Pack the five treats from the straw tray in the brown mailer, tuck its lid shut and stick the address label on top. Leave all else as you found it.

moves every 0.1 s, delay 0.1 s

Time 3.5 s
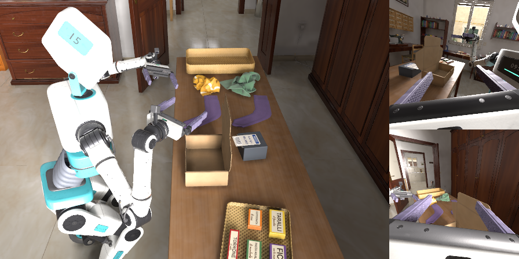C535 R493662521552507585584513448128e446730453 L460694623529507405410469470128e367707689

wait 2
L499500500
L498499501500500499500
L497498502e497503500
L495498503501500498500e496508499
L493498503501499497500e496509499
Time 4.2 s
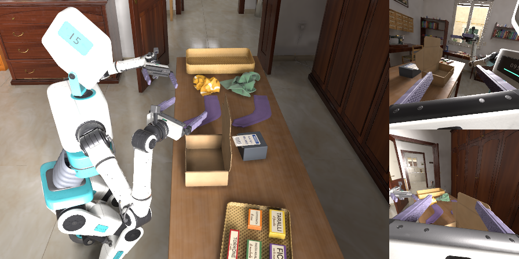C535 R493662521552507585584513448128e446730453 L459693624529507405409470470128e366708689

L492498504501499497500e494509499
L492498506502499497500e493509499
L490498508503499497500e492509499
L489498509503498496500e489510499
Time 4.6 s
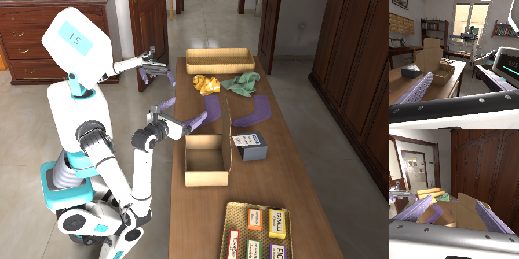C535 R493662521552507585584513448128e446730453 L456692625531508405409475468128e364711689

L489499510503497496500e488509499
L489500512504496496500e487511498
L488500515505495496500e486512497
L487501517506494496500e484511497
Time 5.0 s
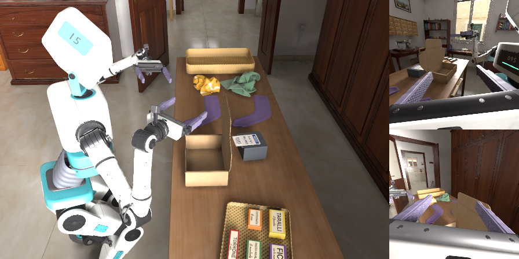C535 R493662521552507585584513448128e446730453 L451692630536511407409482462128e358716689

L486502518506494496500e483510497
L486502520507493497500e483510497
L486503522508491497500e482509496
L486504523509491498500e481507496
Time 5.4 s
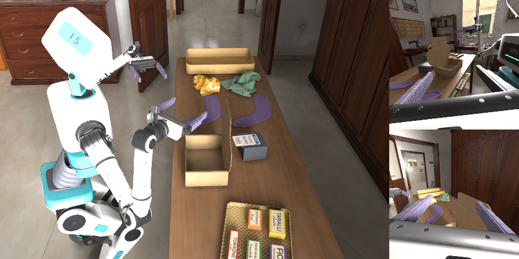C535 R493662521552507585584513448128e446730453 L445692639547517413413492451128e350720687

L485504523508490498500e481507495
L484504523507490499500e480508494
L482505521506490500500e480506494
L481505518505491501500e479506493
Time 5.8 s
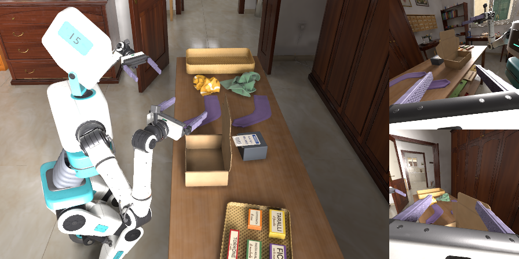C535 R493662521552507585584513448128e446730453 L437694650562526426423502436128e338725684

L480505515504492502500e479506492
L479505513502492502500e478505491
L479506511501493502500e477503491
L480505508500494503500e477502491
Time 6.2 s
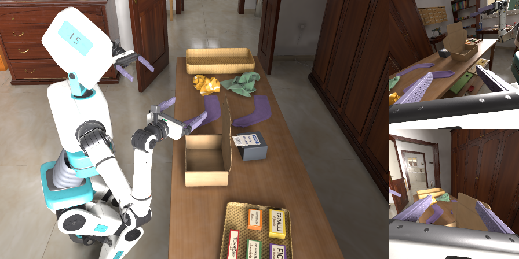C535 R493662521552507585584513448128e446730453 L429696657570531435432503427128e331727681

L481505506500494504500e478500491
L481505505501494504500e479499491
L482505505502494504500e479498491
L483505504502495504500e481496492
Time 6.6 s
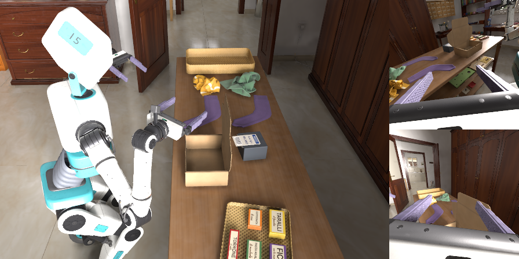C535 R493662521552507585584513448128e446730453 L419699660575535444440501420128e318728676

L485504504502495504500e482495492
L486504503501495504500e483495492
L487504502502496503500e485495493
L489503502502497503500e488495495
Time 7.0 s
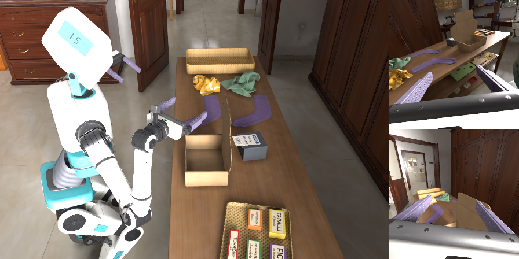C535 R493662521552507585584513448128e446730453 L413701662577540451447500415128e312726673

L491502501502497503500e491495496
L493502501502498503500e492495497
L494502501501498502500e494496497
L496502500e493497496
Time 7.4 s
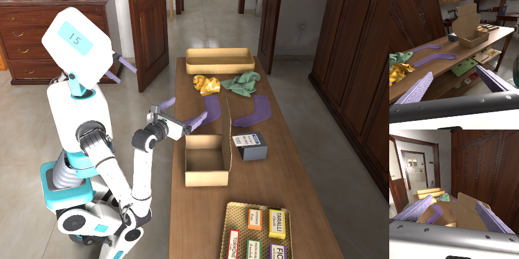C535 R493662521552507585584513448128e446730453 L409702663578545456451500413128e307724670

L497501500501499501500e496498498
hold
hold
hold
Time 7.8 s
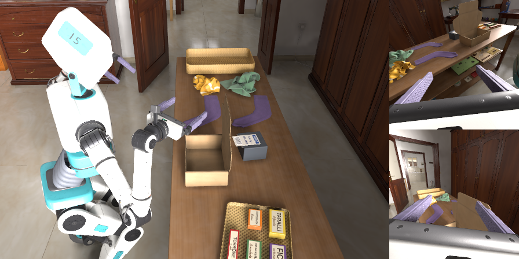C535 R493662521552507585584513448128e446730453 L408702663578547458452500412128e306724670

R500513500497497501460
R499528500493494502460
R499539499490492502460
R498546499488491502500
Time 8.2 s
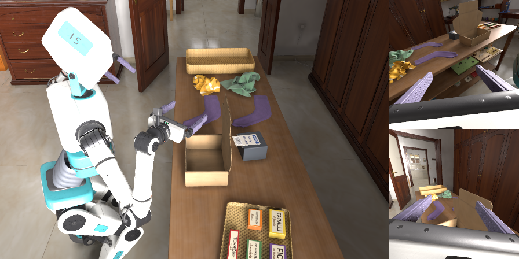C535 R493670521546514587587511452128e444734455 L408702663578547458452500412128e306724670

R498549499487490503460
R499550498486490502460
R499550498486490501460
R498549498487490501479
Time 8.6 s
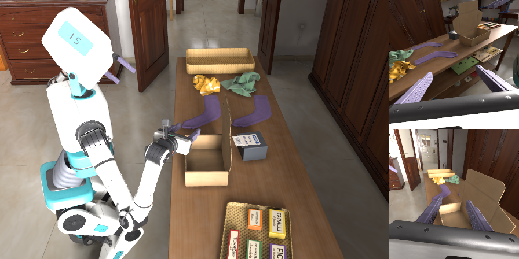C535 R492689521534530589592506462060e441738456 L408702663578547458452500412128e306724670

R498546498487491501500e486501491
R499543498488492501500e485497487
R499534498490493500500e490497491
R499525498493495500500e493496493
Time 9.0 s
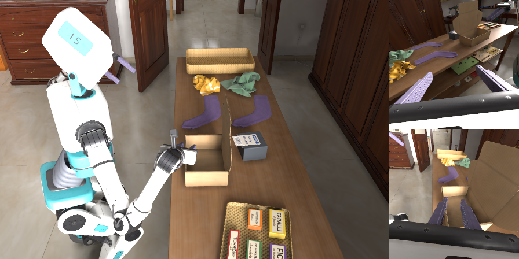C535 R491712520520548585597501477039e435740453 L408702663578547458452500412128e306724670

R500513499496497500500e495496494
hold
R500500500
hold
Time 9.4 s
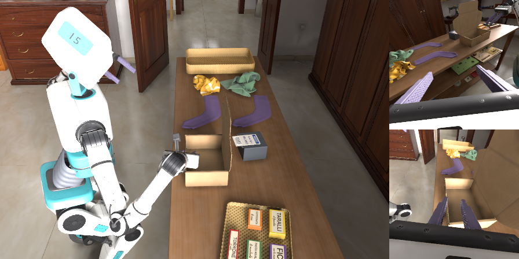C535 R491716520516552584598500481039e433739451 L408702663578547458452500412128e306724670

hold
R500495500e500495500 L500495500e500495500
R500486500e500487500 L500487500e500487500
R500479500e501479499 L500479500e500480501
R500476500e502477498 L500476500e501477502
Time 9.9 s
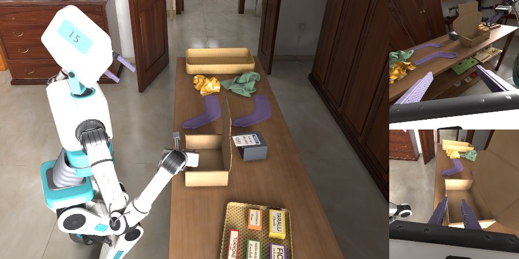C535 R491712520517552584598500481039e434733451 L408698663578547458452500412128e306718670

R500476500e502477499 L500476500e501478502
R500478500e501479500 L500478500e501479501
R500483500e498482501 L500483500e499482498
R500492500e496489502 L500492500e498488496
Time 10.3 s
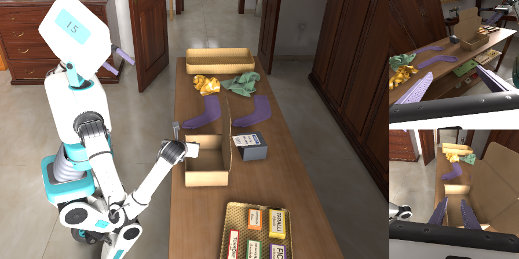C535 R491703520517552584598500481039e434726451 L408689663578547458452500412128e307711671

Re498497502
R500500500
hold
hold
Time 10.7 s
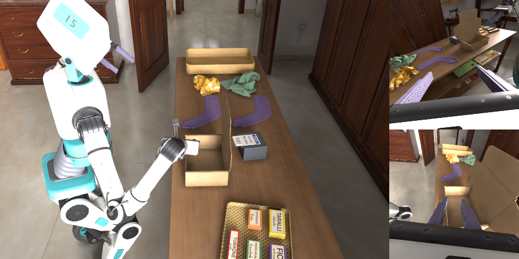C535 R491701520517552584598500481039e433723451 L408687663578547458452500412128e306708670

hold
B499500497
B497500490
B495500481
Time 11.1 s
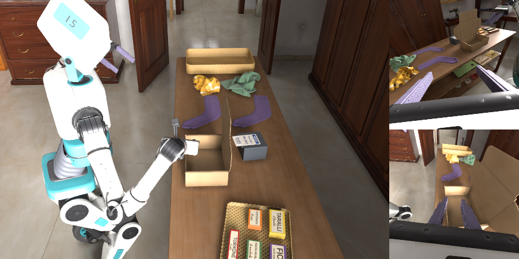C535 R490701518518552583598500479039e432723450 L409687662577547457451500413128e307708670

B493500471
R500500499 L501500499 B491500462
B489501455
R499500499 B487501448
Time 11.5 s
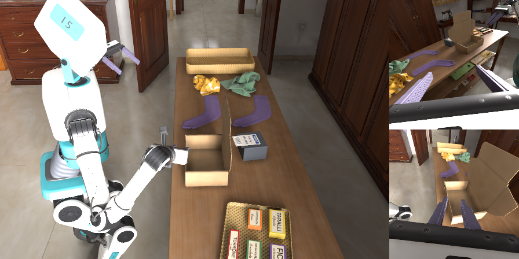C535 R483701505525552581596500470039e421723445 L416687656573547450443500418128e314708673

B485501441
R500500499500501500500 B484501435
L500499500 B483501430
B482501426
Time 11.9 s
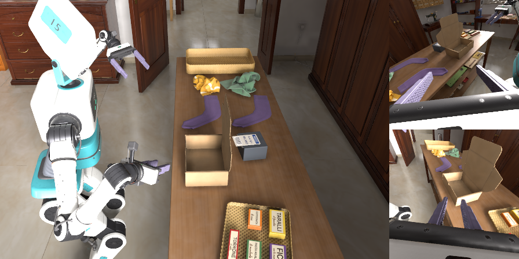C535 R462701478543552574586500450039e386724432 L429687640560547435427500432128e335708680

B481501423
R499500500 L500500500 B480501421
B480502421
L500500500500500500500 B480502421
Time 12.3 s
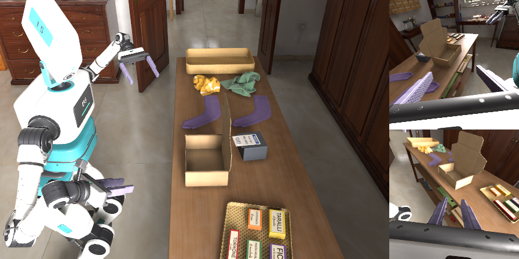C535 R436701457558552563574500432039e357724428 L439687622545547424414500449128e352708681

B481501422
B482501425
B483501429
B483501434
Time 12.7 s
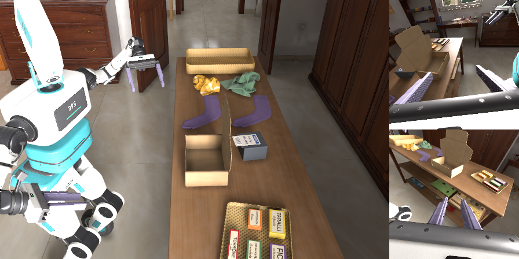C535 R403701440571552548556500417039e319724432 L445687600526547415404500471128e375707678

B485501439
B486501445
R501500500 B488501452
R501500501 L500500501 B490500460
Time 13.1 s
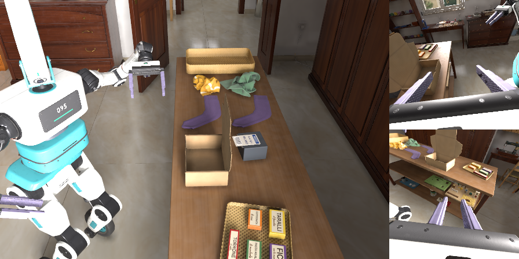C535 R373701433579552532538500408039e285724443 L445687582508547412400500491128e395707671

B492500468
R501500500 B495500477
R501500500 L500500501 B497500486
R502500500 L500500501 B500500495
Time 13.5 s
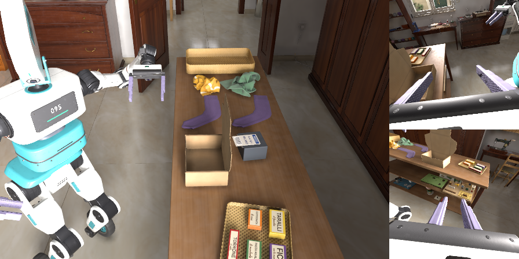C535 R362700432581552527531500405039e275724448 L445687575502547412400500498128e400708667

R501500500500499500500 B508500500
B520500501
B533500500
B544500500
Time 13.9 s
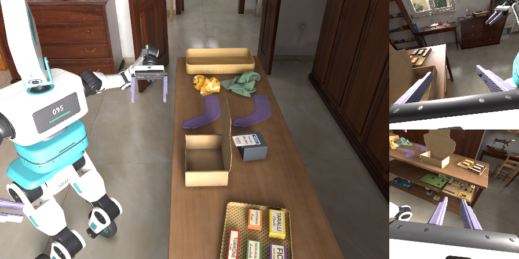C535 R368700427581552527532500405039e281723443 L451686571502547412400500498128e407708662

B552500500
B558500500
B561500500
B561500500
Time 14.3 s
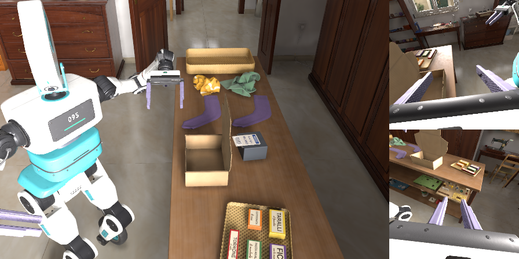C535 R389701413581552527532500405039e301723429 L472687556502547412400500498128e428708648

B557500500
B550500500
B541500500
B530500500
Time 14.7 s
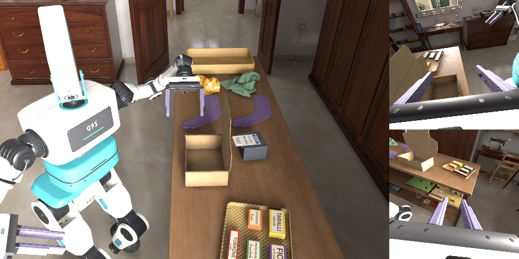C535 R407701401581552527532500405039e317723418 L489687544502547412400500498128e443708638

B518500500
B506500502
B500500509
B499500520
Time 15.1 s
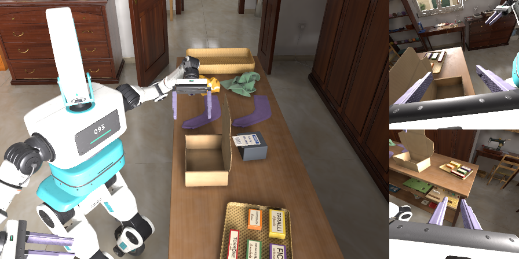C535 R413701398581552528533500406039e325723413 L494687542503547412400500497128e449708633

B500500533
L501500501 B500500545
R501500501 B501500555
B501500562
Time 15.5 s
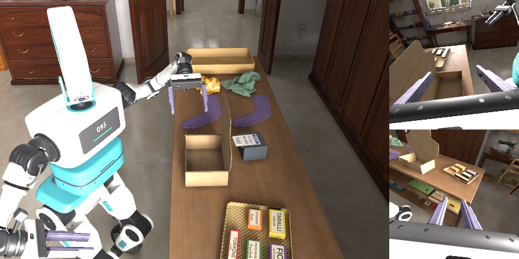C535 R426701402577552537543500410039e335723409 L492687554512547412401500486128e439708639

R501500500 L500501500 B500500568
B500500572
L499500501 B500500574
R501500500 B500500574
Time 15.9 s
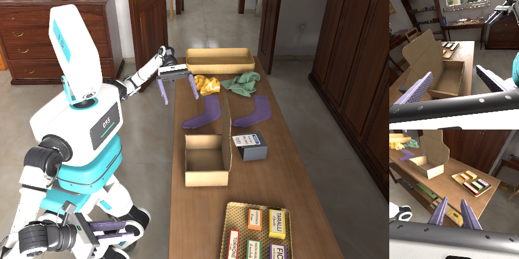C535 R452701415567552552561500421039e360723402 L482687578531547417406500465128e414708648

B500500570
R500500500500500500500 B500500564
B500500557
R499500499 B500500549
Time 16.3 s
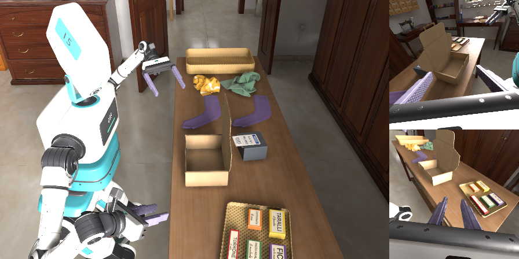C535 R475701434553552566578500437039e392723400 L467687600549547426417500445128e381708653

L500500499 B500500538
L501500499 B500500525
L501500499 B500500512
R499500499 L501500499
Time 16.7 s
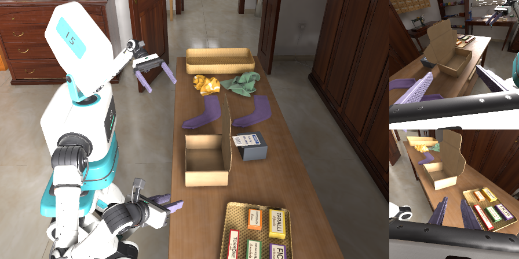C535 R482701442548552571583500444039e402723402 L461687606555547431422500438128e370708653

hold
hold
hold
R512508497498497501503
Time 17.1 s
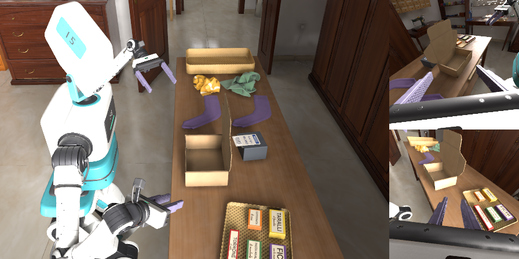C535 R482701442548552571583500444039e402723402 L461687606555547431422500438128e370708653

R525516493496494502500
R534521490494491503500
R539524488493490504500
R540525487493491503500e532471492
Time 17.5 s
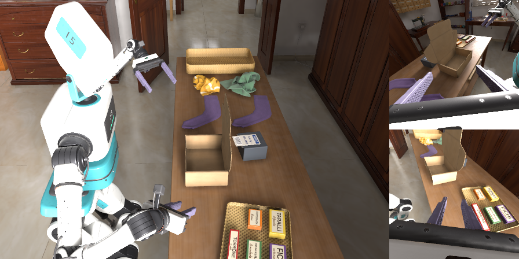C535 R493708439537559572589500454042e407716398 L461687606555547431422500438128e370708653

R539524487493492502500e538480501
R539525487492492502500e545486510
R541526486492491502500
R541525487492491501500
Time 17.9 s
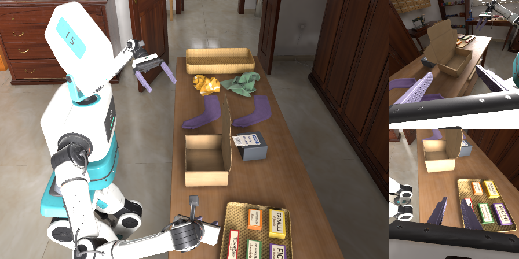C535 R510719433524568570594500467042e424706398 L461687606555547431422500438128e370708653

R539523489492491501500
R533520490493492501500
R527516492494494501500
R518511494495497500500
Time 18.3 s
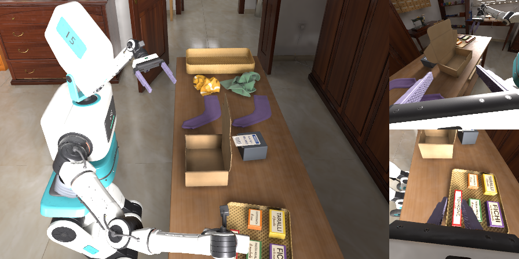C535 R527729428512575565598501482042e451694412 L461687606555547431422500438128e370708653

hold
R503501499
R502500499499500500500
R501500500
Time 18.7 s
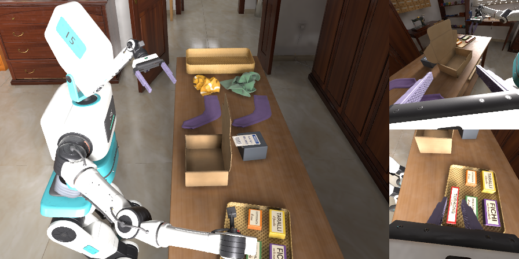C535 R529731427511576563598500483042e453692414 L461687606555547431422500438128e370708653

hold
R500505501
R501514503
R502521505
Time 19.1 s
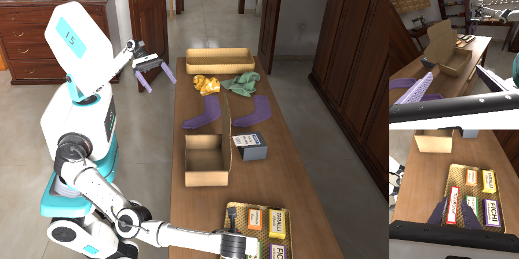C535 R529732427511577563598500483042e453692414 L461687606555547431422500438128e370708653

R502523506
R502523506
R501521505
R501518505
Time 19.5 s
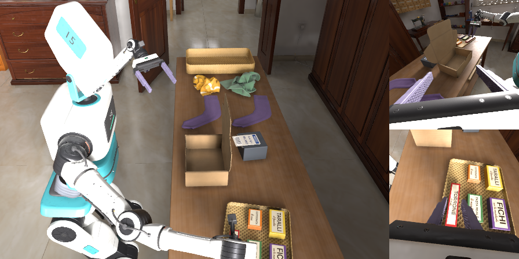C535 R530742430511577563598500483042e453697415 L461687606555547431422500438128e370708653

R501516504
R501512503500500500484
R500507502
hold
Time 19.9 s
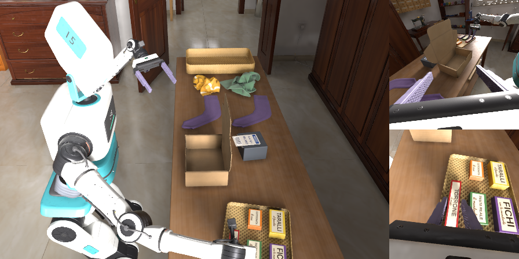C535 R530749431511577563598501483042e453700416 L461687606555547431422500438128e370708653

R500500500
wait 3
R500500500500500500490
hold
hold
R500486500
R499472502
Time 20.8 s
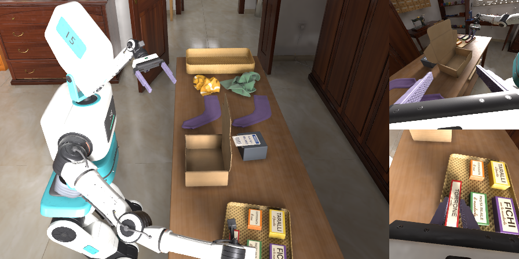C535 R530748432511577563598501483033e453700416 L461687606555547431422500438128e370708653

R494467510500503500500
R489470518500505500500e479516486
R483477525501507500500
R479486532501508500500
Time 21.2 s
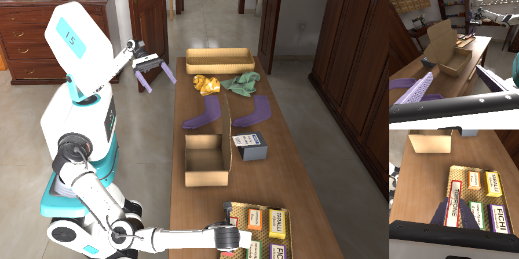C535 R527735437515577562597500477033e447702411 L461687606555547431422500438128e370708653

R476491538501509501500
R474492541501511501500
R474492543501511500500
R474491545501511500500e481511495
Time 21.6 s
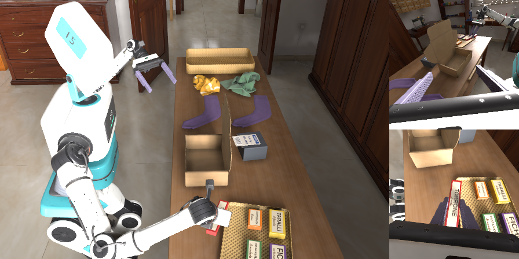C535 R516731454525578558592500462033e434710405 L461687606555547431422500438128e370708653

R476491545501512501500
R477491545501512501500
R477491544501512500500
R477491544501512500500
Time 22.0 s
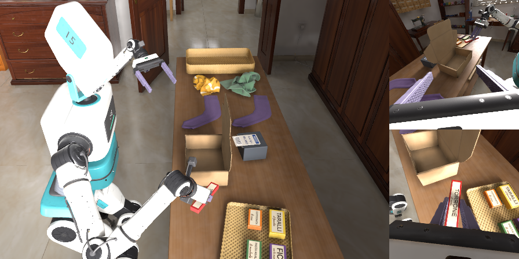C535 R504727476536578552582499443033e428714404 L461687606555547431422500438128e370708653

R479491545502513500500e516510516
R482492547501513500500e526512526
R485493548501514500500e535510535
R490493548501515500500
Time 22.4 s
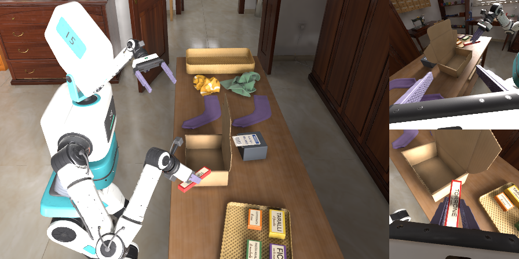C535 R497723494545577545571499429033e435718410 L461687606555547431422500438128e370708653

R495494549501515501500e544495546
R500494550501515501500e545481546
R504495550501516500500e544469547
R508497549501516500500e538466549
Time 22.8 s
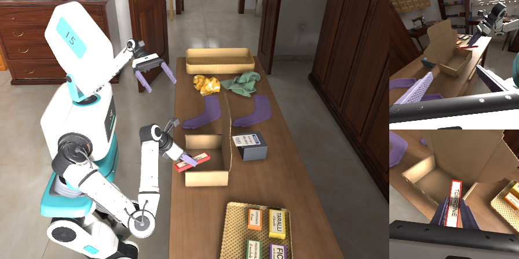C535 R495721516554577533552500414033e455715431 L461687606555547431422500438128e370708653

R512498548501516500500e531464551
R515499547501516500500e525459551
R517499547501517500500e519457552
R518499547501517500500e511458556
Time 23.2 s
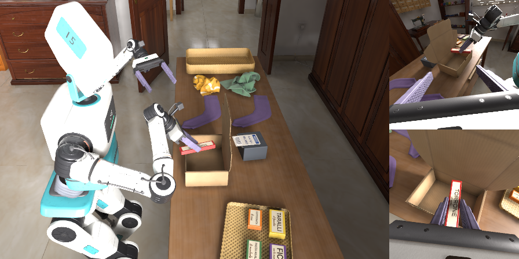C535 R501720537562577518528500404033e470698453 L461687606555547431422500438128e370708653

R517504545501515500500e503463555
R514514539502513501500e498470545
R511522529502510501500e495487536
R506525515e496504519
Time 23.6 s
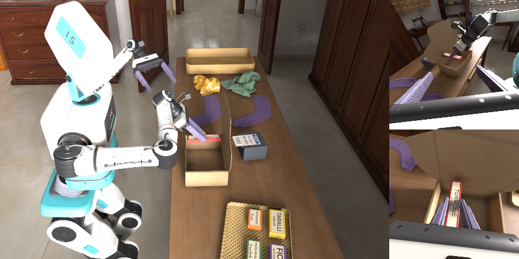C535 R508724556565576503505500400033e472682477 L461687606555547431422500438128e370708653

R501522505501501501500
R500512500
R500504500
hold
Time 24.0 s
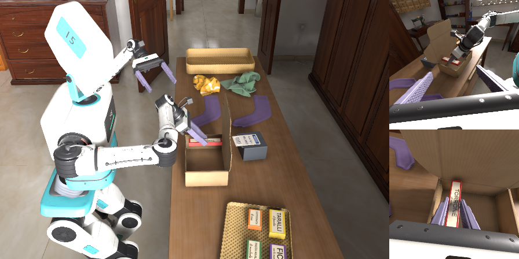C535 R510731558564576502503500400033e471684482 L461687606555547431422500438128e370708653

R499500500500500500500
R500504500
R500516500
R500527500
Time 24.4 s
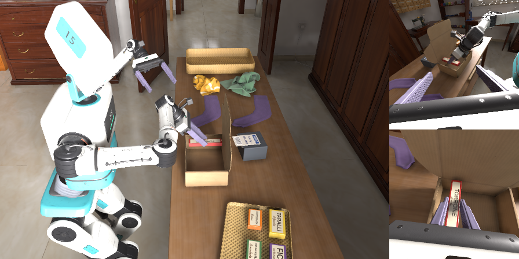C535 R510733558564577502503500400033e471684482 L461687606555547431422500438128e370708653

R500532500
R500531500
R500524500
R500515500500500500510
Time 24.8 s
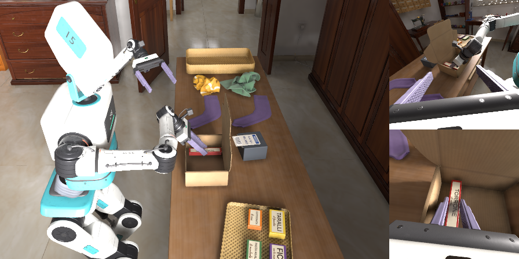C535 R510747558564577502503500400033e470692482 L461687606555547431422500438128e370708653

R499508500500500500509
hold
hold
R500500500
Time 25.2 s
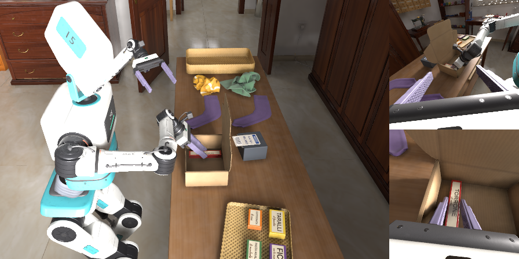C535 R509749558565576502503500400042e470693482 L461687606555547431422500438128e370708653

hold
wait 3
R500485500
R500468500
R500456499
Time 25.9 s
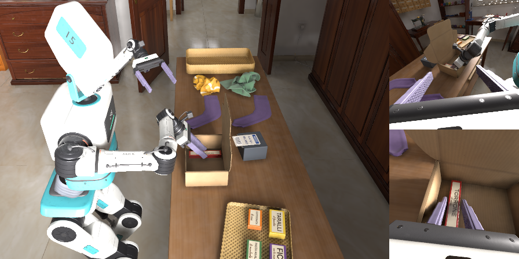C535 R510744558565576502503500400042e470689482 L461687606555547431422500438128e370708653

R500452495500500500540
R500460479500501500540
R501472461500501500540
R502485450500501500540
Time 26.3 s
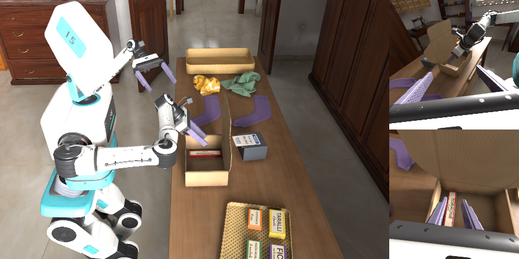C535 R509726552564576502502501400052e473681473 L461687606555547431422500438128e370708653

R502494446499501500540e503487449
R501499444499502500536e499485447 Le499499500
R501499443
R502499443
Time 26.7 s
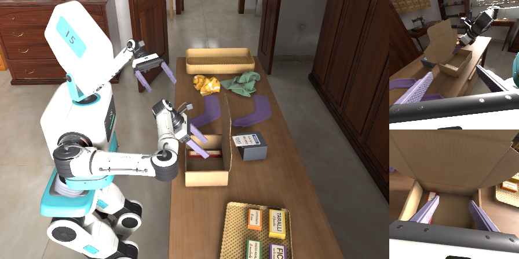C535 R510723531565576501501501400099e473677456 L461687606555547431422500438128e370708652

R504498444499502501500
R507499445
R510499445
R513499446500501502500
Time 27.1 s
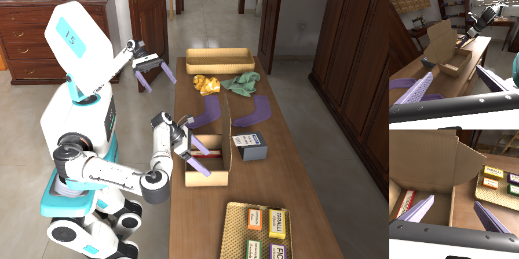C535 R511722507565576500500500400118e467678432 L461687606555547431422500438128e370708652

R516499448500501503500
R521498450500501503500
R525499451499500503500
R531499454499500503500
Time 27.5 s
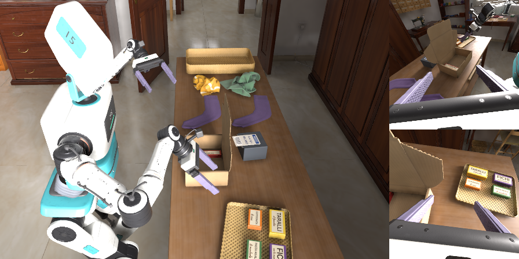C535 R519721483562578500499501400118e454678412 L461687606555547431422500438128e370708652

R535501459500501503500
R540504465500502502500
R545506470500503500500
R549509479500505499500
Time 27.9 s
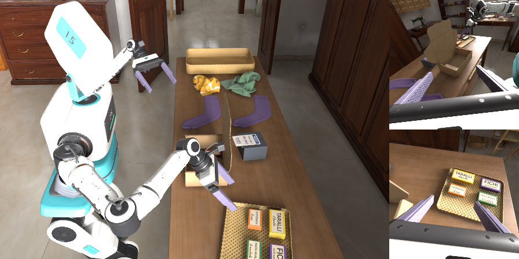C535 R534722465558581499498500400118e449679407 L461687606555547431422500438128e370708653

R551512486499506497500
R551514493499507495500
R548515498499507495500
R539513501499506496500
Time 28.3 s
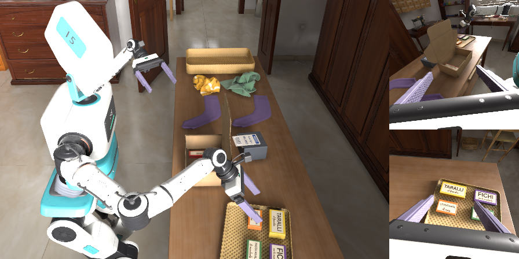C535 R556727457560580494489500401118e456681415 L461687606555547431422500438128e370708653

R528508503499505496500
R514504502
hold
R500500501
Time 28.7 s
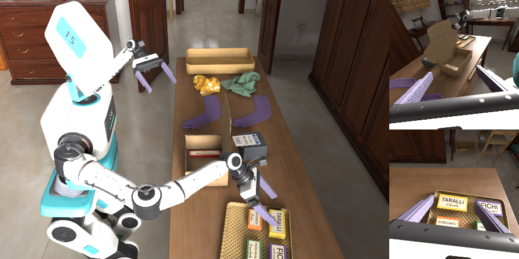C535 R569731457563577488482500402118e463683425 L461687606555547431422500438128e370707653

hold
hold
hold
R503510500
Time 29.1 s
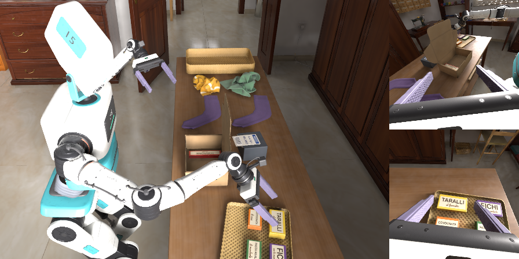C535 R569731457563577488482500402118e463684425 L461687606555547431422500438128e370707653

R506520500
R507524500
R507522500e501507505
R505521499e501505504
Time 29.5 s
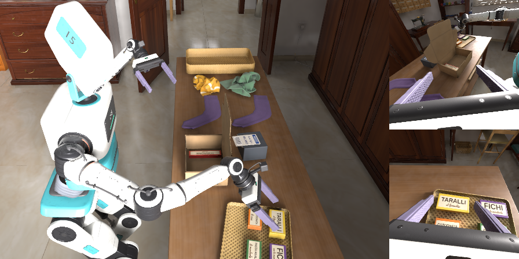C535 R571738457563577489482500402118e463686427 L461687606555547431422500438128e370708653

R505518499
R505516499
R504515499500500500484
R502510499
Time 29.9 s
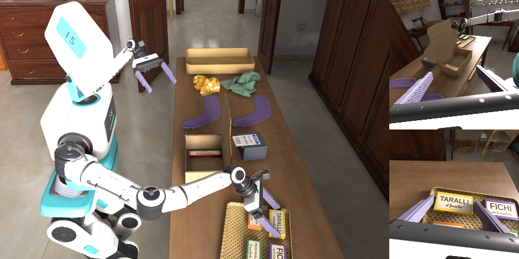C535 R573746457563577489482500402118e464689429 L461687606555547431422500438128e370708653

hold
R500500500
hold
hold
hold
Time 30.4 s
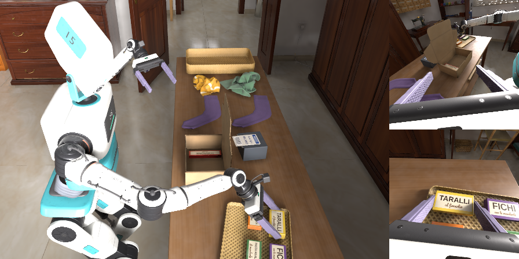C535 R574749457563577488482500402108e465690430 L461687606555547431422500438128e370708653

R500500500500500500490
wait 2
R500486500
R498472501500499500500
R485466502500496499500
R470470502500493499500
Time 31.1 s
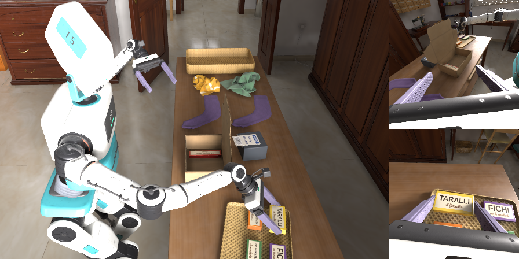C535 R571739457564576490485499401108e463686426 L461687606555547431422500438128e370708653

R459481502500490499500
R451492506500488499500
R449496512500488499500
R450494518500490499500
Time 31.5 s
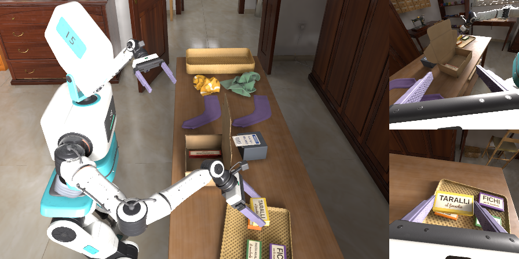C535 R551733460567574500501499400108e450685409 L461687606555547431422500438128e370708653

R453492524500492500500
R455491528500493500500e488493488
R457491531501494500500
R458489532501494501500
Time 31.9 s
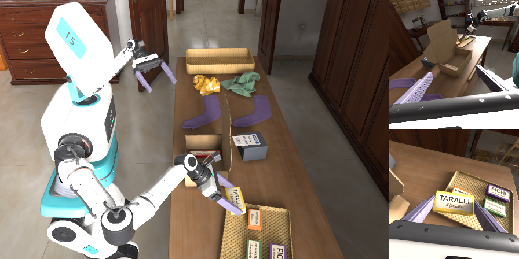C535 R533730470568573507511499401108e445684404 L461687606555547431422500438128e370708653

R460488535500495501500
R462489538500496500500
R467489541500497500500
R473489545
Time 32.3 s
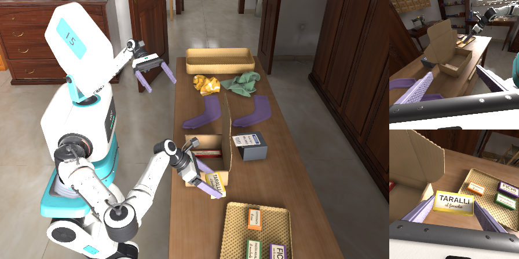C535 R516725486567573512518499402108e447682405 L461687606555547431422500438128e370708653

R482491549500500501500e535494540
R492492550500502502500e537492551
R504494550500504502500e533494555
R513497549500505502500e528495558
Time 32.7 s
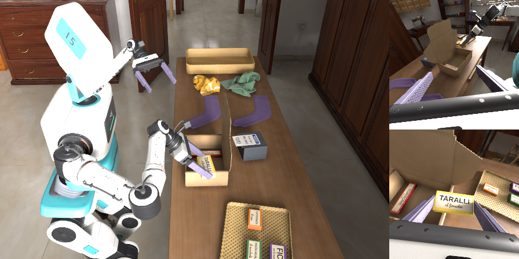C535 R510721507566575510516499401108e462680422 L461687606555547431422500438128e370708653

R520497547500506501500
R522502545500506501500
R521509541501506501500
R518519533501505500500
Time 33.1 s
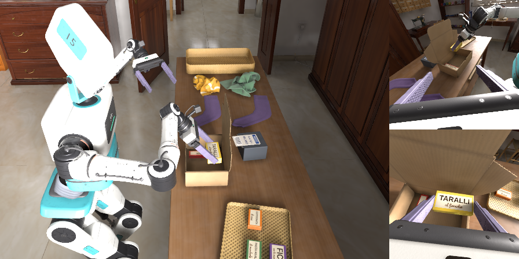C535 R519721528564577503506499400108e472678448 L461687606555547431422500438128e371708653

R511524519
R504524507
R501515500
hold
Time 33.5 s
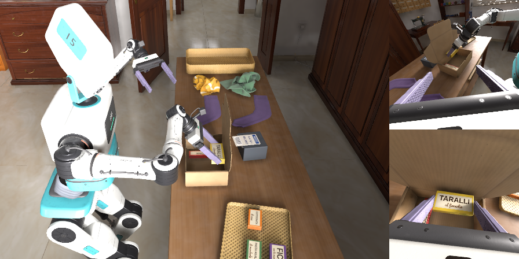C535 R522731535564577502503500400108e473683459 L461687606555547431422500438128e371708653

hold
R500500500500501500500
hold
hold
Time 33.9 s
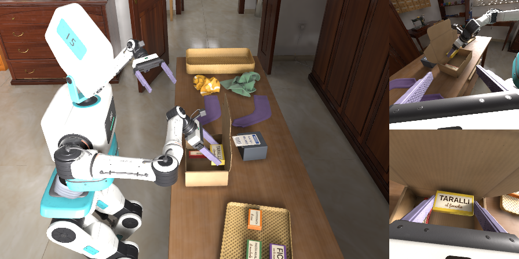C535 R522731535564576501502500400108e473684459 L461687606555547431422500438128e371708653

R501512499
R501524500
R501531500
R500532500
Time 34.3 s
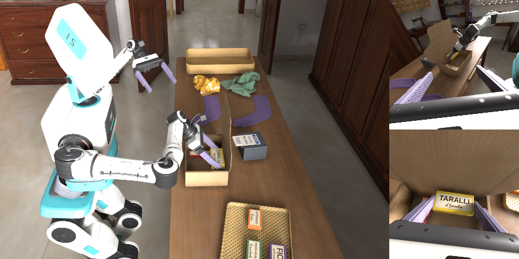C535 R523740535564576501502500400108e473688459 L461687606555547431422500438128e371708653

R499527500
R500518500500500500510
R500510500
hold
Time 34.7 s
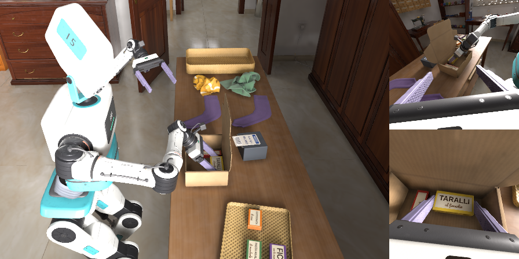C535 R523748535565576501502500400108e472692459 L461687606555547431422500438128e371708653

hold
R500500500
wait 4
R500486500
R500470500
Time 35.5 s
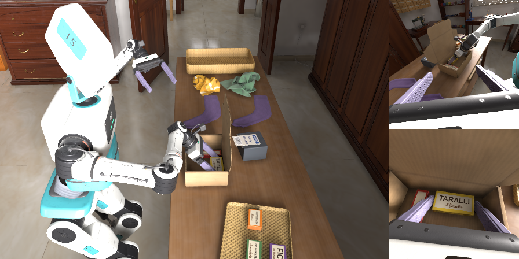C535 R523748535564577501502500400118e472693459 L461687606555547431422500438128e371708653

R500458499
R499453496500500500492
R496458483
R493467468
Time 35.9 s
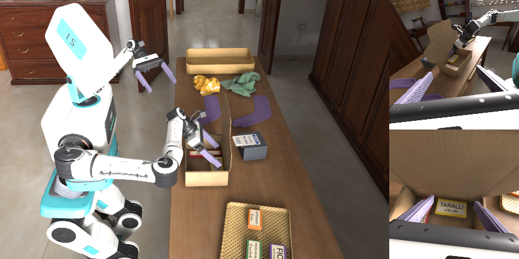C535 R522729533565576502502500400118e473685458 L461687606555547431422500438128e371708653

R491479456
R490489451e489494451
R490493449e485495451
R491494448e481496452
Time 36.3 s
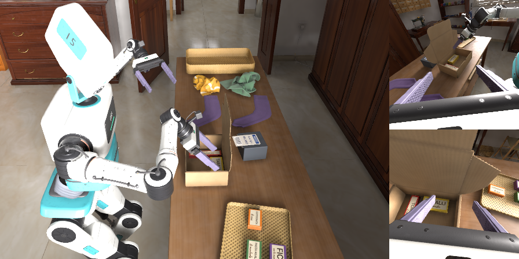C535 R518721514565576502503500400110e470680441 L461687606555547431422500438128e370708653

R495495447500502502500
R498496447500503504500
R502498447499504505500
R507499447500505505500
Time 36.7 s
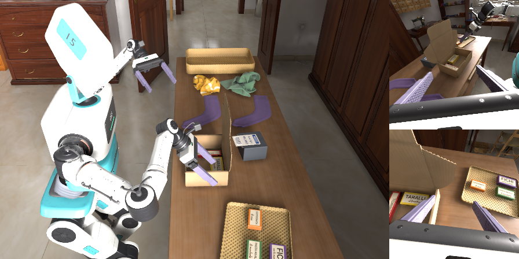C535 R516718487562579500499500400110e457679416 L461687606555547431422500438128e371708653

R513500448500507506500
R517502449500507506500
R522504452500506504500
R526505454500505502500
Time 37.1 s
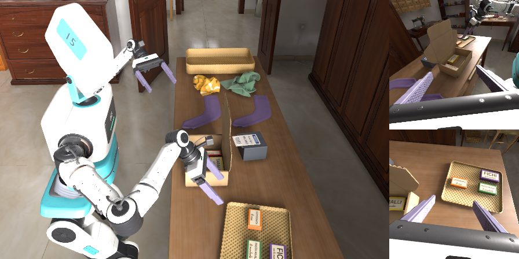C535 R522719467555583495491501400110e450679408 L461687606555547431422500438128e371708653

R529507457499504500500e490500491
R532509459499504499500e493500494
R534510460499503497500
R535511461499502496500
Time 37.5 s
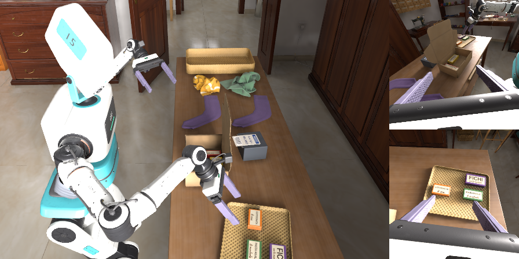C535 R535722448554583492485500401110e445680404 L461687606555547431422500438128e371708653

R537511463499501495500
R538511465499501495500
R536511467499500495500
R534510469499500495500
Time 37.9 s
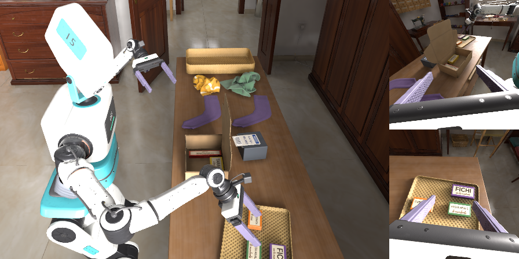C535 R551728432559580490483500401110e445682404 L461687606555547431422500438128e371708653

R527508476499501495500
R519506484
R510503492
hold
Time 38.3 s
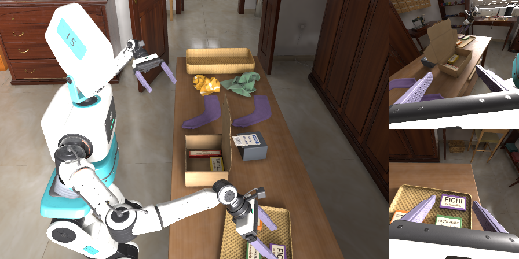C535 R562731421563577489482500402110e448685407 L461687606555547431422500438128e371708653

R501500501500500499500
hold
R501502500
R503510500
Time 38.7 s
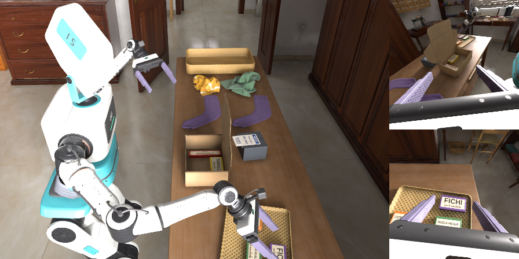C535 R562731422563577489482500402110e448685407 L461687606555547431422500438128e371708653

R505519500
R506523500
R505522499
R505520500
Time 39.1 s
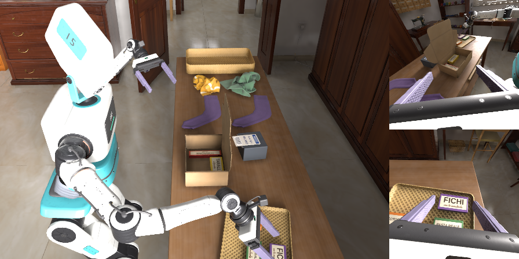C535 R564739421563577489482500402110e449687408 L461687606555547431422500438128e371708653

R505519499
R505517499
R504514499500500500482
R502509499
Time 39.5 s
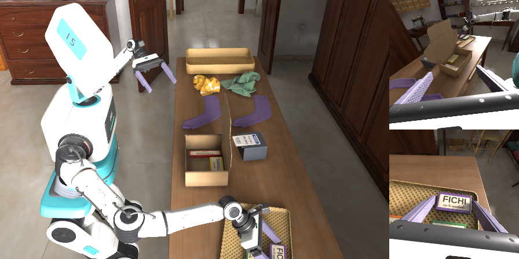C535 R567747421563577489483500402110e451691410 L461687606555547431422500438128e371708653

R501503500
hold
hold
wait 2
R500486500500500500490
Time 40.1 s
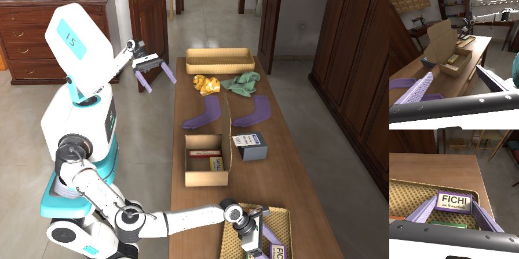C535 R567749421563577489482500402100e451692411 L461687606555547431422500438128e371708653

R499471502
R492461511e497481493
R482463521e493484490
R474471530e490490489
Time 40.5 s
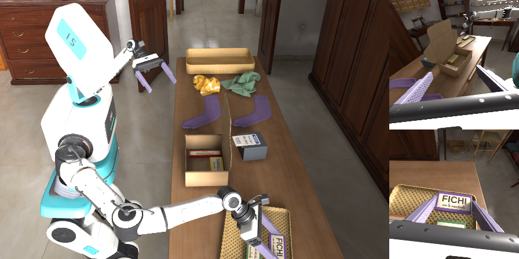C535 R564736424563577489482500402099e451687409 L461687606555547431422500438128e371708653

R470480536e491494491
R467486539e494495494
R467486540e497495497
R466489540500499501500e499497499
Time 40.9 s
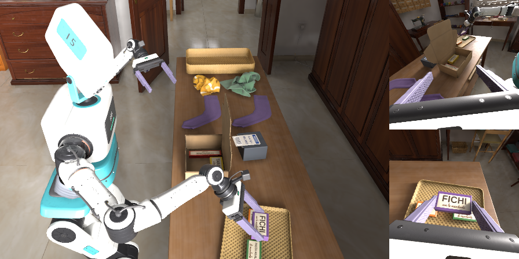C535 R549727443563576489482500402099e447683405 L461687606555547431422500438128e371708653

R466490541e502495501
R466493542500498501500
R466495542500497501500
R465497542501497500500
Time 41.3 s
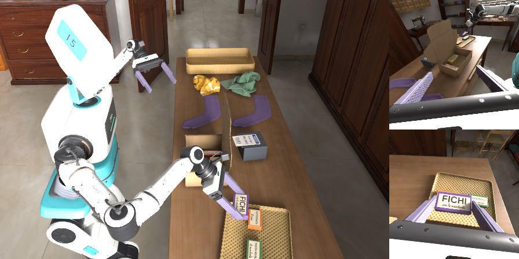C535 R536723458563577490485500401099e448682406 L461687606555547431422500438128e371709653

R465498543501497500500
R466500543500496500500
R467501544500496500500
R470502546500496500500
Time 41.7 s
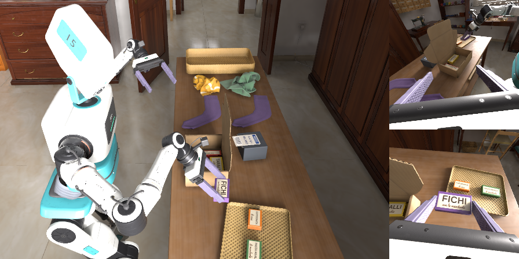C535 R521723477564576494490500401099e452682410 L461687606555547431422500438128e371708653

R475501548500496500500
R482500550500496501500
R489498553500496501500e525496542
R499497553500496500500e522494545
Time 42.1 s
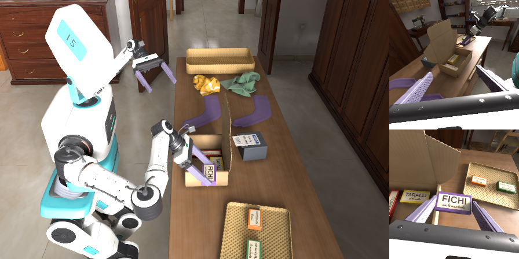C535 R511723499564577497496500400099e463683424 L461687606555547431422500438128e371708653

R509496552500497500500
R516496551501497500500
R520497549501497500500
R520505544501497500500
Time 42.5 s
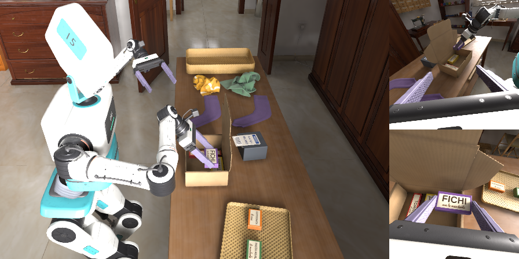C535 R516721522564577500500500400099e471681445 L461687606555547431422500438128e371708653

R518515536
R511522521501498499500
R504523508
R501515501
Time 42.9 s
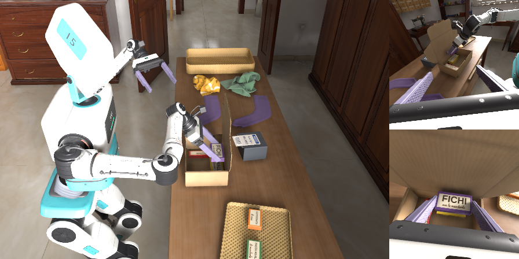C535 R522728535564577502502500400099e473683459 L461687606555547431422500438128e371708653

R501504499
hold
hold
R500508500
R500516500
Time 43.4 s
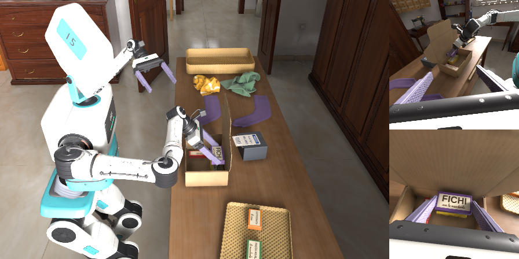C535 R522731535564577502503501400099e473685459 L461687606555547431422500438128e371708653

R500520500
R501519500
R500516500
R500512499500500500510
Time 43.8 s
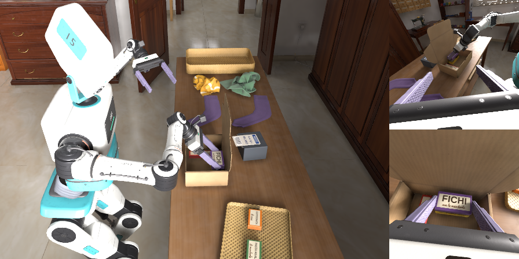C535 R522739535564577502503500400099e473689459 L461687606555547431422500438128e371708653

R500507500500500500509
R500503500
hold
hold
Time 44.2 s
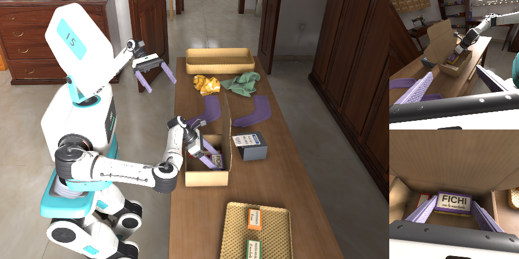C535 R522742535564577502503500400105e472691459 L461687606555547431422500438128e371708653

hold
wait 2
R500485500
R500470499500500500504
R499461493
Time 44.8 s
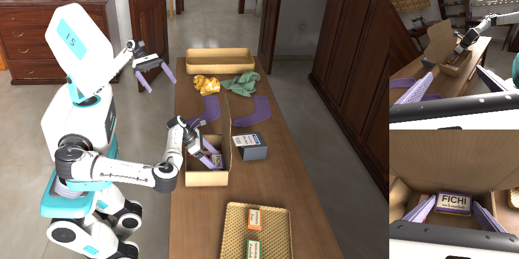C535 R522740535564577502503500400108e472690458 L461687606555547431422500438128e371708653

R499459483
R498469468
R496483455500500501500e493488457
R496491449e489492453
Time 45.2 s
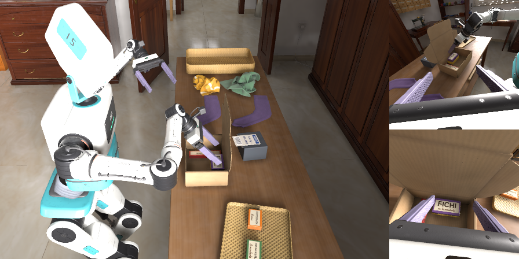C535 R522724527564577502503501400112e472682451 L461687606555547431422500438128e371708653

R496493448499501501500 Le500500500
R496494447
R496495447500502501500
R498499447500503502500
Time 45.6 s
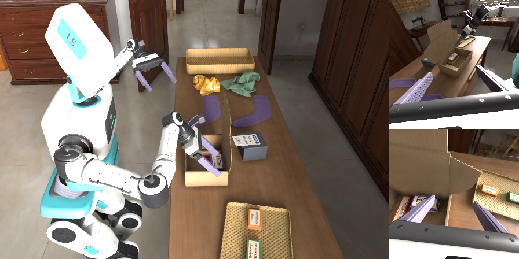C535 R520720504564577502502500400112e465679429 L461686606555546431422500438128e371708653

R500501447499505501500
R504507447499508500500
R509513449500509500500
R515514451500508500500
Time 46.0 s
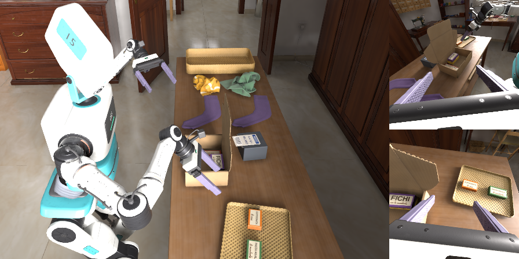C535 R520721480563578497495500400112e454681412 L461687606555547431422500438128e371708653

R519511452499506499500
R521509452499504499500
R522508452500503499500
R523508453
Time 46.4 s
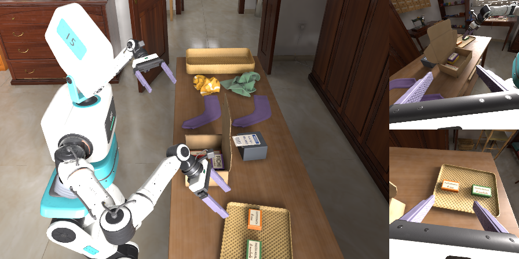C535 R528726456563577491485500401112e441683401 L461687606555547431422500438128e371708653

R524507454500501499500
R523506456
R521506459500501499500
R517505467e494497496
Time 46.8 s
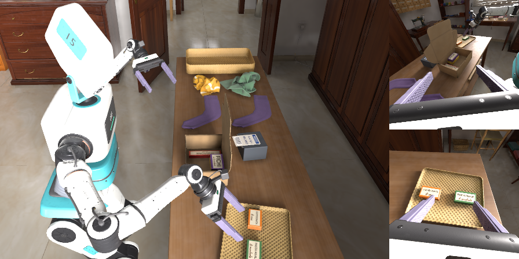C535 R538729438563577490484500401112e437684398 L461687606555547431422500438128e371708653

R512503477
R506500488499501499500
hold
hold
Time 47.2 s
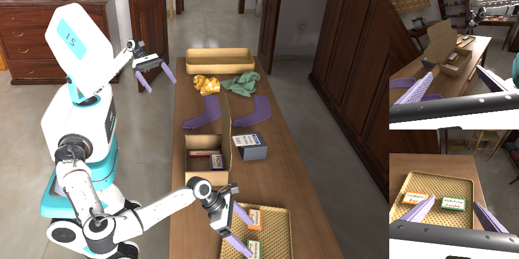C535 R543731427563576489483500402112e435683397 L461687606555547431422500438128e371708653

R503510500
R505521499
R506525498
R506522498
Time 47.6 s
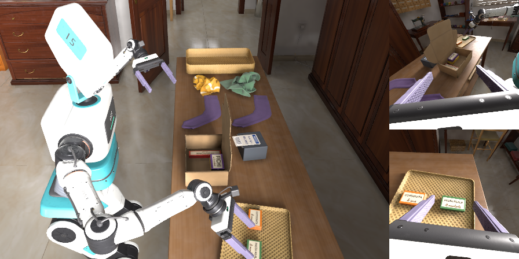C535 R544737427563576489482500402112e436686398 L461687606555547431422500438128e371708653

R505520499
R505518499
R504517499
R504515500500500500470
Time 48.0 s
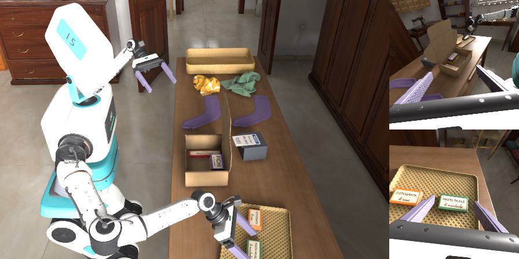C535 R547744426564576489482500402112e437688399 L461687606555547431422500438128e371708653

R502510500
R501503499
hold
R500500500
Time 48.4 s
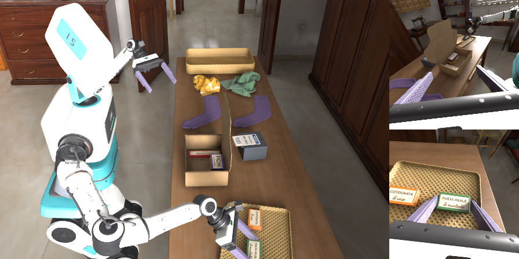C535 R548749426563576489482500402090e438689400 L461687606555547431422500438128e371708653

hold
hold
R500500500500500500490
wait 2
R500486500
R499471502
R495464512
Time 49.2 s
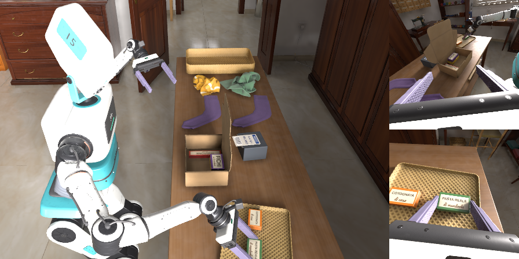C535 R548745426564576489482500402089e438689399 L461687606555547431422500438128e371708653

R489465524500499500500
R484474535500498501500e505489502
R480483542500498501500
R479488546500498500500
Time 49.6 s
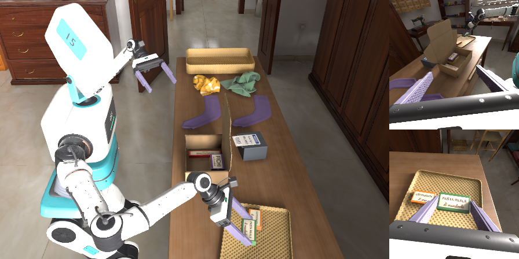C535 R542732438563577490484500401089e439684399 L461687606555547431422500438128e371708653

R479488546500498500500
R478488545501497501500
R477489545501496501500
R476489545500495499500
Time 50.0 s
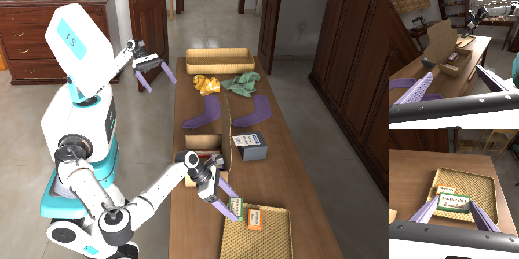C535 R532726458563577493488500401089e444684403 L461687606555547431422500438128e371708653

R475488544500494499500
R473488543500493499500e514494513
R473489543500492498500e514494514
R475491545500492498500e517497518
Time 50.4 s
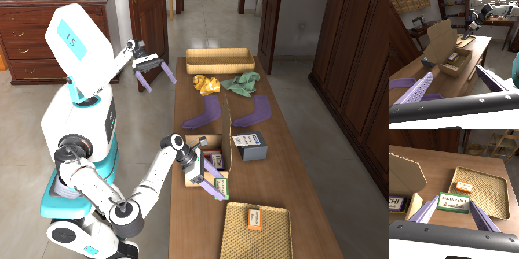C535 R521721478566575498498500400089e450682409 L461687606555547431422500438128e371708653

R477494547500494499500e523498527
R482496549500496499500e527498536
R487498550500497500500e527496541
R490499550500499501500
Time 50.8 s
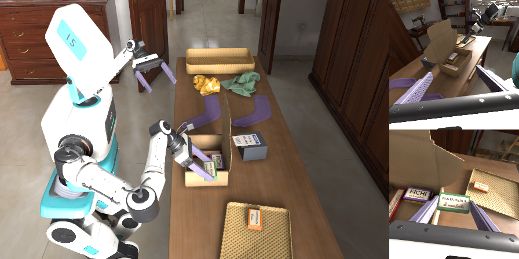C535 R511719502567574504506500400089e463680425 L461687606555547431422500438128e371708653

R492500550501501501500
R494502551501502501500
R496505549500502502500
R496513543
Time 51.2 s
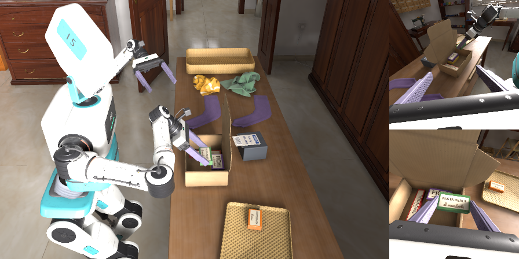C535 R509719522566576503504500400089e471680443 L461687606555547431422500438128e371708653

R496522535501501501500
R498526520
R499523507
R499513501
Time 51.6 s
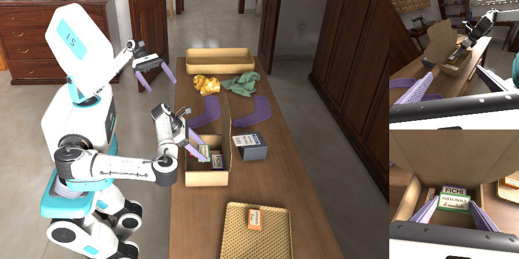C535 R508729534564577502502500400089e473684459 L461687606555547431422500438128e371708653

R500504499
hold
hold
R500512500
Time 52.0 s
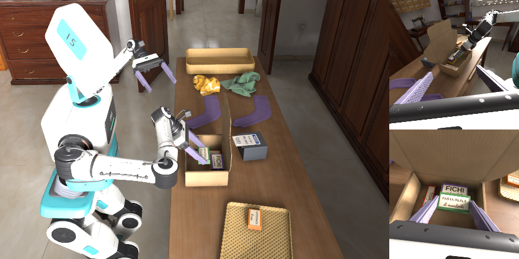C535 R508731534564577502502501400089e473686458 L461687606555547431422500438128e371708653

R500525500
R501531500
R500532500
R500527500
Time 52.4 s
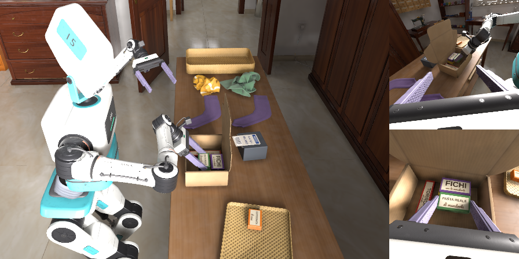C535 R508742534564577502502501400089e472690458 L461687606555547431422500438128e371708653

R500518500500500500510
R500509500500500500509
R500504501
hold
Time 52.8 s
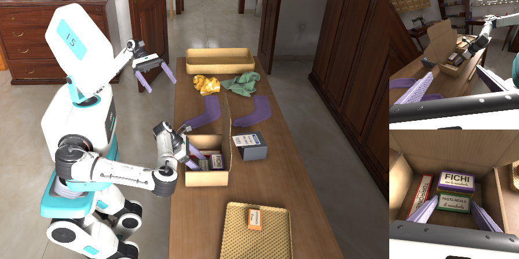C535 R508749534564576502502501400099e472695458 L461687606555547431422500438128e371708653

R499500500
hold
hold
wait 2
R500486500
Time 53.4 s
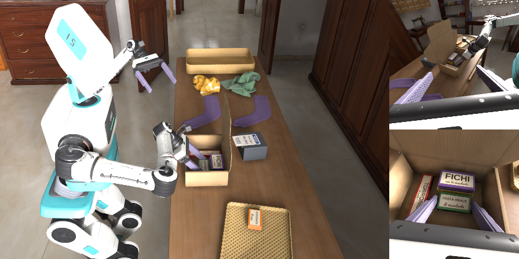C535 R508749534564577502502501400098e472695458 L461687606555547431422500438128e371708653

R500471500
R500459500e504476500
R501454497500500500494
R502458483500502500500
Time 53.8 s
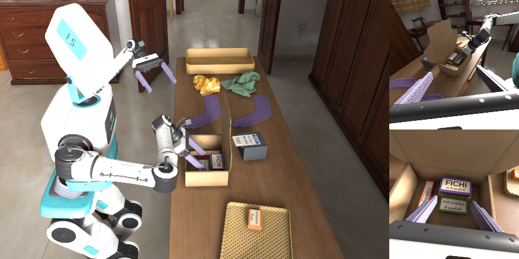C535 R508738534564576502503501400098e473689458 L461687606555547431422500438128e371708653

R502467468500503499500e499475474
R504480457500504499500e495476463 Le500500500
R505490450499505500500e491488458
R506494447499505500500e487495455
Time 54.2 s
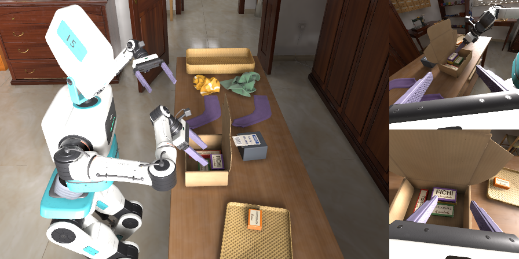C535 R509723522565576500499501400092e472679447 L461687606555547431422500438128e371709653

R506495448499504500500e484499454
R508493449500503500500e479497455
R511494449500502501500
R514495451499500503500
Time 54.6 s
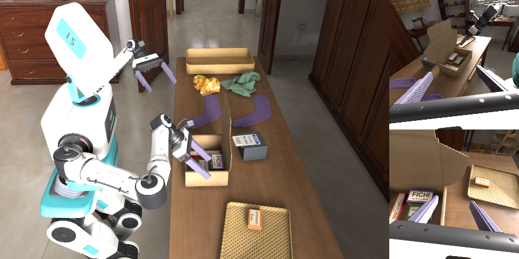C535 R512720499566575496493501400092e464677427 L461687606555547431422500438128e370708653

R519495454500499503500
R527500459500500502500
R534507464499502501500
R540513471500503500500
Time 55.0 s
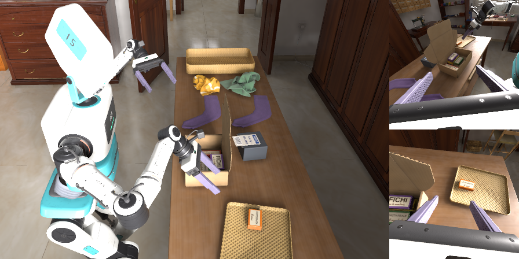C535 R520719478563578496494501400092e453677411 L461687606555547431422500438128e371708653

R542517476500504499500
R542519480499505499500
R540519485499505498500
R532516490500505498500
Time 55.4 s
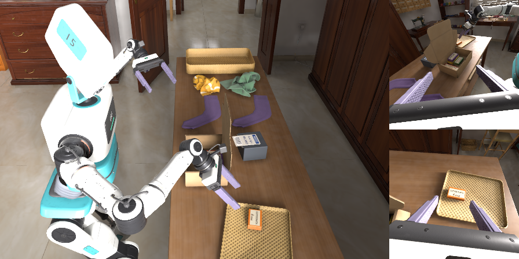C535 R541727466562578492487500401092e454682412 L461687606555547431422500438128e371708653

R522511494500503498500
R511506498
R504502500500501499500
hold
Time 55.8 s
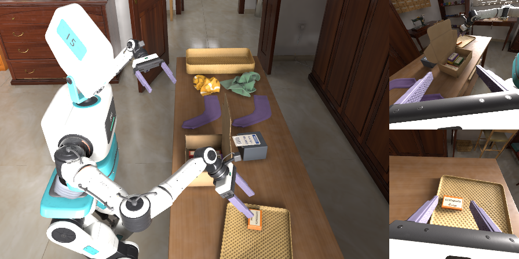C535 R549731463563577489483500401092e456684415 L461687606555547431422500438128e371708653

hold
R502510500
R506520500
R507524500
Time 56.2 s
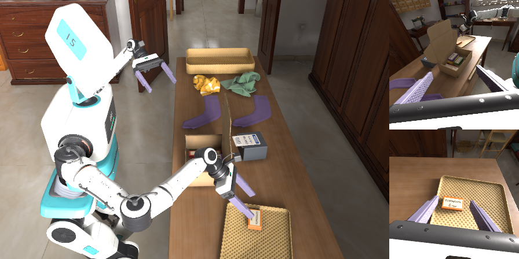C535 R549732463563577489482500402092e456684415 L461687606555547431422500438128e371708653

R506523499
R505521499
R505519499
R505517500
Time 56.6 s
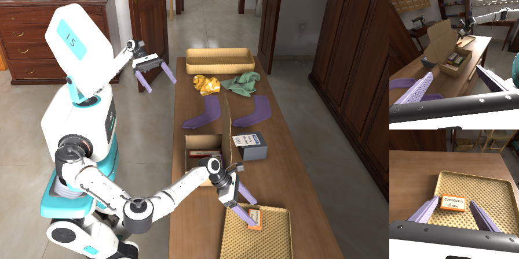C535 R552744463563577489482500402092e457690417 L461687606555547431422500438128e371708653

R504514500500500500480
R502509500
hold
hold
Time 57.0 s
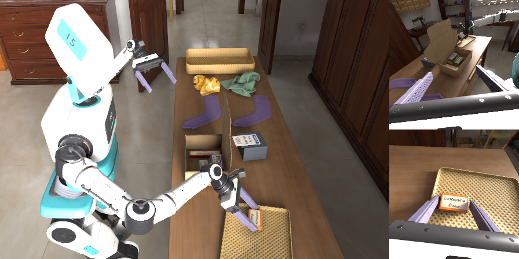C535 R554749463563577489482500402080e457692418 L461687606555547431422500438128e371708653

hold
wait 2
R500486500500500500490
R499471501
R492459503500499500500
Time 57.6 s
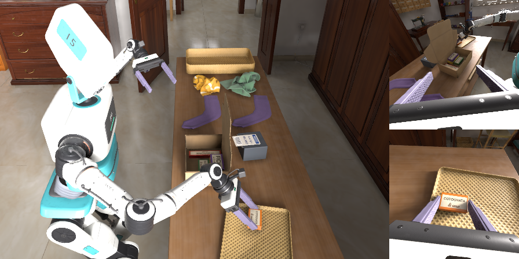C535 R554747463563577489482500402080e457691418 L461687606555547431422500438128e371708653

R482456506500497500500e495479490
R471460509500495500500
R462469513500495500500
R457480519500495500500
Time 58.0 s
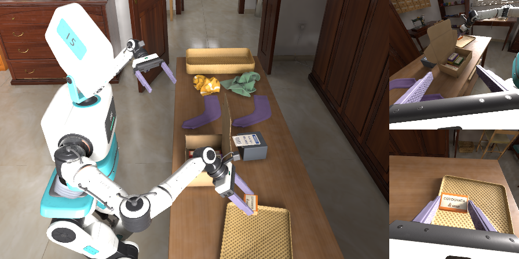C535 R546729465564577492487500401079e455683413 L461687606555547431422500438128e371708653

R455489524500495500500
R456496529500496500500
R458501532500497501500
R463503538500497501500e514498516
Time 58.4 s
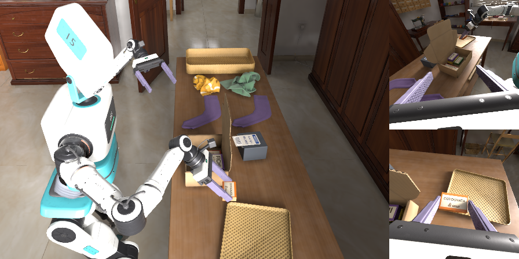C535 R527723475565576496494500400079e452681410 L461687606555547431422500438128e371708653

R469502544500497500500e521497526
R476499548500497500500e525498534
R482498550500497501500e526498541
R487496552e526496548
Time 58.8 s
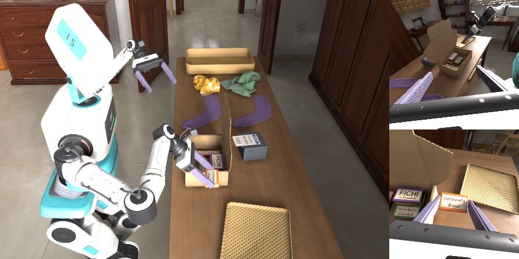C535 R513723494565576499498500400079e460681421 L461687606555547431422500438128e371708653

R491496553500499500500
R494495553500498500500
R495496552501498500500
R496506547501498500500
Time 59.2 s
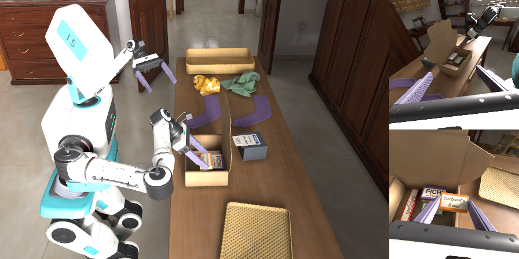C535 R509721517564577500501500400079e471679443 L461687606555547431422500438128e371708653

R496517539
R498523523
R499522508
R500513501
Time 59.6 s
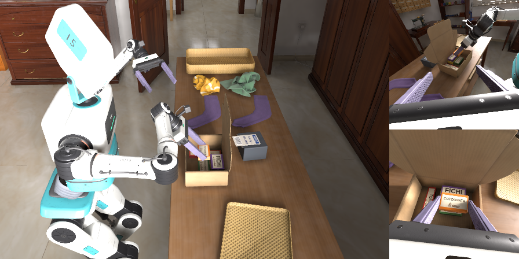C535 R508729534564577501502500400079e473683459 L461687606555547431422500438128e371708653

R500504500
hold
hold
R500509499 Le497497497
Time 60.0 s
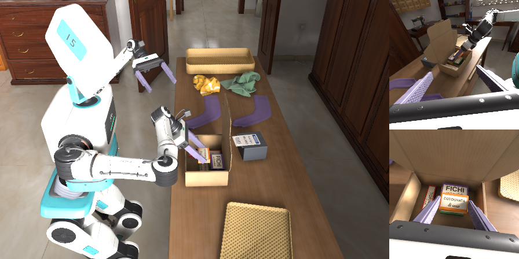C535 R507731534564577502502500400079e473684459 L461687606555547431422500438128e371708653

R500518500
R500522501
R500522501
R500517500
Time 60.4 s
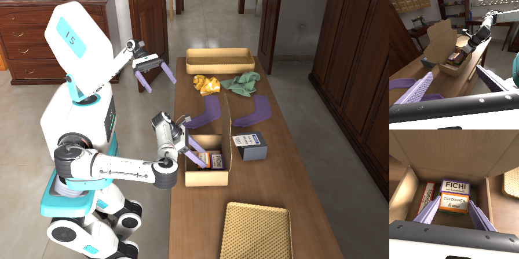C535 R508738534564577502502500400079e473686459 L461687606555547431422500438128e370708653

R500513500500500500510
R500507500500500500509
R499503500
hold
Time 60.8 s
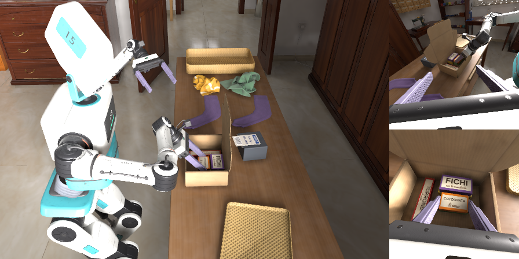C535 R508743535564577502502500400085e472689459 L461687606555547431422500438128e370708653

hold
hold
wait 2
R500491500 L508499504499496498460
R500480500 L518498508498492496460
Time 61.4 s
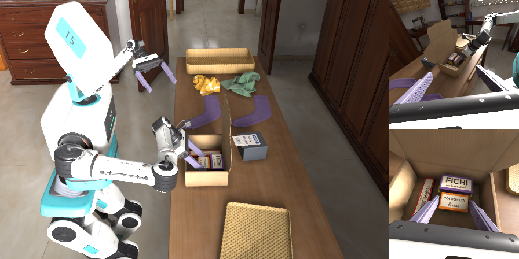C535 R507743534564577502502500400088e472690459 L461687606555547431422500438128e370708653

R500472500 L525497512496488495460
R500468499500500500460 L530498515496485494460
R501468492500498502460 L534499518496484494460
R502471483500496503460 L536502520496484494460
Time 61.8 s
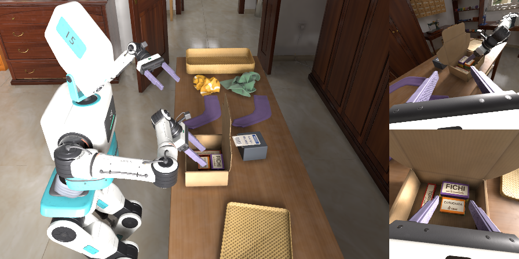C535 R507730534564577502503500400088e473682457 L473686612572538441436502423077e369710651

R503480473499494504500 L539508523496484494460e496502498
R504488468499493505460 L539516526497486495460e497499500
R507490466500493504460 L534527526499491498473
R509489466500494502460 L528537525501496501500
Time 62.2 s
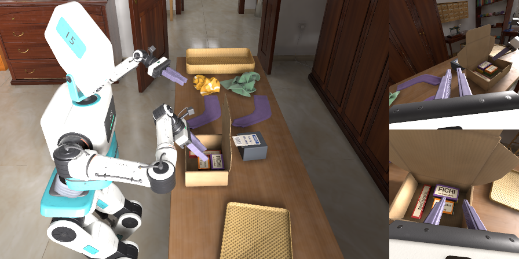C535 R509723523559580507511500401048e471679445 L488689621584530455452502412006e369710651

R511487467500494500460 L518544521503503505500
R513485468501494498462 L510549517505508508500
R515484469501495496500 L508550511506511510500
R516483471501496494500 L510547504506512510500
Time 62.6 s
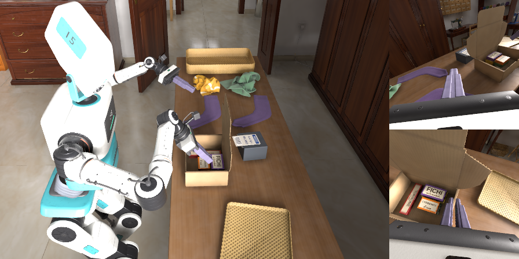C535 R513717509558580513521501402007e464678427 L497708630580537453449502414000e373709653

R516483473502497493500 L519534492505509509500
R515483474502497493500e480496473 L528521481504505507500e532451518
R515484476502497494500 L529506477503501505500e532433516
R515485479502497494500 L526495478501497502500e529421509
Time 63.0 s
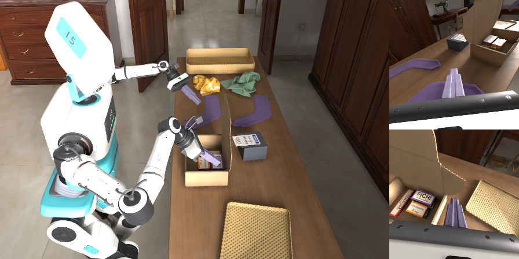C535 R520709496565574519527501404000e455677414 L505724627567550445436501423000e385694660

R515486481502496493500 L526489478500495501500e532425499
R518485481502495492500 L529485473500494501500e535442492
R523485482503494491500 L532480466500494500500e535456488
R525490489504493490500 L533476464499493498500
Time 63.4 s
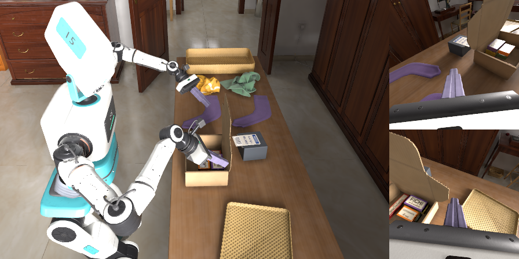C535 R527702487571566525533501406000e447677405 L517719617569553450441500419000e399664660

R524496498504492490500 L533476464499492498500
R521503508503492492500 L531477466499493499500
R518507514502493494500 L528478468498494499500
R513508515502495496500 L523483475498495499500
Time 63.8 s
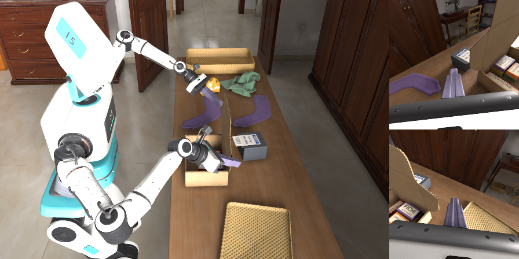C535 R538700486575554537544500410000e443681402 L532709602574552457450501413000e415646651

R509507513502496497500 L517487482499496499500
R504504507 L509493490
R501501502
hold
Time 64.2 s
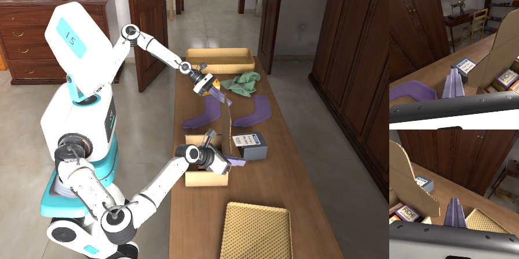C535 R542703491575550543549500413000e446684404 L539704593577550461455500411000e423638643

hold
R494500510 L495500490
R488500519 L489500482
R484500515 L484500485
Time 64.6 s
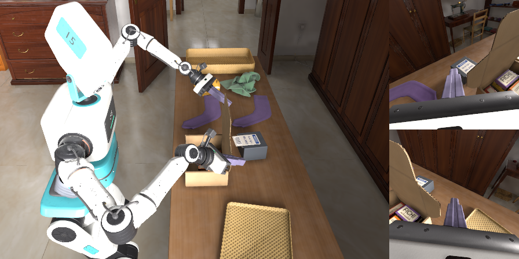C535 R541703493575550543549500413000e446684405 L539704592577550461455500411000e423637642

R481500507 L481499491
R479500507500496500500 L480500491500504500500
R478500511500492500500e493496494 L480499487500508500500
R479499517501490500500e494494494 L480499483500510500500
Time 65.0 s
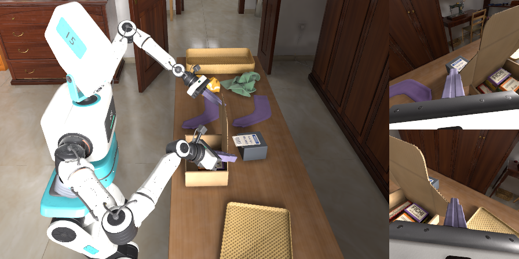C535 R533703497575550543550500414000e445685404 L531704588577550460454500411000e419634642

R480500520501489500500e496498496 L481499480500511500500
R484502518500488500500 L485502482500512501500
R488504516500488500500 L489504483499512501500
R491505514501488500500 L492505485499512500500
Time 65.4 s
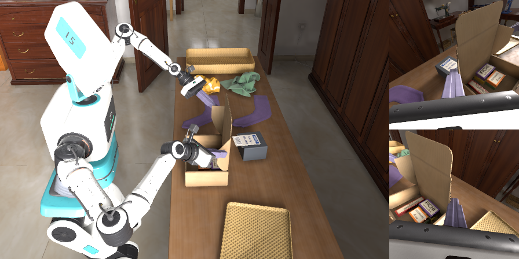C535 R525703503567550554563499422000e443683402 L523704581570550449441501419000e416639647

R492506514500488501500 L493505486500512500500
R495506514500488501500 L495505486500512500500
R495506515500488501500 L496505486500511500500
R490508510500490501500 L491508491500510501500
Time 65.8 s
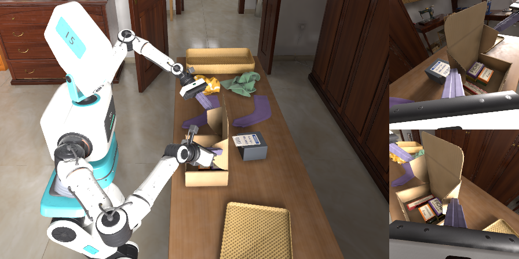C535 R522705509557549566576500435000e443683402 L520705575560550437428500431000e417648651

R484510505500492500500 L484510495500509501500
R480513501500493500500 L480512497500507500500
R480515500499494500500 L480514498500506500500
R481517499499494501500 L480517499500506500500
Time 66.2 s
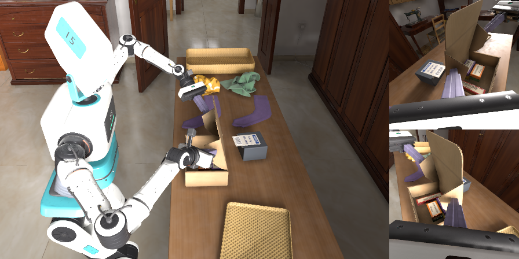C535 R514709511547549573584500446000e440685400 L513709572551550430419500441000e415656655

R482518499500494501500 L481519500500506500500
R483520499500496500500 L483520500500505501500
R485521499500497500500 L484521500
R487522499 L487522500
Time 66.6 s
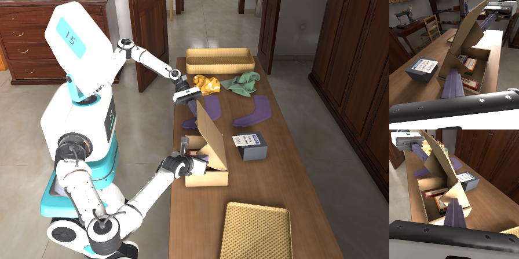C535 R508716511543549576587500451000e436687398 L506716573546550426415500447000e412661657

R489523499 L489522501
R491522499 L491522501
R494519498 L494519502e501503500
R497512494 L496511506e499499500
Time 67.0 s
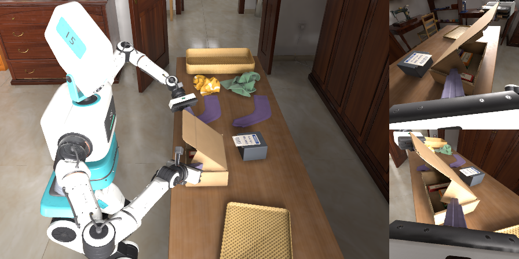C535 R503725510542549576588500452000e432690396 L501726573546550426415500447000e410666658

R499505489 L498504511e495500501
R500501485e490492494 L499501515e492501502
R500500484 L500501516
R500500490 L500501510
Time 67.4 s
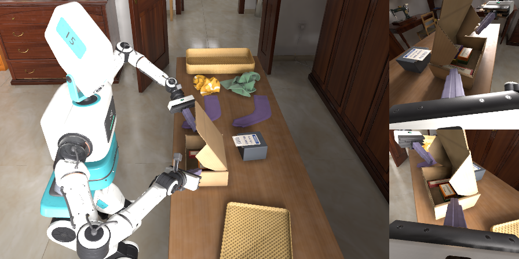C535 R502729506541550576588500452000e429689394 L500729577545550426415500448000e408666659

R500501497
hold
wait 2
L500499501
L500498504501500499500
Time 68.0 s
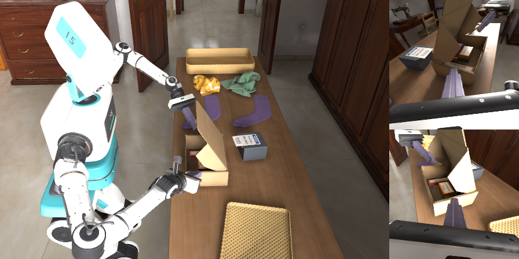C535 R501729503541550576588500452000e427688393 L500729580545550426415500448000e406666659

L500496507
L500494509500500499500
L500493513500499499500
L500491515501499498500
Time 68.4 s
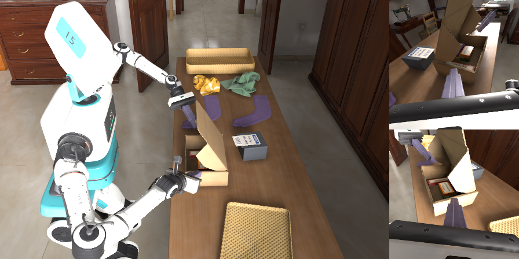C535 R501729503541550576588500452000e427688393 L500727583546550427415501448000e404667660

L500489517501499498500
L498489518501499499500e485506502
L498490518500499498500e484508502
L498490517e485513502
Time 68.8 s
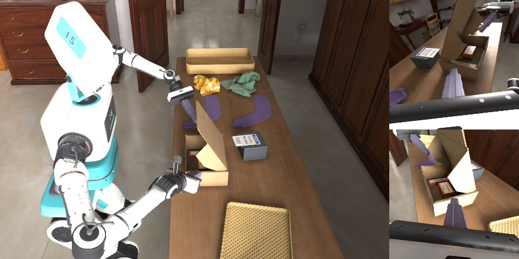C535 R501729503541550576588500452000e427688393 L499722591549549428416504446000e396671661

L497492515500500499500e487516500
L496493513
L497494511500501499500e490519500
Re500502501 L498495508e495522499
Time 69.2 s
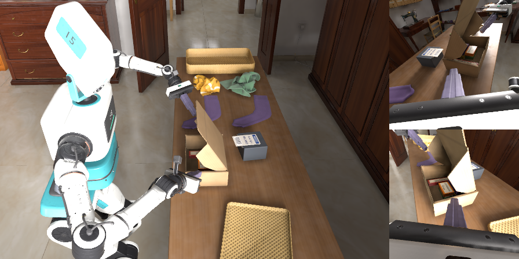C535 R501729503541550576588500452000e427688393 L498719597550548428416506446000e391679662

L499496504499502500500e500525498
L500496499499503500500e504526497
L501499497500503500500e506523497
L502499494501503500500e509522496
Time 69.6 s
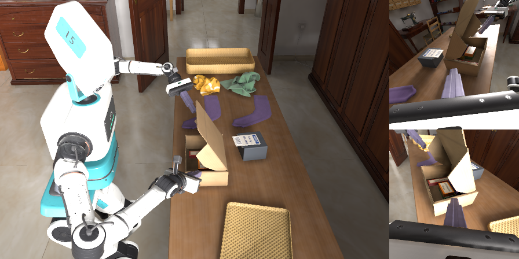C535 R501729503541550576588500452000e427688393 L497717599548547426415506448000e391688661

L503498492501504501500e514522495
L504498491501504501500e516518495
L505498489502504500500e516515495
L505497488502504500500e517514494
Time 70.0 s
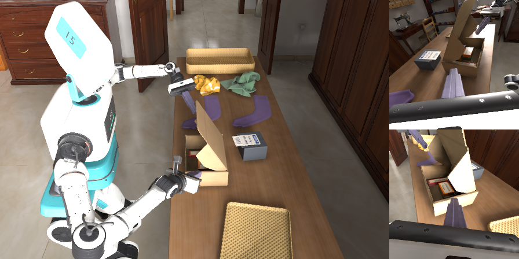C535 R502729503541550576588500452000e427688393 L499717596543549424412505453000e397697659

L505497489502503501500e517509495
L505498490503503500500e515508495
L504497491503503500500
L503497493502502500500
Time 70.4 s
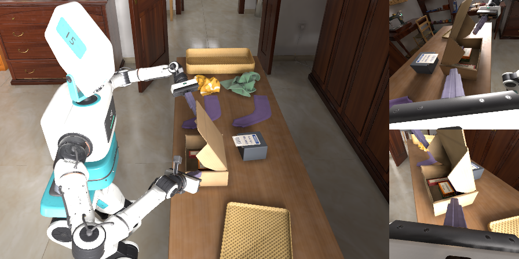C535 R502729503541550576588500452000e427688393 L501716590539552424409507458000e404702657

L503498495501502500500
L502499496501501500500
hold
hold
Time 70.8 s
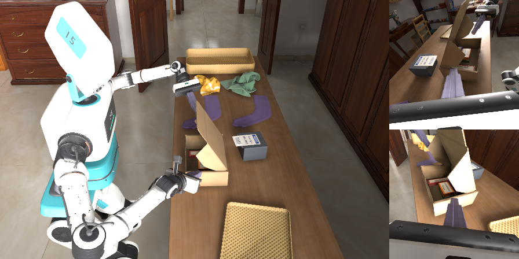C535 R502729503541550576588500452000e427688393 L502715588536554424408508461000e408703655

hold
R508500499499499500500 L503486495502504498500
R516499499497498501500 L506471489504508497500
R522498500496496502500 L509460486505511496500
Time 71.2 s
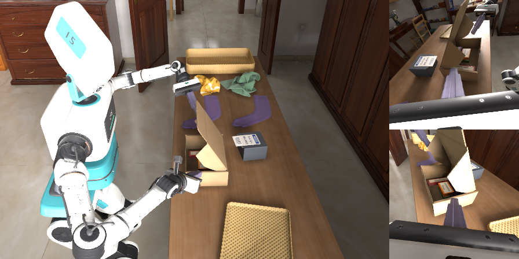C535 R504729503540551576588500453000e429689395 L503710586535555424407510465000e414702653

R526497500496495502500 L510455483505512495500
R529497500496495501500 L510454477505512495500
R532496499496495501500e526499517 L509458470506512495500
R532497499496494502500 L507467461505510495500
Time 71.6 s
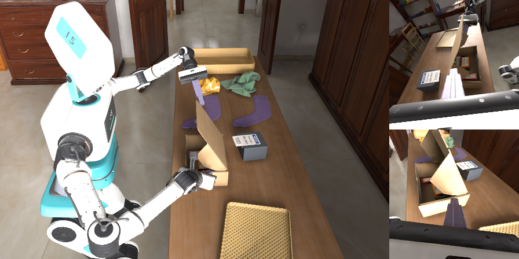C535 R514728503534556576591499459000e437690399 L507693579526558423403518481000e430698647

R532497501495494502500 L505478453503507496500
R531498505494494501500 L504487448501504498500
R530500508494493501500 L502493447501503498500
R525503514493493502500 L495499448501503498500
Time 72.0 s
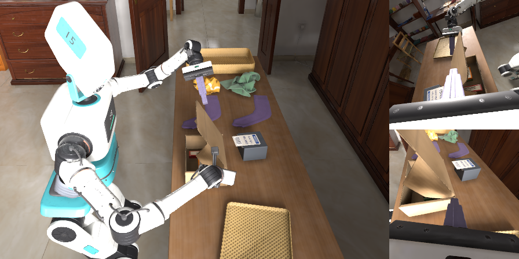C535 R530726504523563574595500470000e454689414 L509682556519562424403524495000e449691633

R520504519492492501500 L487504452500502498500
R514506524492492501500 L476511466499501499500
R508509528492492501500 L466519479
R502511530492493500500 L462526489
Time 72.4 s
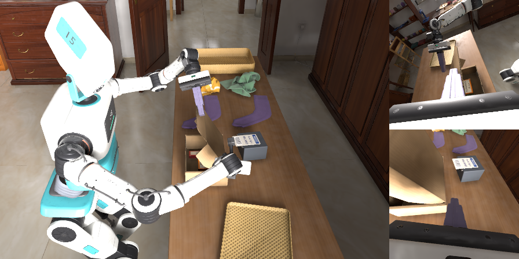C535 R538729513512571569599500483000e466687432 L501686538518562424403526498000e449695631

R500510531493493500500 L461530493
R499511530494493500500 L464533496500501500500
R498510529494493500500 L468536498
R497509525494494500500 L473539499
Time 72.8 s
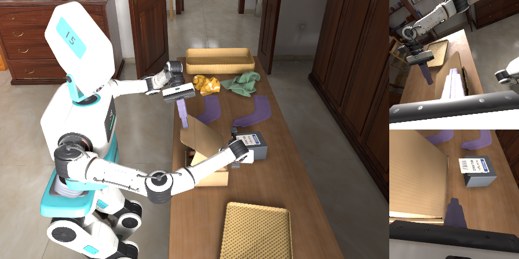C535 R538733525504577563600499494000e470685444 L487697535519562424404527497000e442702637

R497508521496496500500 L477541499
R497507515497498500500 L483538500
R497506510498498500500 L488534500
R496505507 L492533500
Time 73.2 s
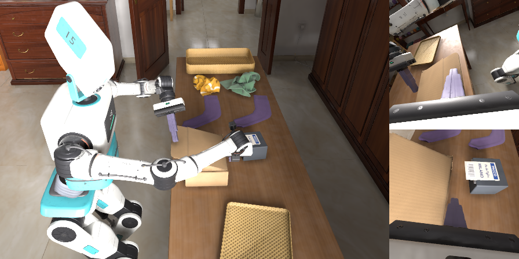C535 R536737535499582558600500501000e473684456 L477715535519562423404526498000e430710642

R495506506 L494533500
R495506505 L497532500
R495505505 L500529500
R496503503 L503523501
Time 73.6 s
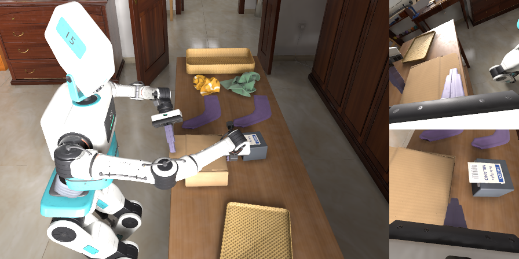C535 R534739538499582557600500502000e473685457 L474729535518562423404526498000e422715644

L506518501
L508515501
R500501500 L510511501
R499501500 L511508501
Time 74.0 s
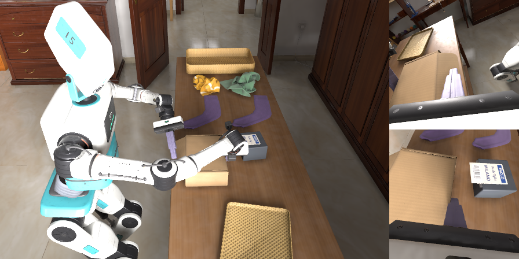C535 R533740538499582557600500502000e473686456 L476737535518561423404526498000e420717644

R498501500 L512506501
R497501500 L512503501
L512499501
L512491501
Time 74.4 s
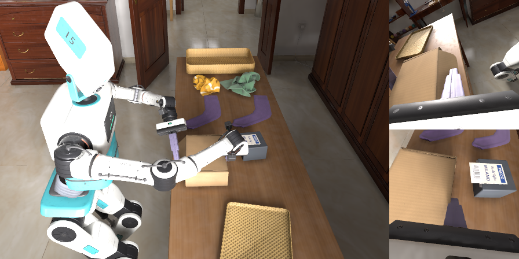C535 R533740538500582557600499501000e473686455 L478739535517562423403525499000e421718642

L511482501
L510477501
L511475501
L513474501
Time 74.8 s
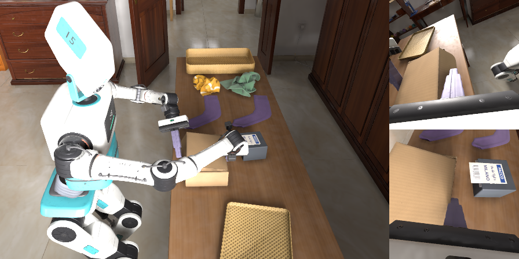C535 R533740538500582557600499501000e473686455 L481732535517562424403525499000e426716641

L515474501
L515478501
L514483501
L512491501
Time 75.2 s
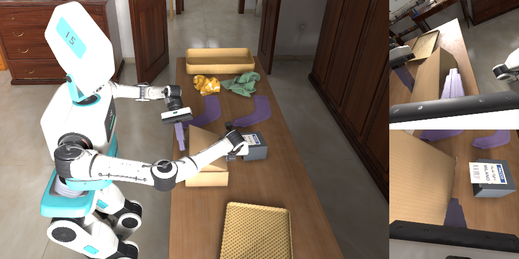C535 R533740538500582557600499501000e473686455 L485724535517562424403525499000e431713639

L510499501
L505507501
L501514501
L499518501
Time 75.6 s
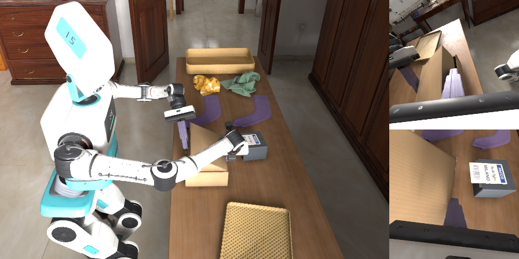C535 R533739538500582557600499502000e473686455 L488724535517562423403525499000e431714639

L497517501
R501502501 L488510500
R505502501 L481503500
R505502501 L486500500
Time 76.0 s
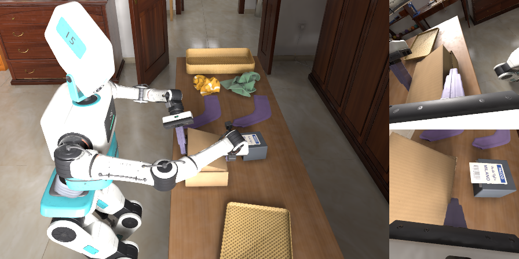C535 R533739538499582557600500502000e473686456 L485730535518562423403526498000e427716640

hold
hold
hold
hold
L500489500501496503500
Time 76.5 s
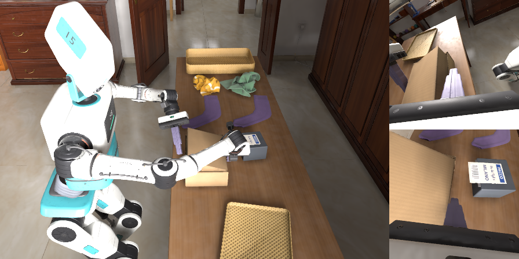C535 R535740538499582557600500502000e473686458 L481730535518562424403526498000e425716642

L499477501502492506500
L500469502503489509500
L504467503504487510500
L517473505504486511500
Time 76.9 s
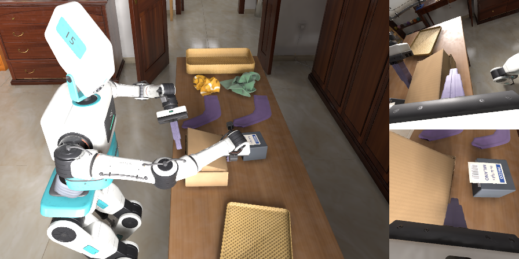C535 R535740538499582557600500502000e473686458 L481721536521566428402518488000e431711641

L530484507503486511500
L537498508502488510500
L537510508501490508500
L520522506501494504500
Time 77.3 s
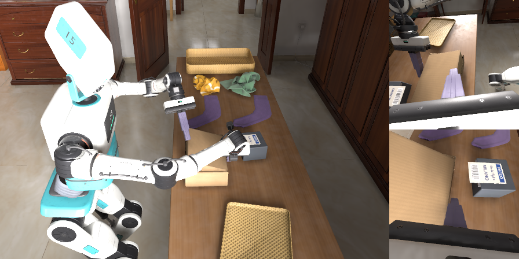C535 R535740538499582557600500502000e473686458 L495715539523573436406502467000e443705634

L501530502
L493529500
R500498499 L493524499
R502489495 L491517497
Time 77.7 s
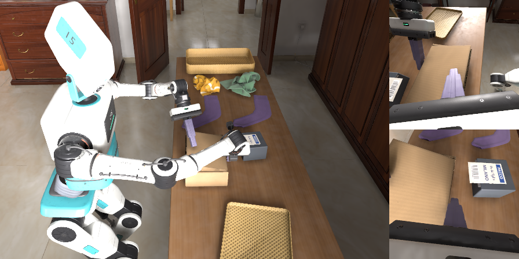C535 R535740538499582557600500502000e473686458 L497725540524574438407500464000e439709635

R503478492 L488511496
R503473489 L489507496
R502473488500500500512 L490504496
R497474488500502500500 L495489499499499501500
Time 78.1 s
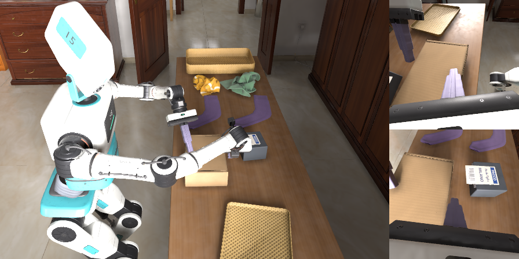C535 R536732535499582557600500502000e473682456 L492730538524574438407500464000e436711636

R491475490501505500500 L502475505499498503536
R484482491503507500500 L510473516497495507500
R477490492504509500500 L515481526495491511500
R473495494504510500500e486500457 L517488532494490514500
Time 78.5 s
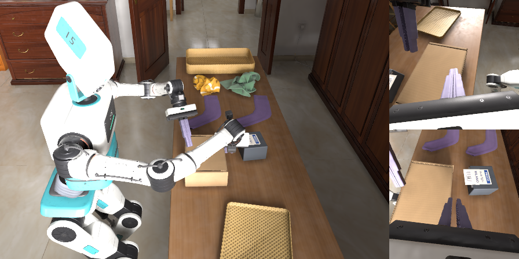C535 R531721530505580559600499493012e470679440 L494722543522574437409492458021e437707638

R471497496504511500500 L518492533493490514500e496497505
R471498496504511500500 L518495531493489514500
R472499496504510500500 L518497529494489514500
R476498496504508500500 L518498528494489513500
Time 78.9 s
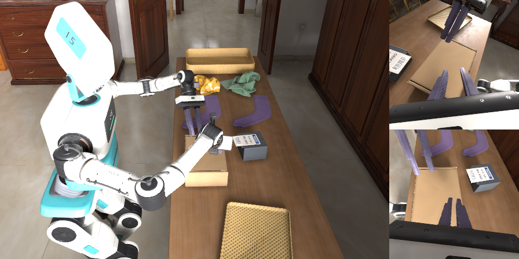C535 R520720528515577562597499478012e464678427 L501719555517572433420470448036e436706640

R481499497503506501500 L517501526493489512500
R489500499501503501500 L517504524492488512500
L517505522492488512500
R500500500500500500500 L517506520492488511500
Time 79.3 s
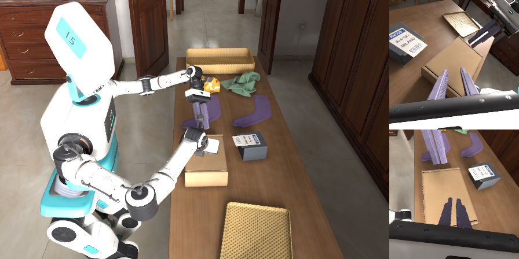C535 R511719527521574563595500468012e460678420 L508719567515567427437450440036e435705641

L516508518491488511500
L516509518491488511500
L516510516491488510500
L516510514490489510500
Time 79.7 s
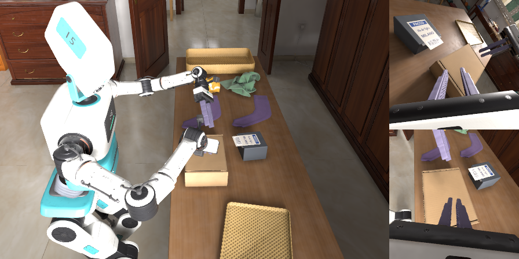C535 R511719527522574563595500468012e460678419 L517722576518559421462430439036e434707641

L516510512489489510500
L516509509489488509500
L517509506489487508500
L517508504488488507500
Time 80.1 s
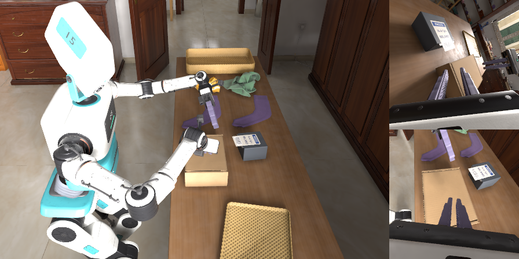C535 R511719527521574563595500468012e460678420 L524727581524548416484416448036e433711639

L516508502487488506500
L516508499487488506500
L517507497487488505500
L517507495487488504500
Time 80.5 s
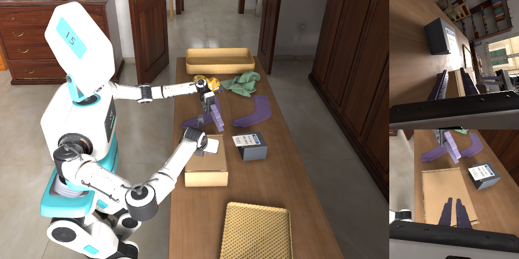C535 R511719527521574563595500468012e460678420 L530730581534536413499408462036e432715637

L516507494486488503500
L514506492487489503500
L513505493489490502500
L510503494492492501500
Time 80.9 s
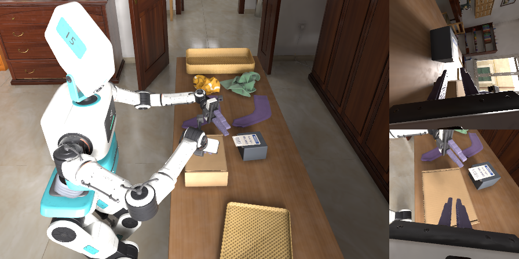C535 R511719527521574563595500468012e460678420 L537733579548520415510402482036e430722633

L507503496494495501500
hold
hold
hold
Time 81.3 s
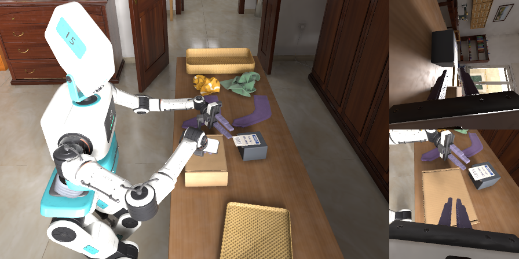C535 R511719527521574563595500468012e460678420 L540734577554513417513401493036e428726631

hold
L503499490500499500500
L506498480500497500500
L507498476500497500500
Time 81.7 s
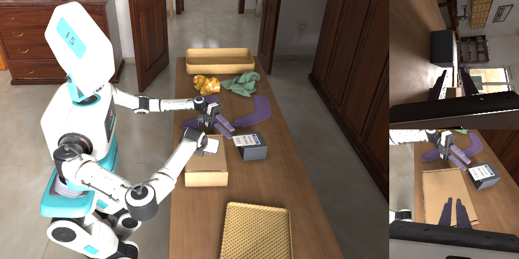C535 R511719527521574563595500468012e460678420 L542734572556513418513401493036e429727630

L507499478500498500500
L506499481500498500500
L504499485500498500500
L502499491
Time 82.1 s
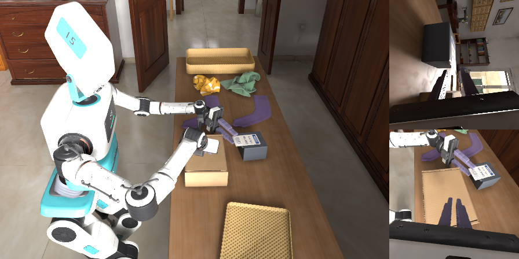C535 R511719527521574563595500468012e460678420 L544733564558513420513401493036e430728627

hold
hold
L500500501500500500464
hold
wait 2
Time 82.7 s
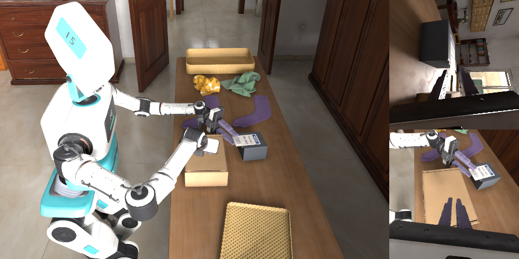C535 R511719527521574563595500468012e460678420 L544733563559513420513401493030e430728627

hold
hold
hold
hold
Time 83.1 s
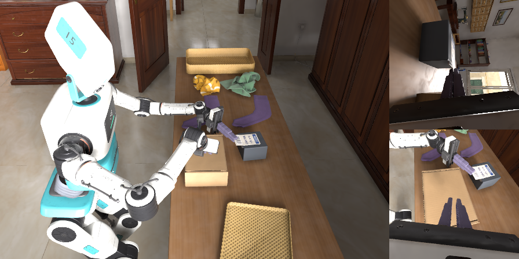C535 R511719527521574563595500468012e460678420 L544733563559513420513401493000e430728627

L500491499
L500480499
L500469500e503490508
L497464499e502488510
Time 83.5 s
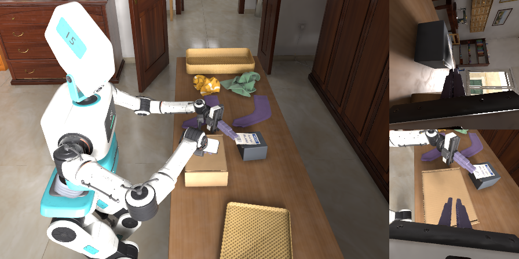C535 R511719527521574563595500468012e460678420 L544727563559513420513401493000e431725629

L485465493500501500500e495489515
L471473487500502500500
L461485482500503500500
L456495479500504500500
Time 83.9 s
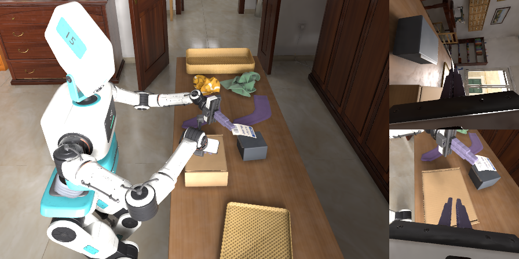C535 R511719527521574563595500468012e460678420 L538714560558514420513401492000e428722635

L454500478500505499500
L454500478499505499500
L454500479499504500500
L454500479500504500500
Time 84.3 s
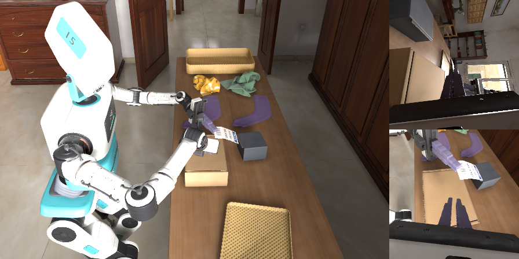C535 R511719527521574563595500468012e460678420 L518713551553513416512401492000e417721642

L457503480500505500500
L464508482500504500500
L477514489
L490517495
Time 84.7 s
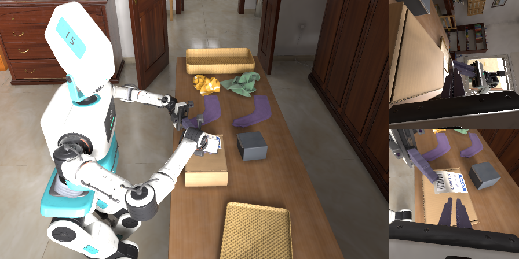C535 R511719527521574563595500468012e460678420 L498715542549513414512401491000e407719647

L497511498
L500504500500501500500
hold
hold
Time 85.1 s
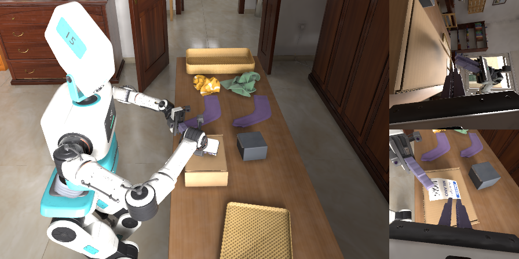C535 R511719527521574563595500468012e460678420 L496720541548513413511401491000e406721646

R503502509 L500503500
R505503519 L499507500
R506504523 L499508501
R507504524 L499508501
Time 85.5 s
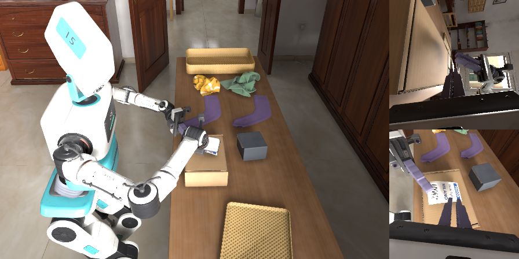C535 R513720531521574563595500468012e462678423 L496721541548513413511401491000e405722646

R507505523500501500500 L499508500
R506507522e509498519 L499507500
R504511516 L498507500
R503515509 L498507500
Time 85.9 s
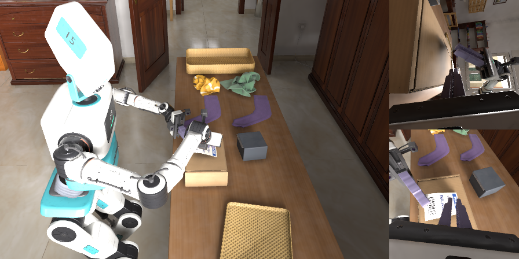C535 R516723542521575563595500468012e467678433 L496725542548513413511401491000e403724645

R501516503 L498506500
R500513500 L498505500
R500511500 L499503500
R501510500 L500501500500500500513
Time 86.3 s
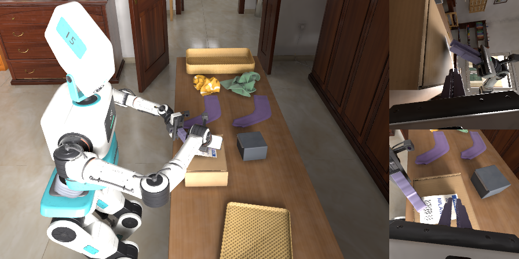C535 R516729544522575563595500467012e468681434 L495727542548513413511401491000e402724645

hold
L499499500
hold
R500503500
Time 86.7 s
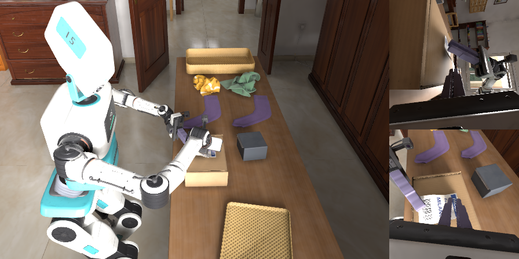C535 R516731544522574563595500467012e467682434 L495727542548513413511401491013e402724645

R500503500
hold
hold
hold
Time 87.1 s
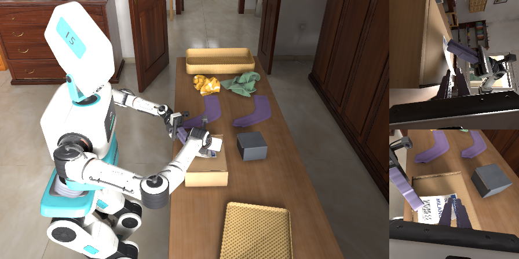C535 R516731544522574563595500467012e467682434 L494727542548513413511401491013e402724645

L491499502e492499502
L482499503
L475498503
R500502500 L476497507
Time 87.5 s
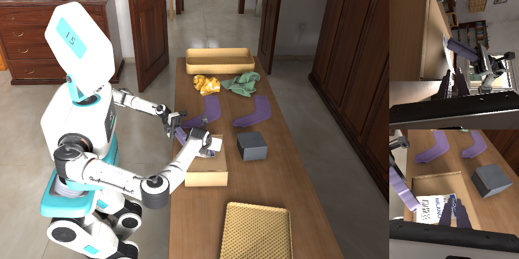C535 R516731544522574563595500467012e467682434 L489727543548513413511401491013e396722647

R498497500 L477495514
R493493500 L476493520
R481493500 L475491523
R472499499 L476490523500501500500
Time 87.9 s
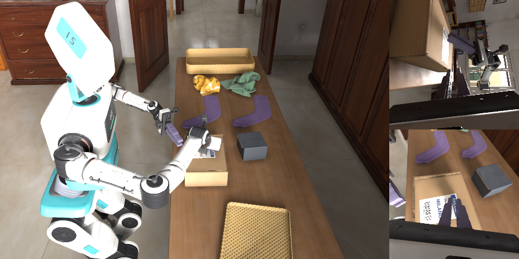C535 R515730544522575563595500467012e467681434 L480725549548514413512401491013e387716651

R480505499 L481491519
R492509500 L487494514500500500537
R498508500 L494497507
R499502500 L498499502
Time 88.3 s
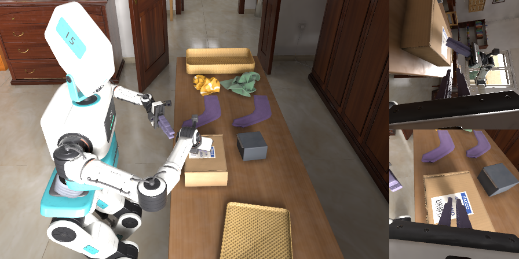C535 R507731544522575563594500467012e466681430 L472721557548514413512401491013e374711652

R497497500
R492492500
R481493500
R473499499
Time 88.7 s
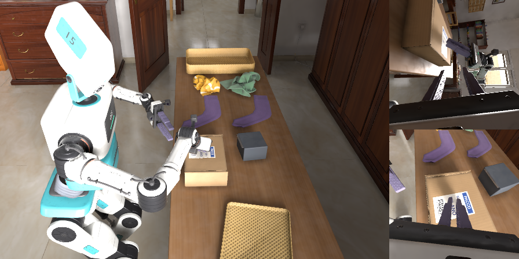C535 R504729544522574563594500467012e465680429 L471721558548514413512401491050e373711652

R480505499
R492509500e499501498
R498508500
R499503500
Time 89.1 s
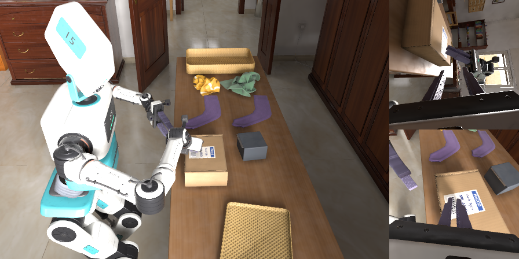C535 R497731543522575563594500467012e465681428 L471721558548514413512401491050e373711652

R500503500
hold
hold
R498489499
R495474497500500500540
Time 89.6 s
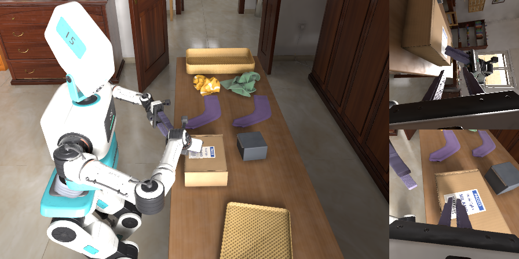C535 R497731543522574563594500467012e464681427 L471721558548514413512401491050e373711652

R486463490500500500540 L500500500
R476463481500500500540
R472465478500500500540
R472469478500500501540e484481480
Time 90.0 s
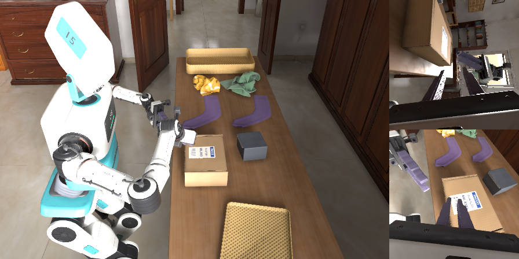C535 R488714536523574563594500467039e460673420 L471721558548514413512401491050e373711652

R477476483499500501521
R483484488
R491492493500499500500
hold
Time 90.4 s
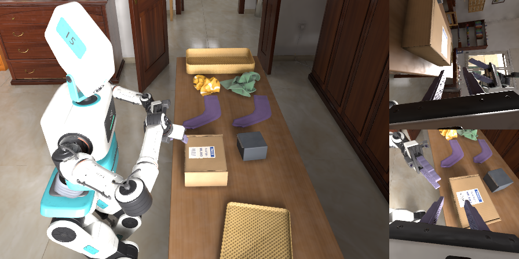C535 R480706531522575563594500467060e456668415 L471721558548514413512401491050e373711652

hold
hold
hold
hold
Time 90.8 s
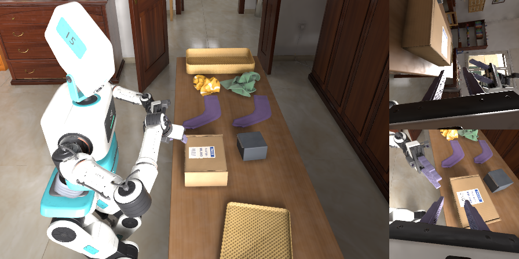C535 R480706530522574563595500467060e455668414 L471721558548514413512401491050e373711652

hold
hold
hold
hold
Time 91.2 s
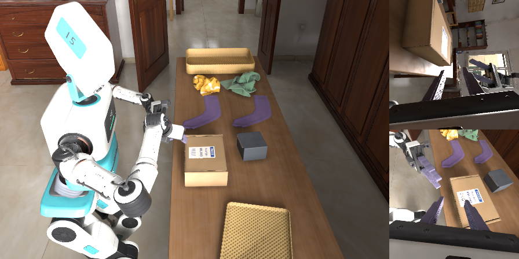C535 R480706530522574563595500467060e455668414 L471721558548514413512401491050e373711652

hold
hold
hold
hold
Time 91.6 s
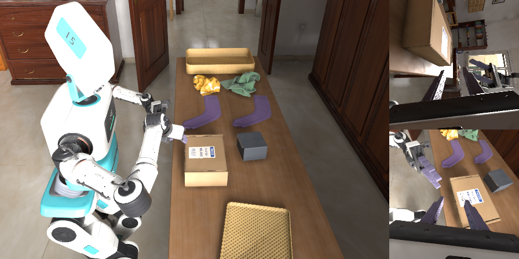C535 R480706530522574563595500467060e455668414 L471721558548514413512401491050e373711652

done
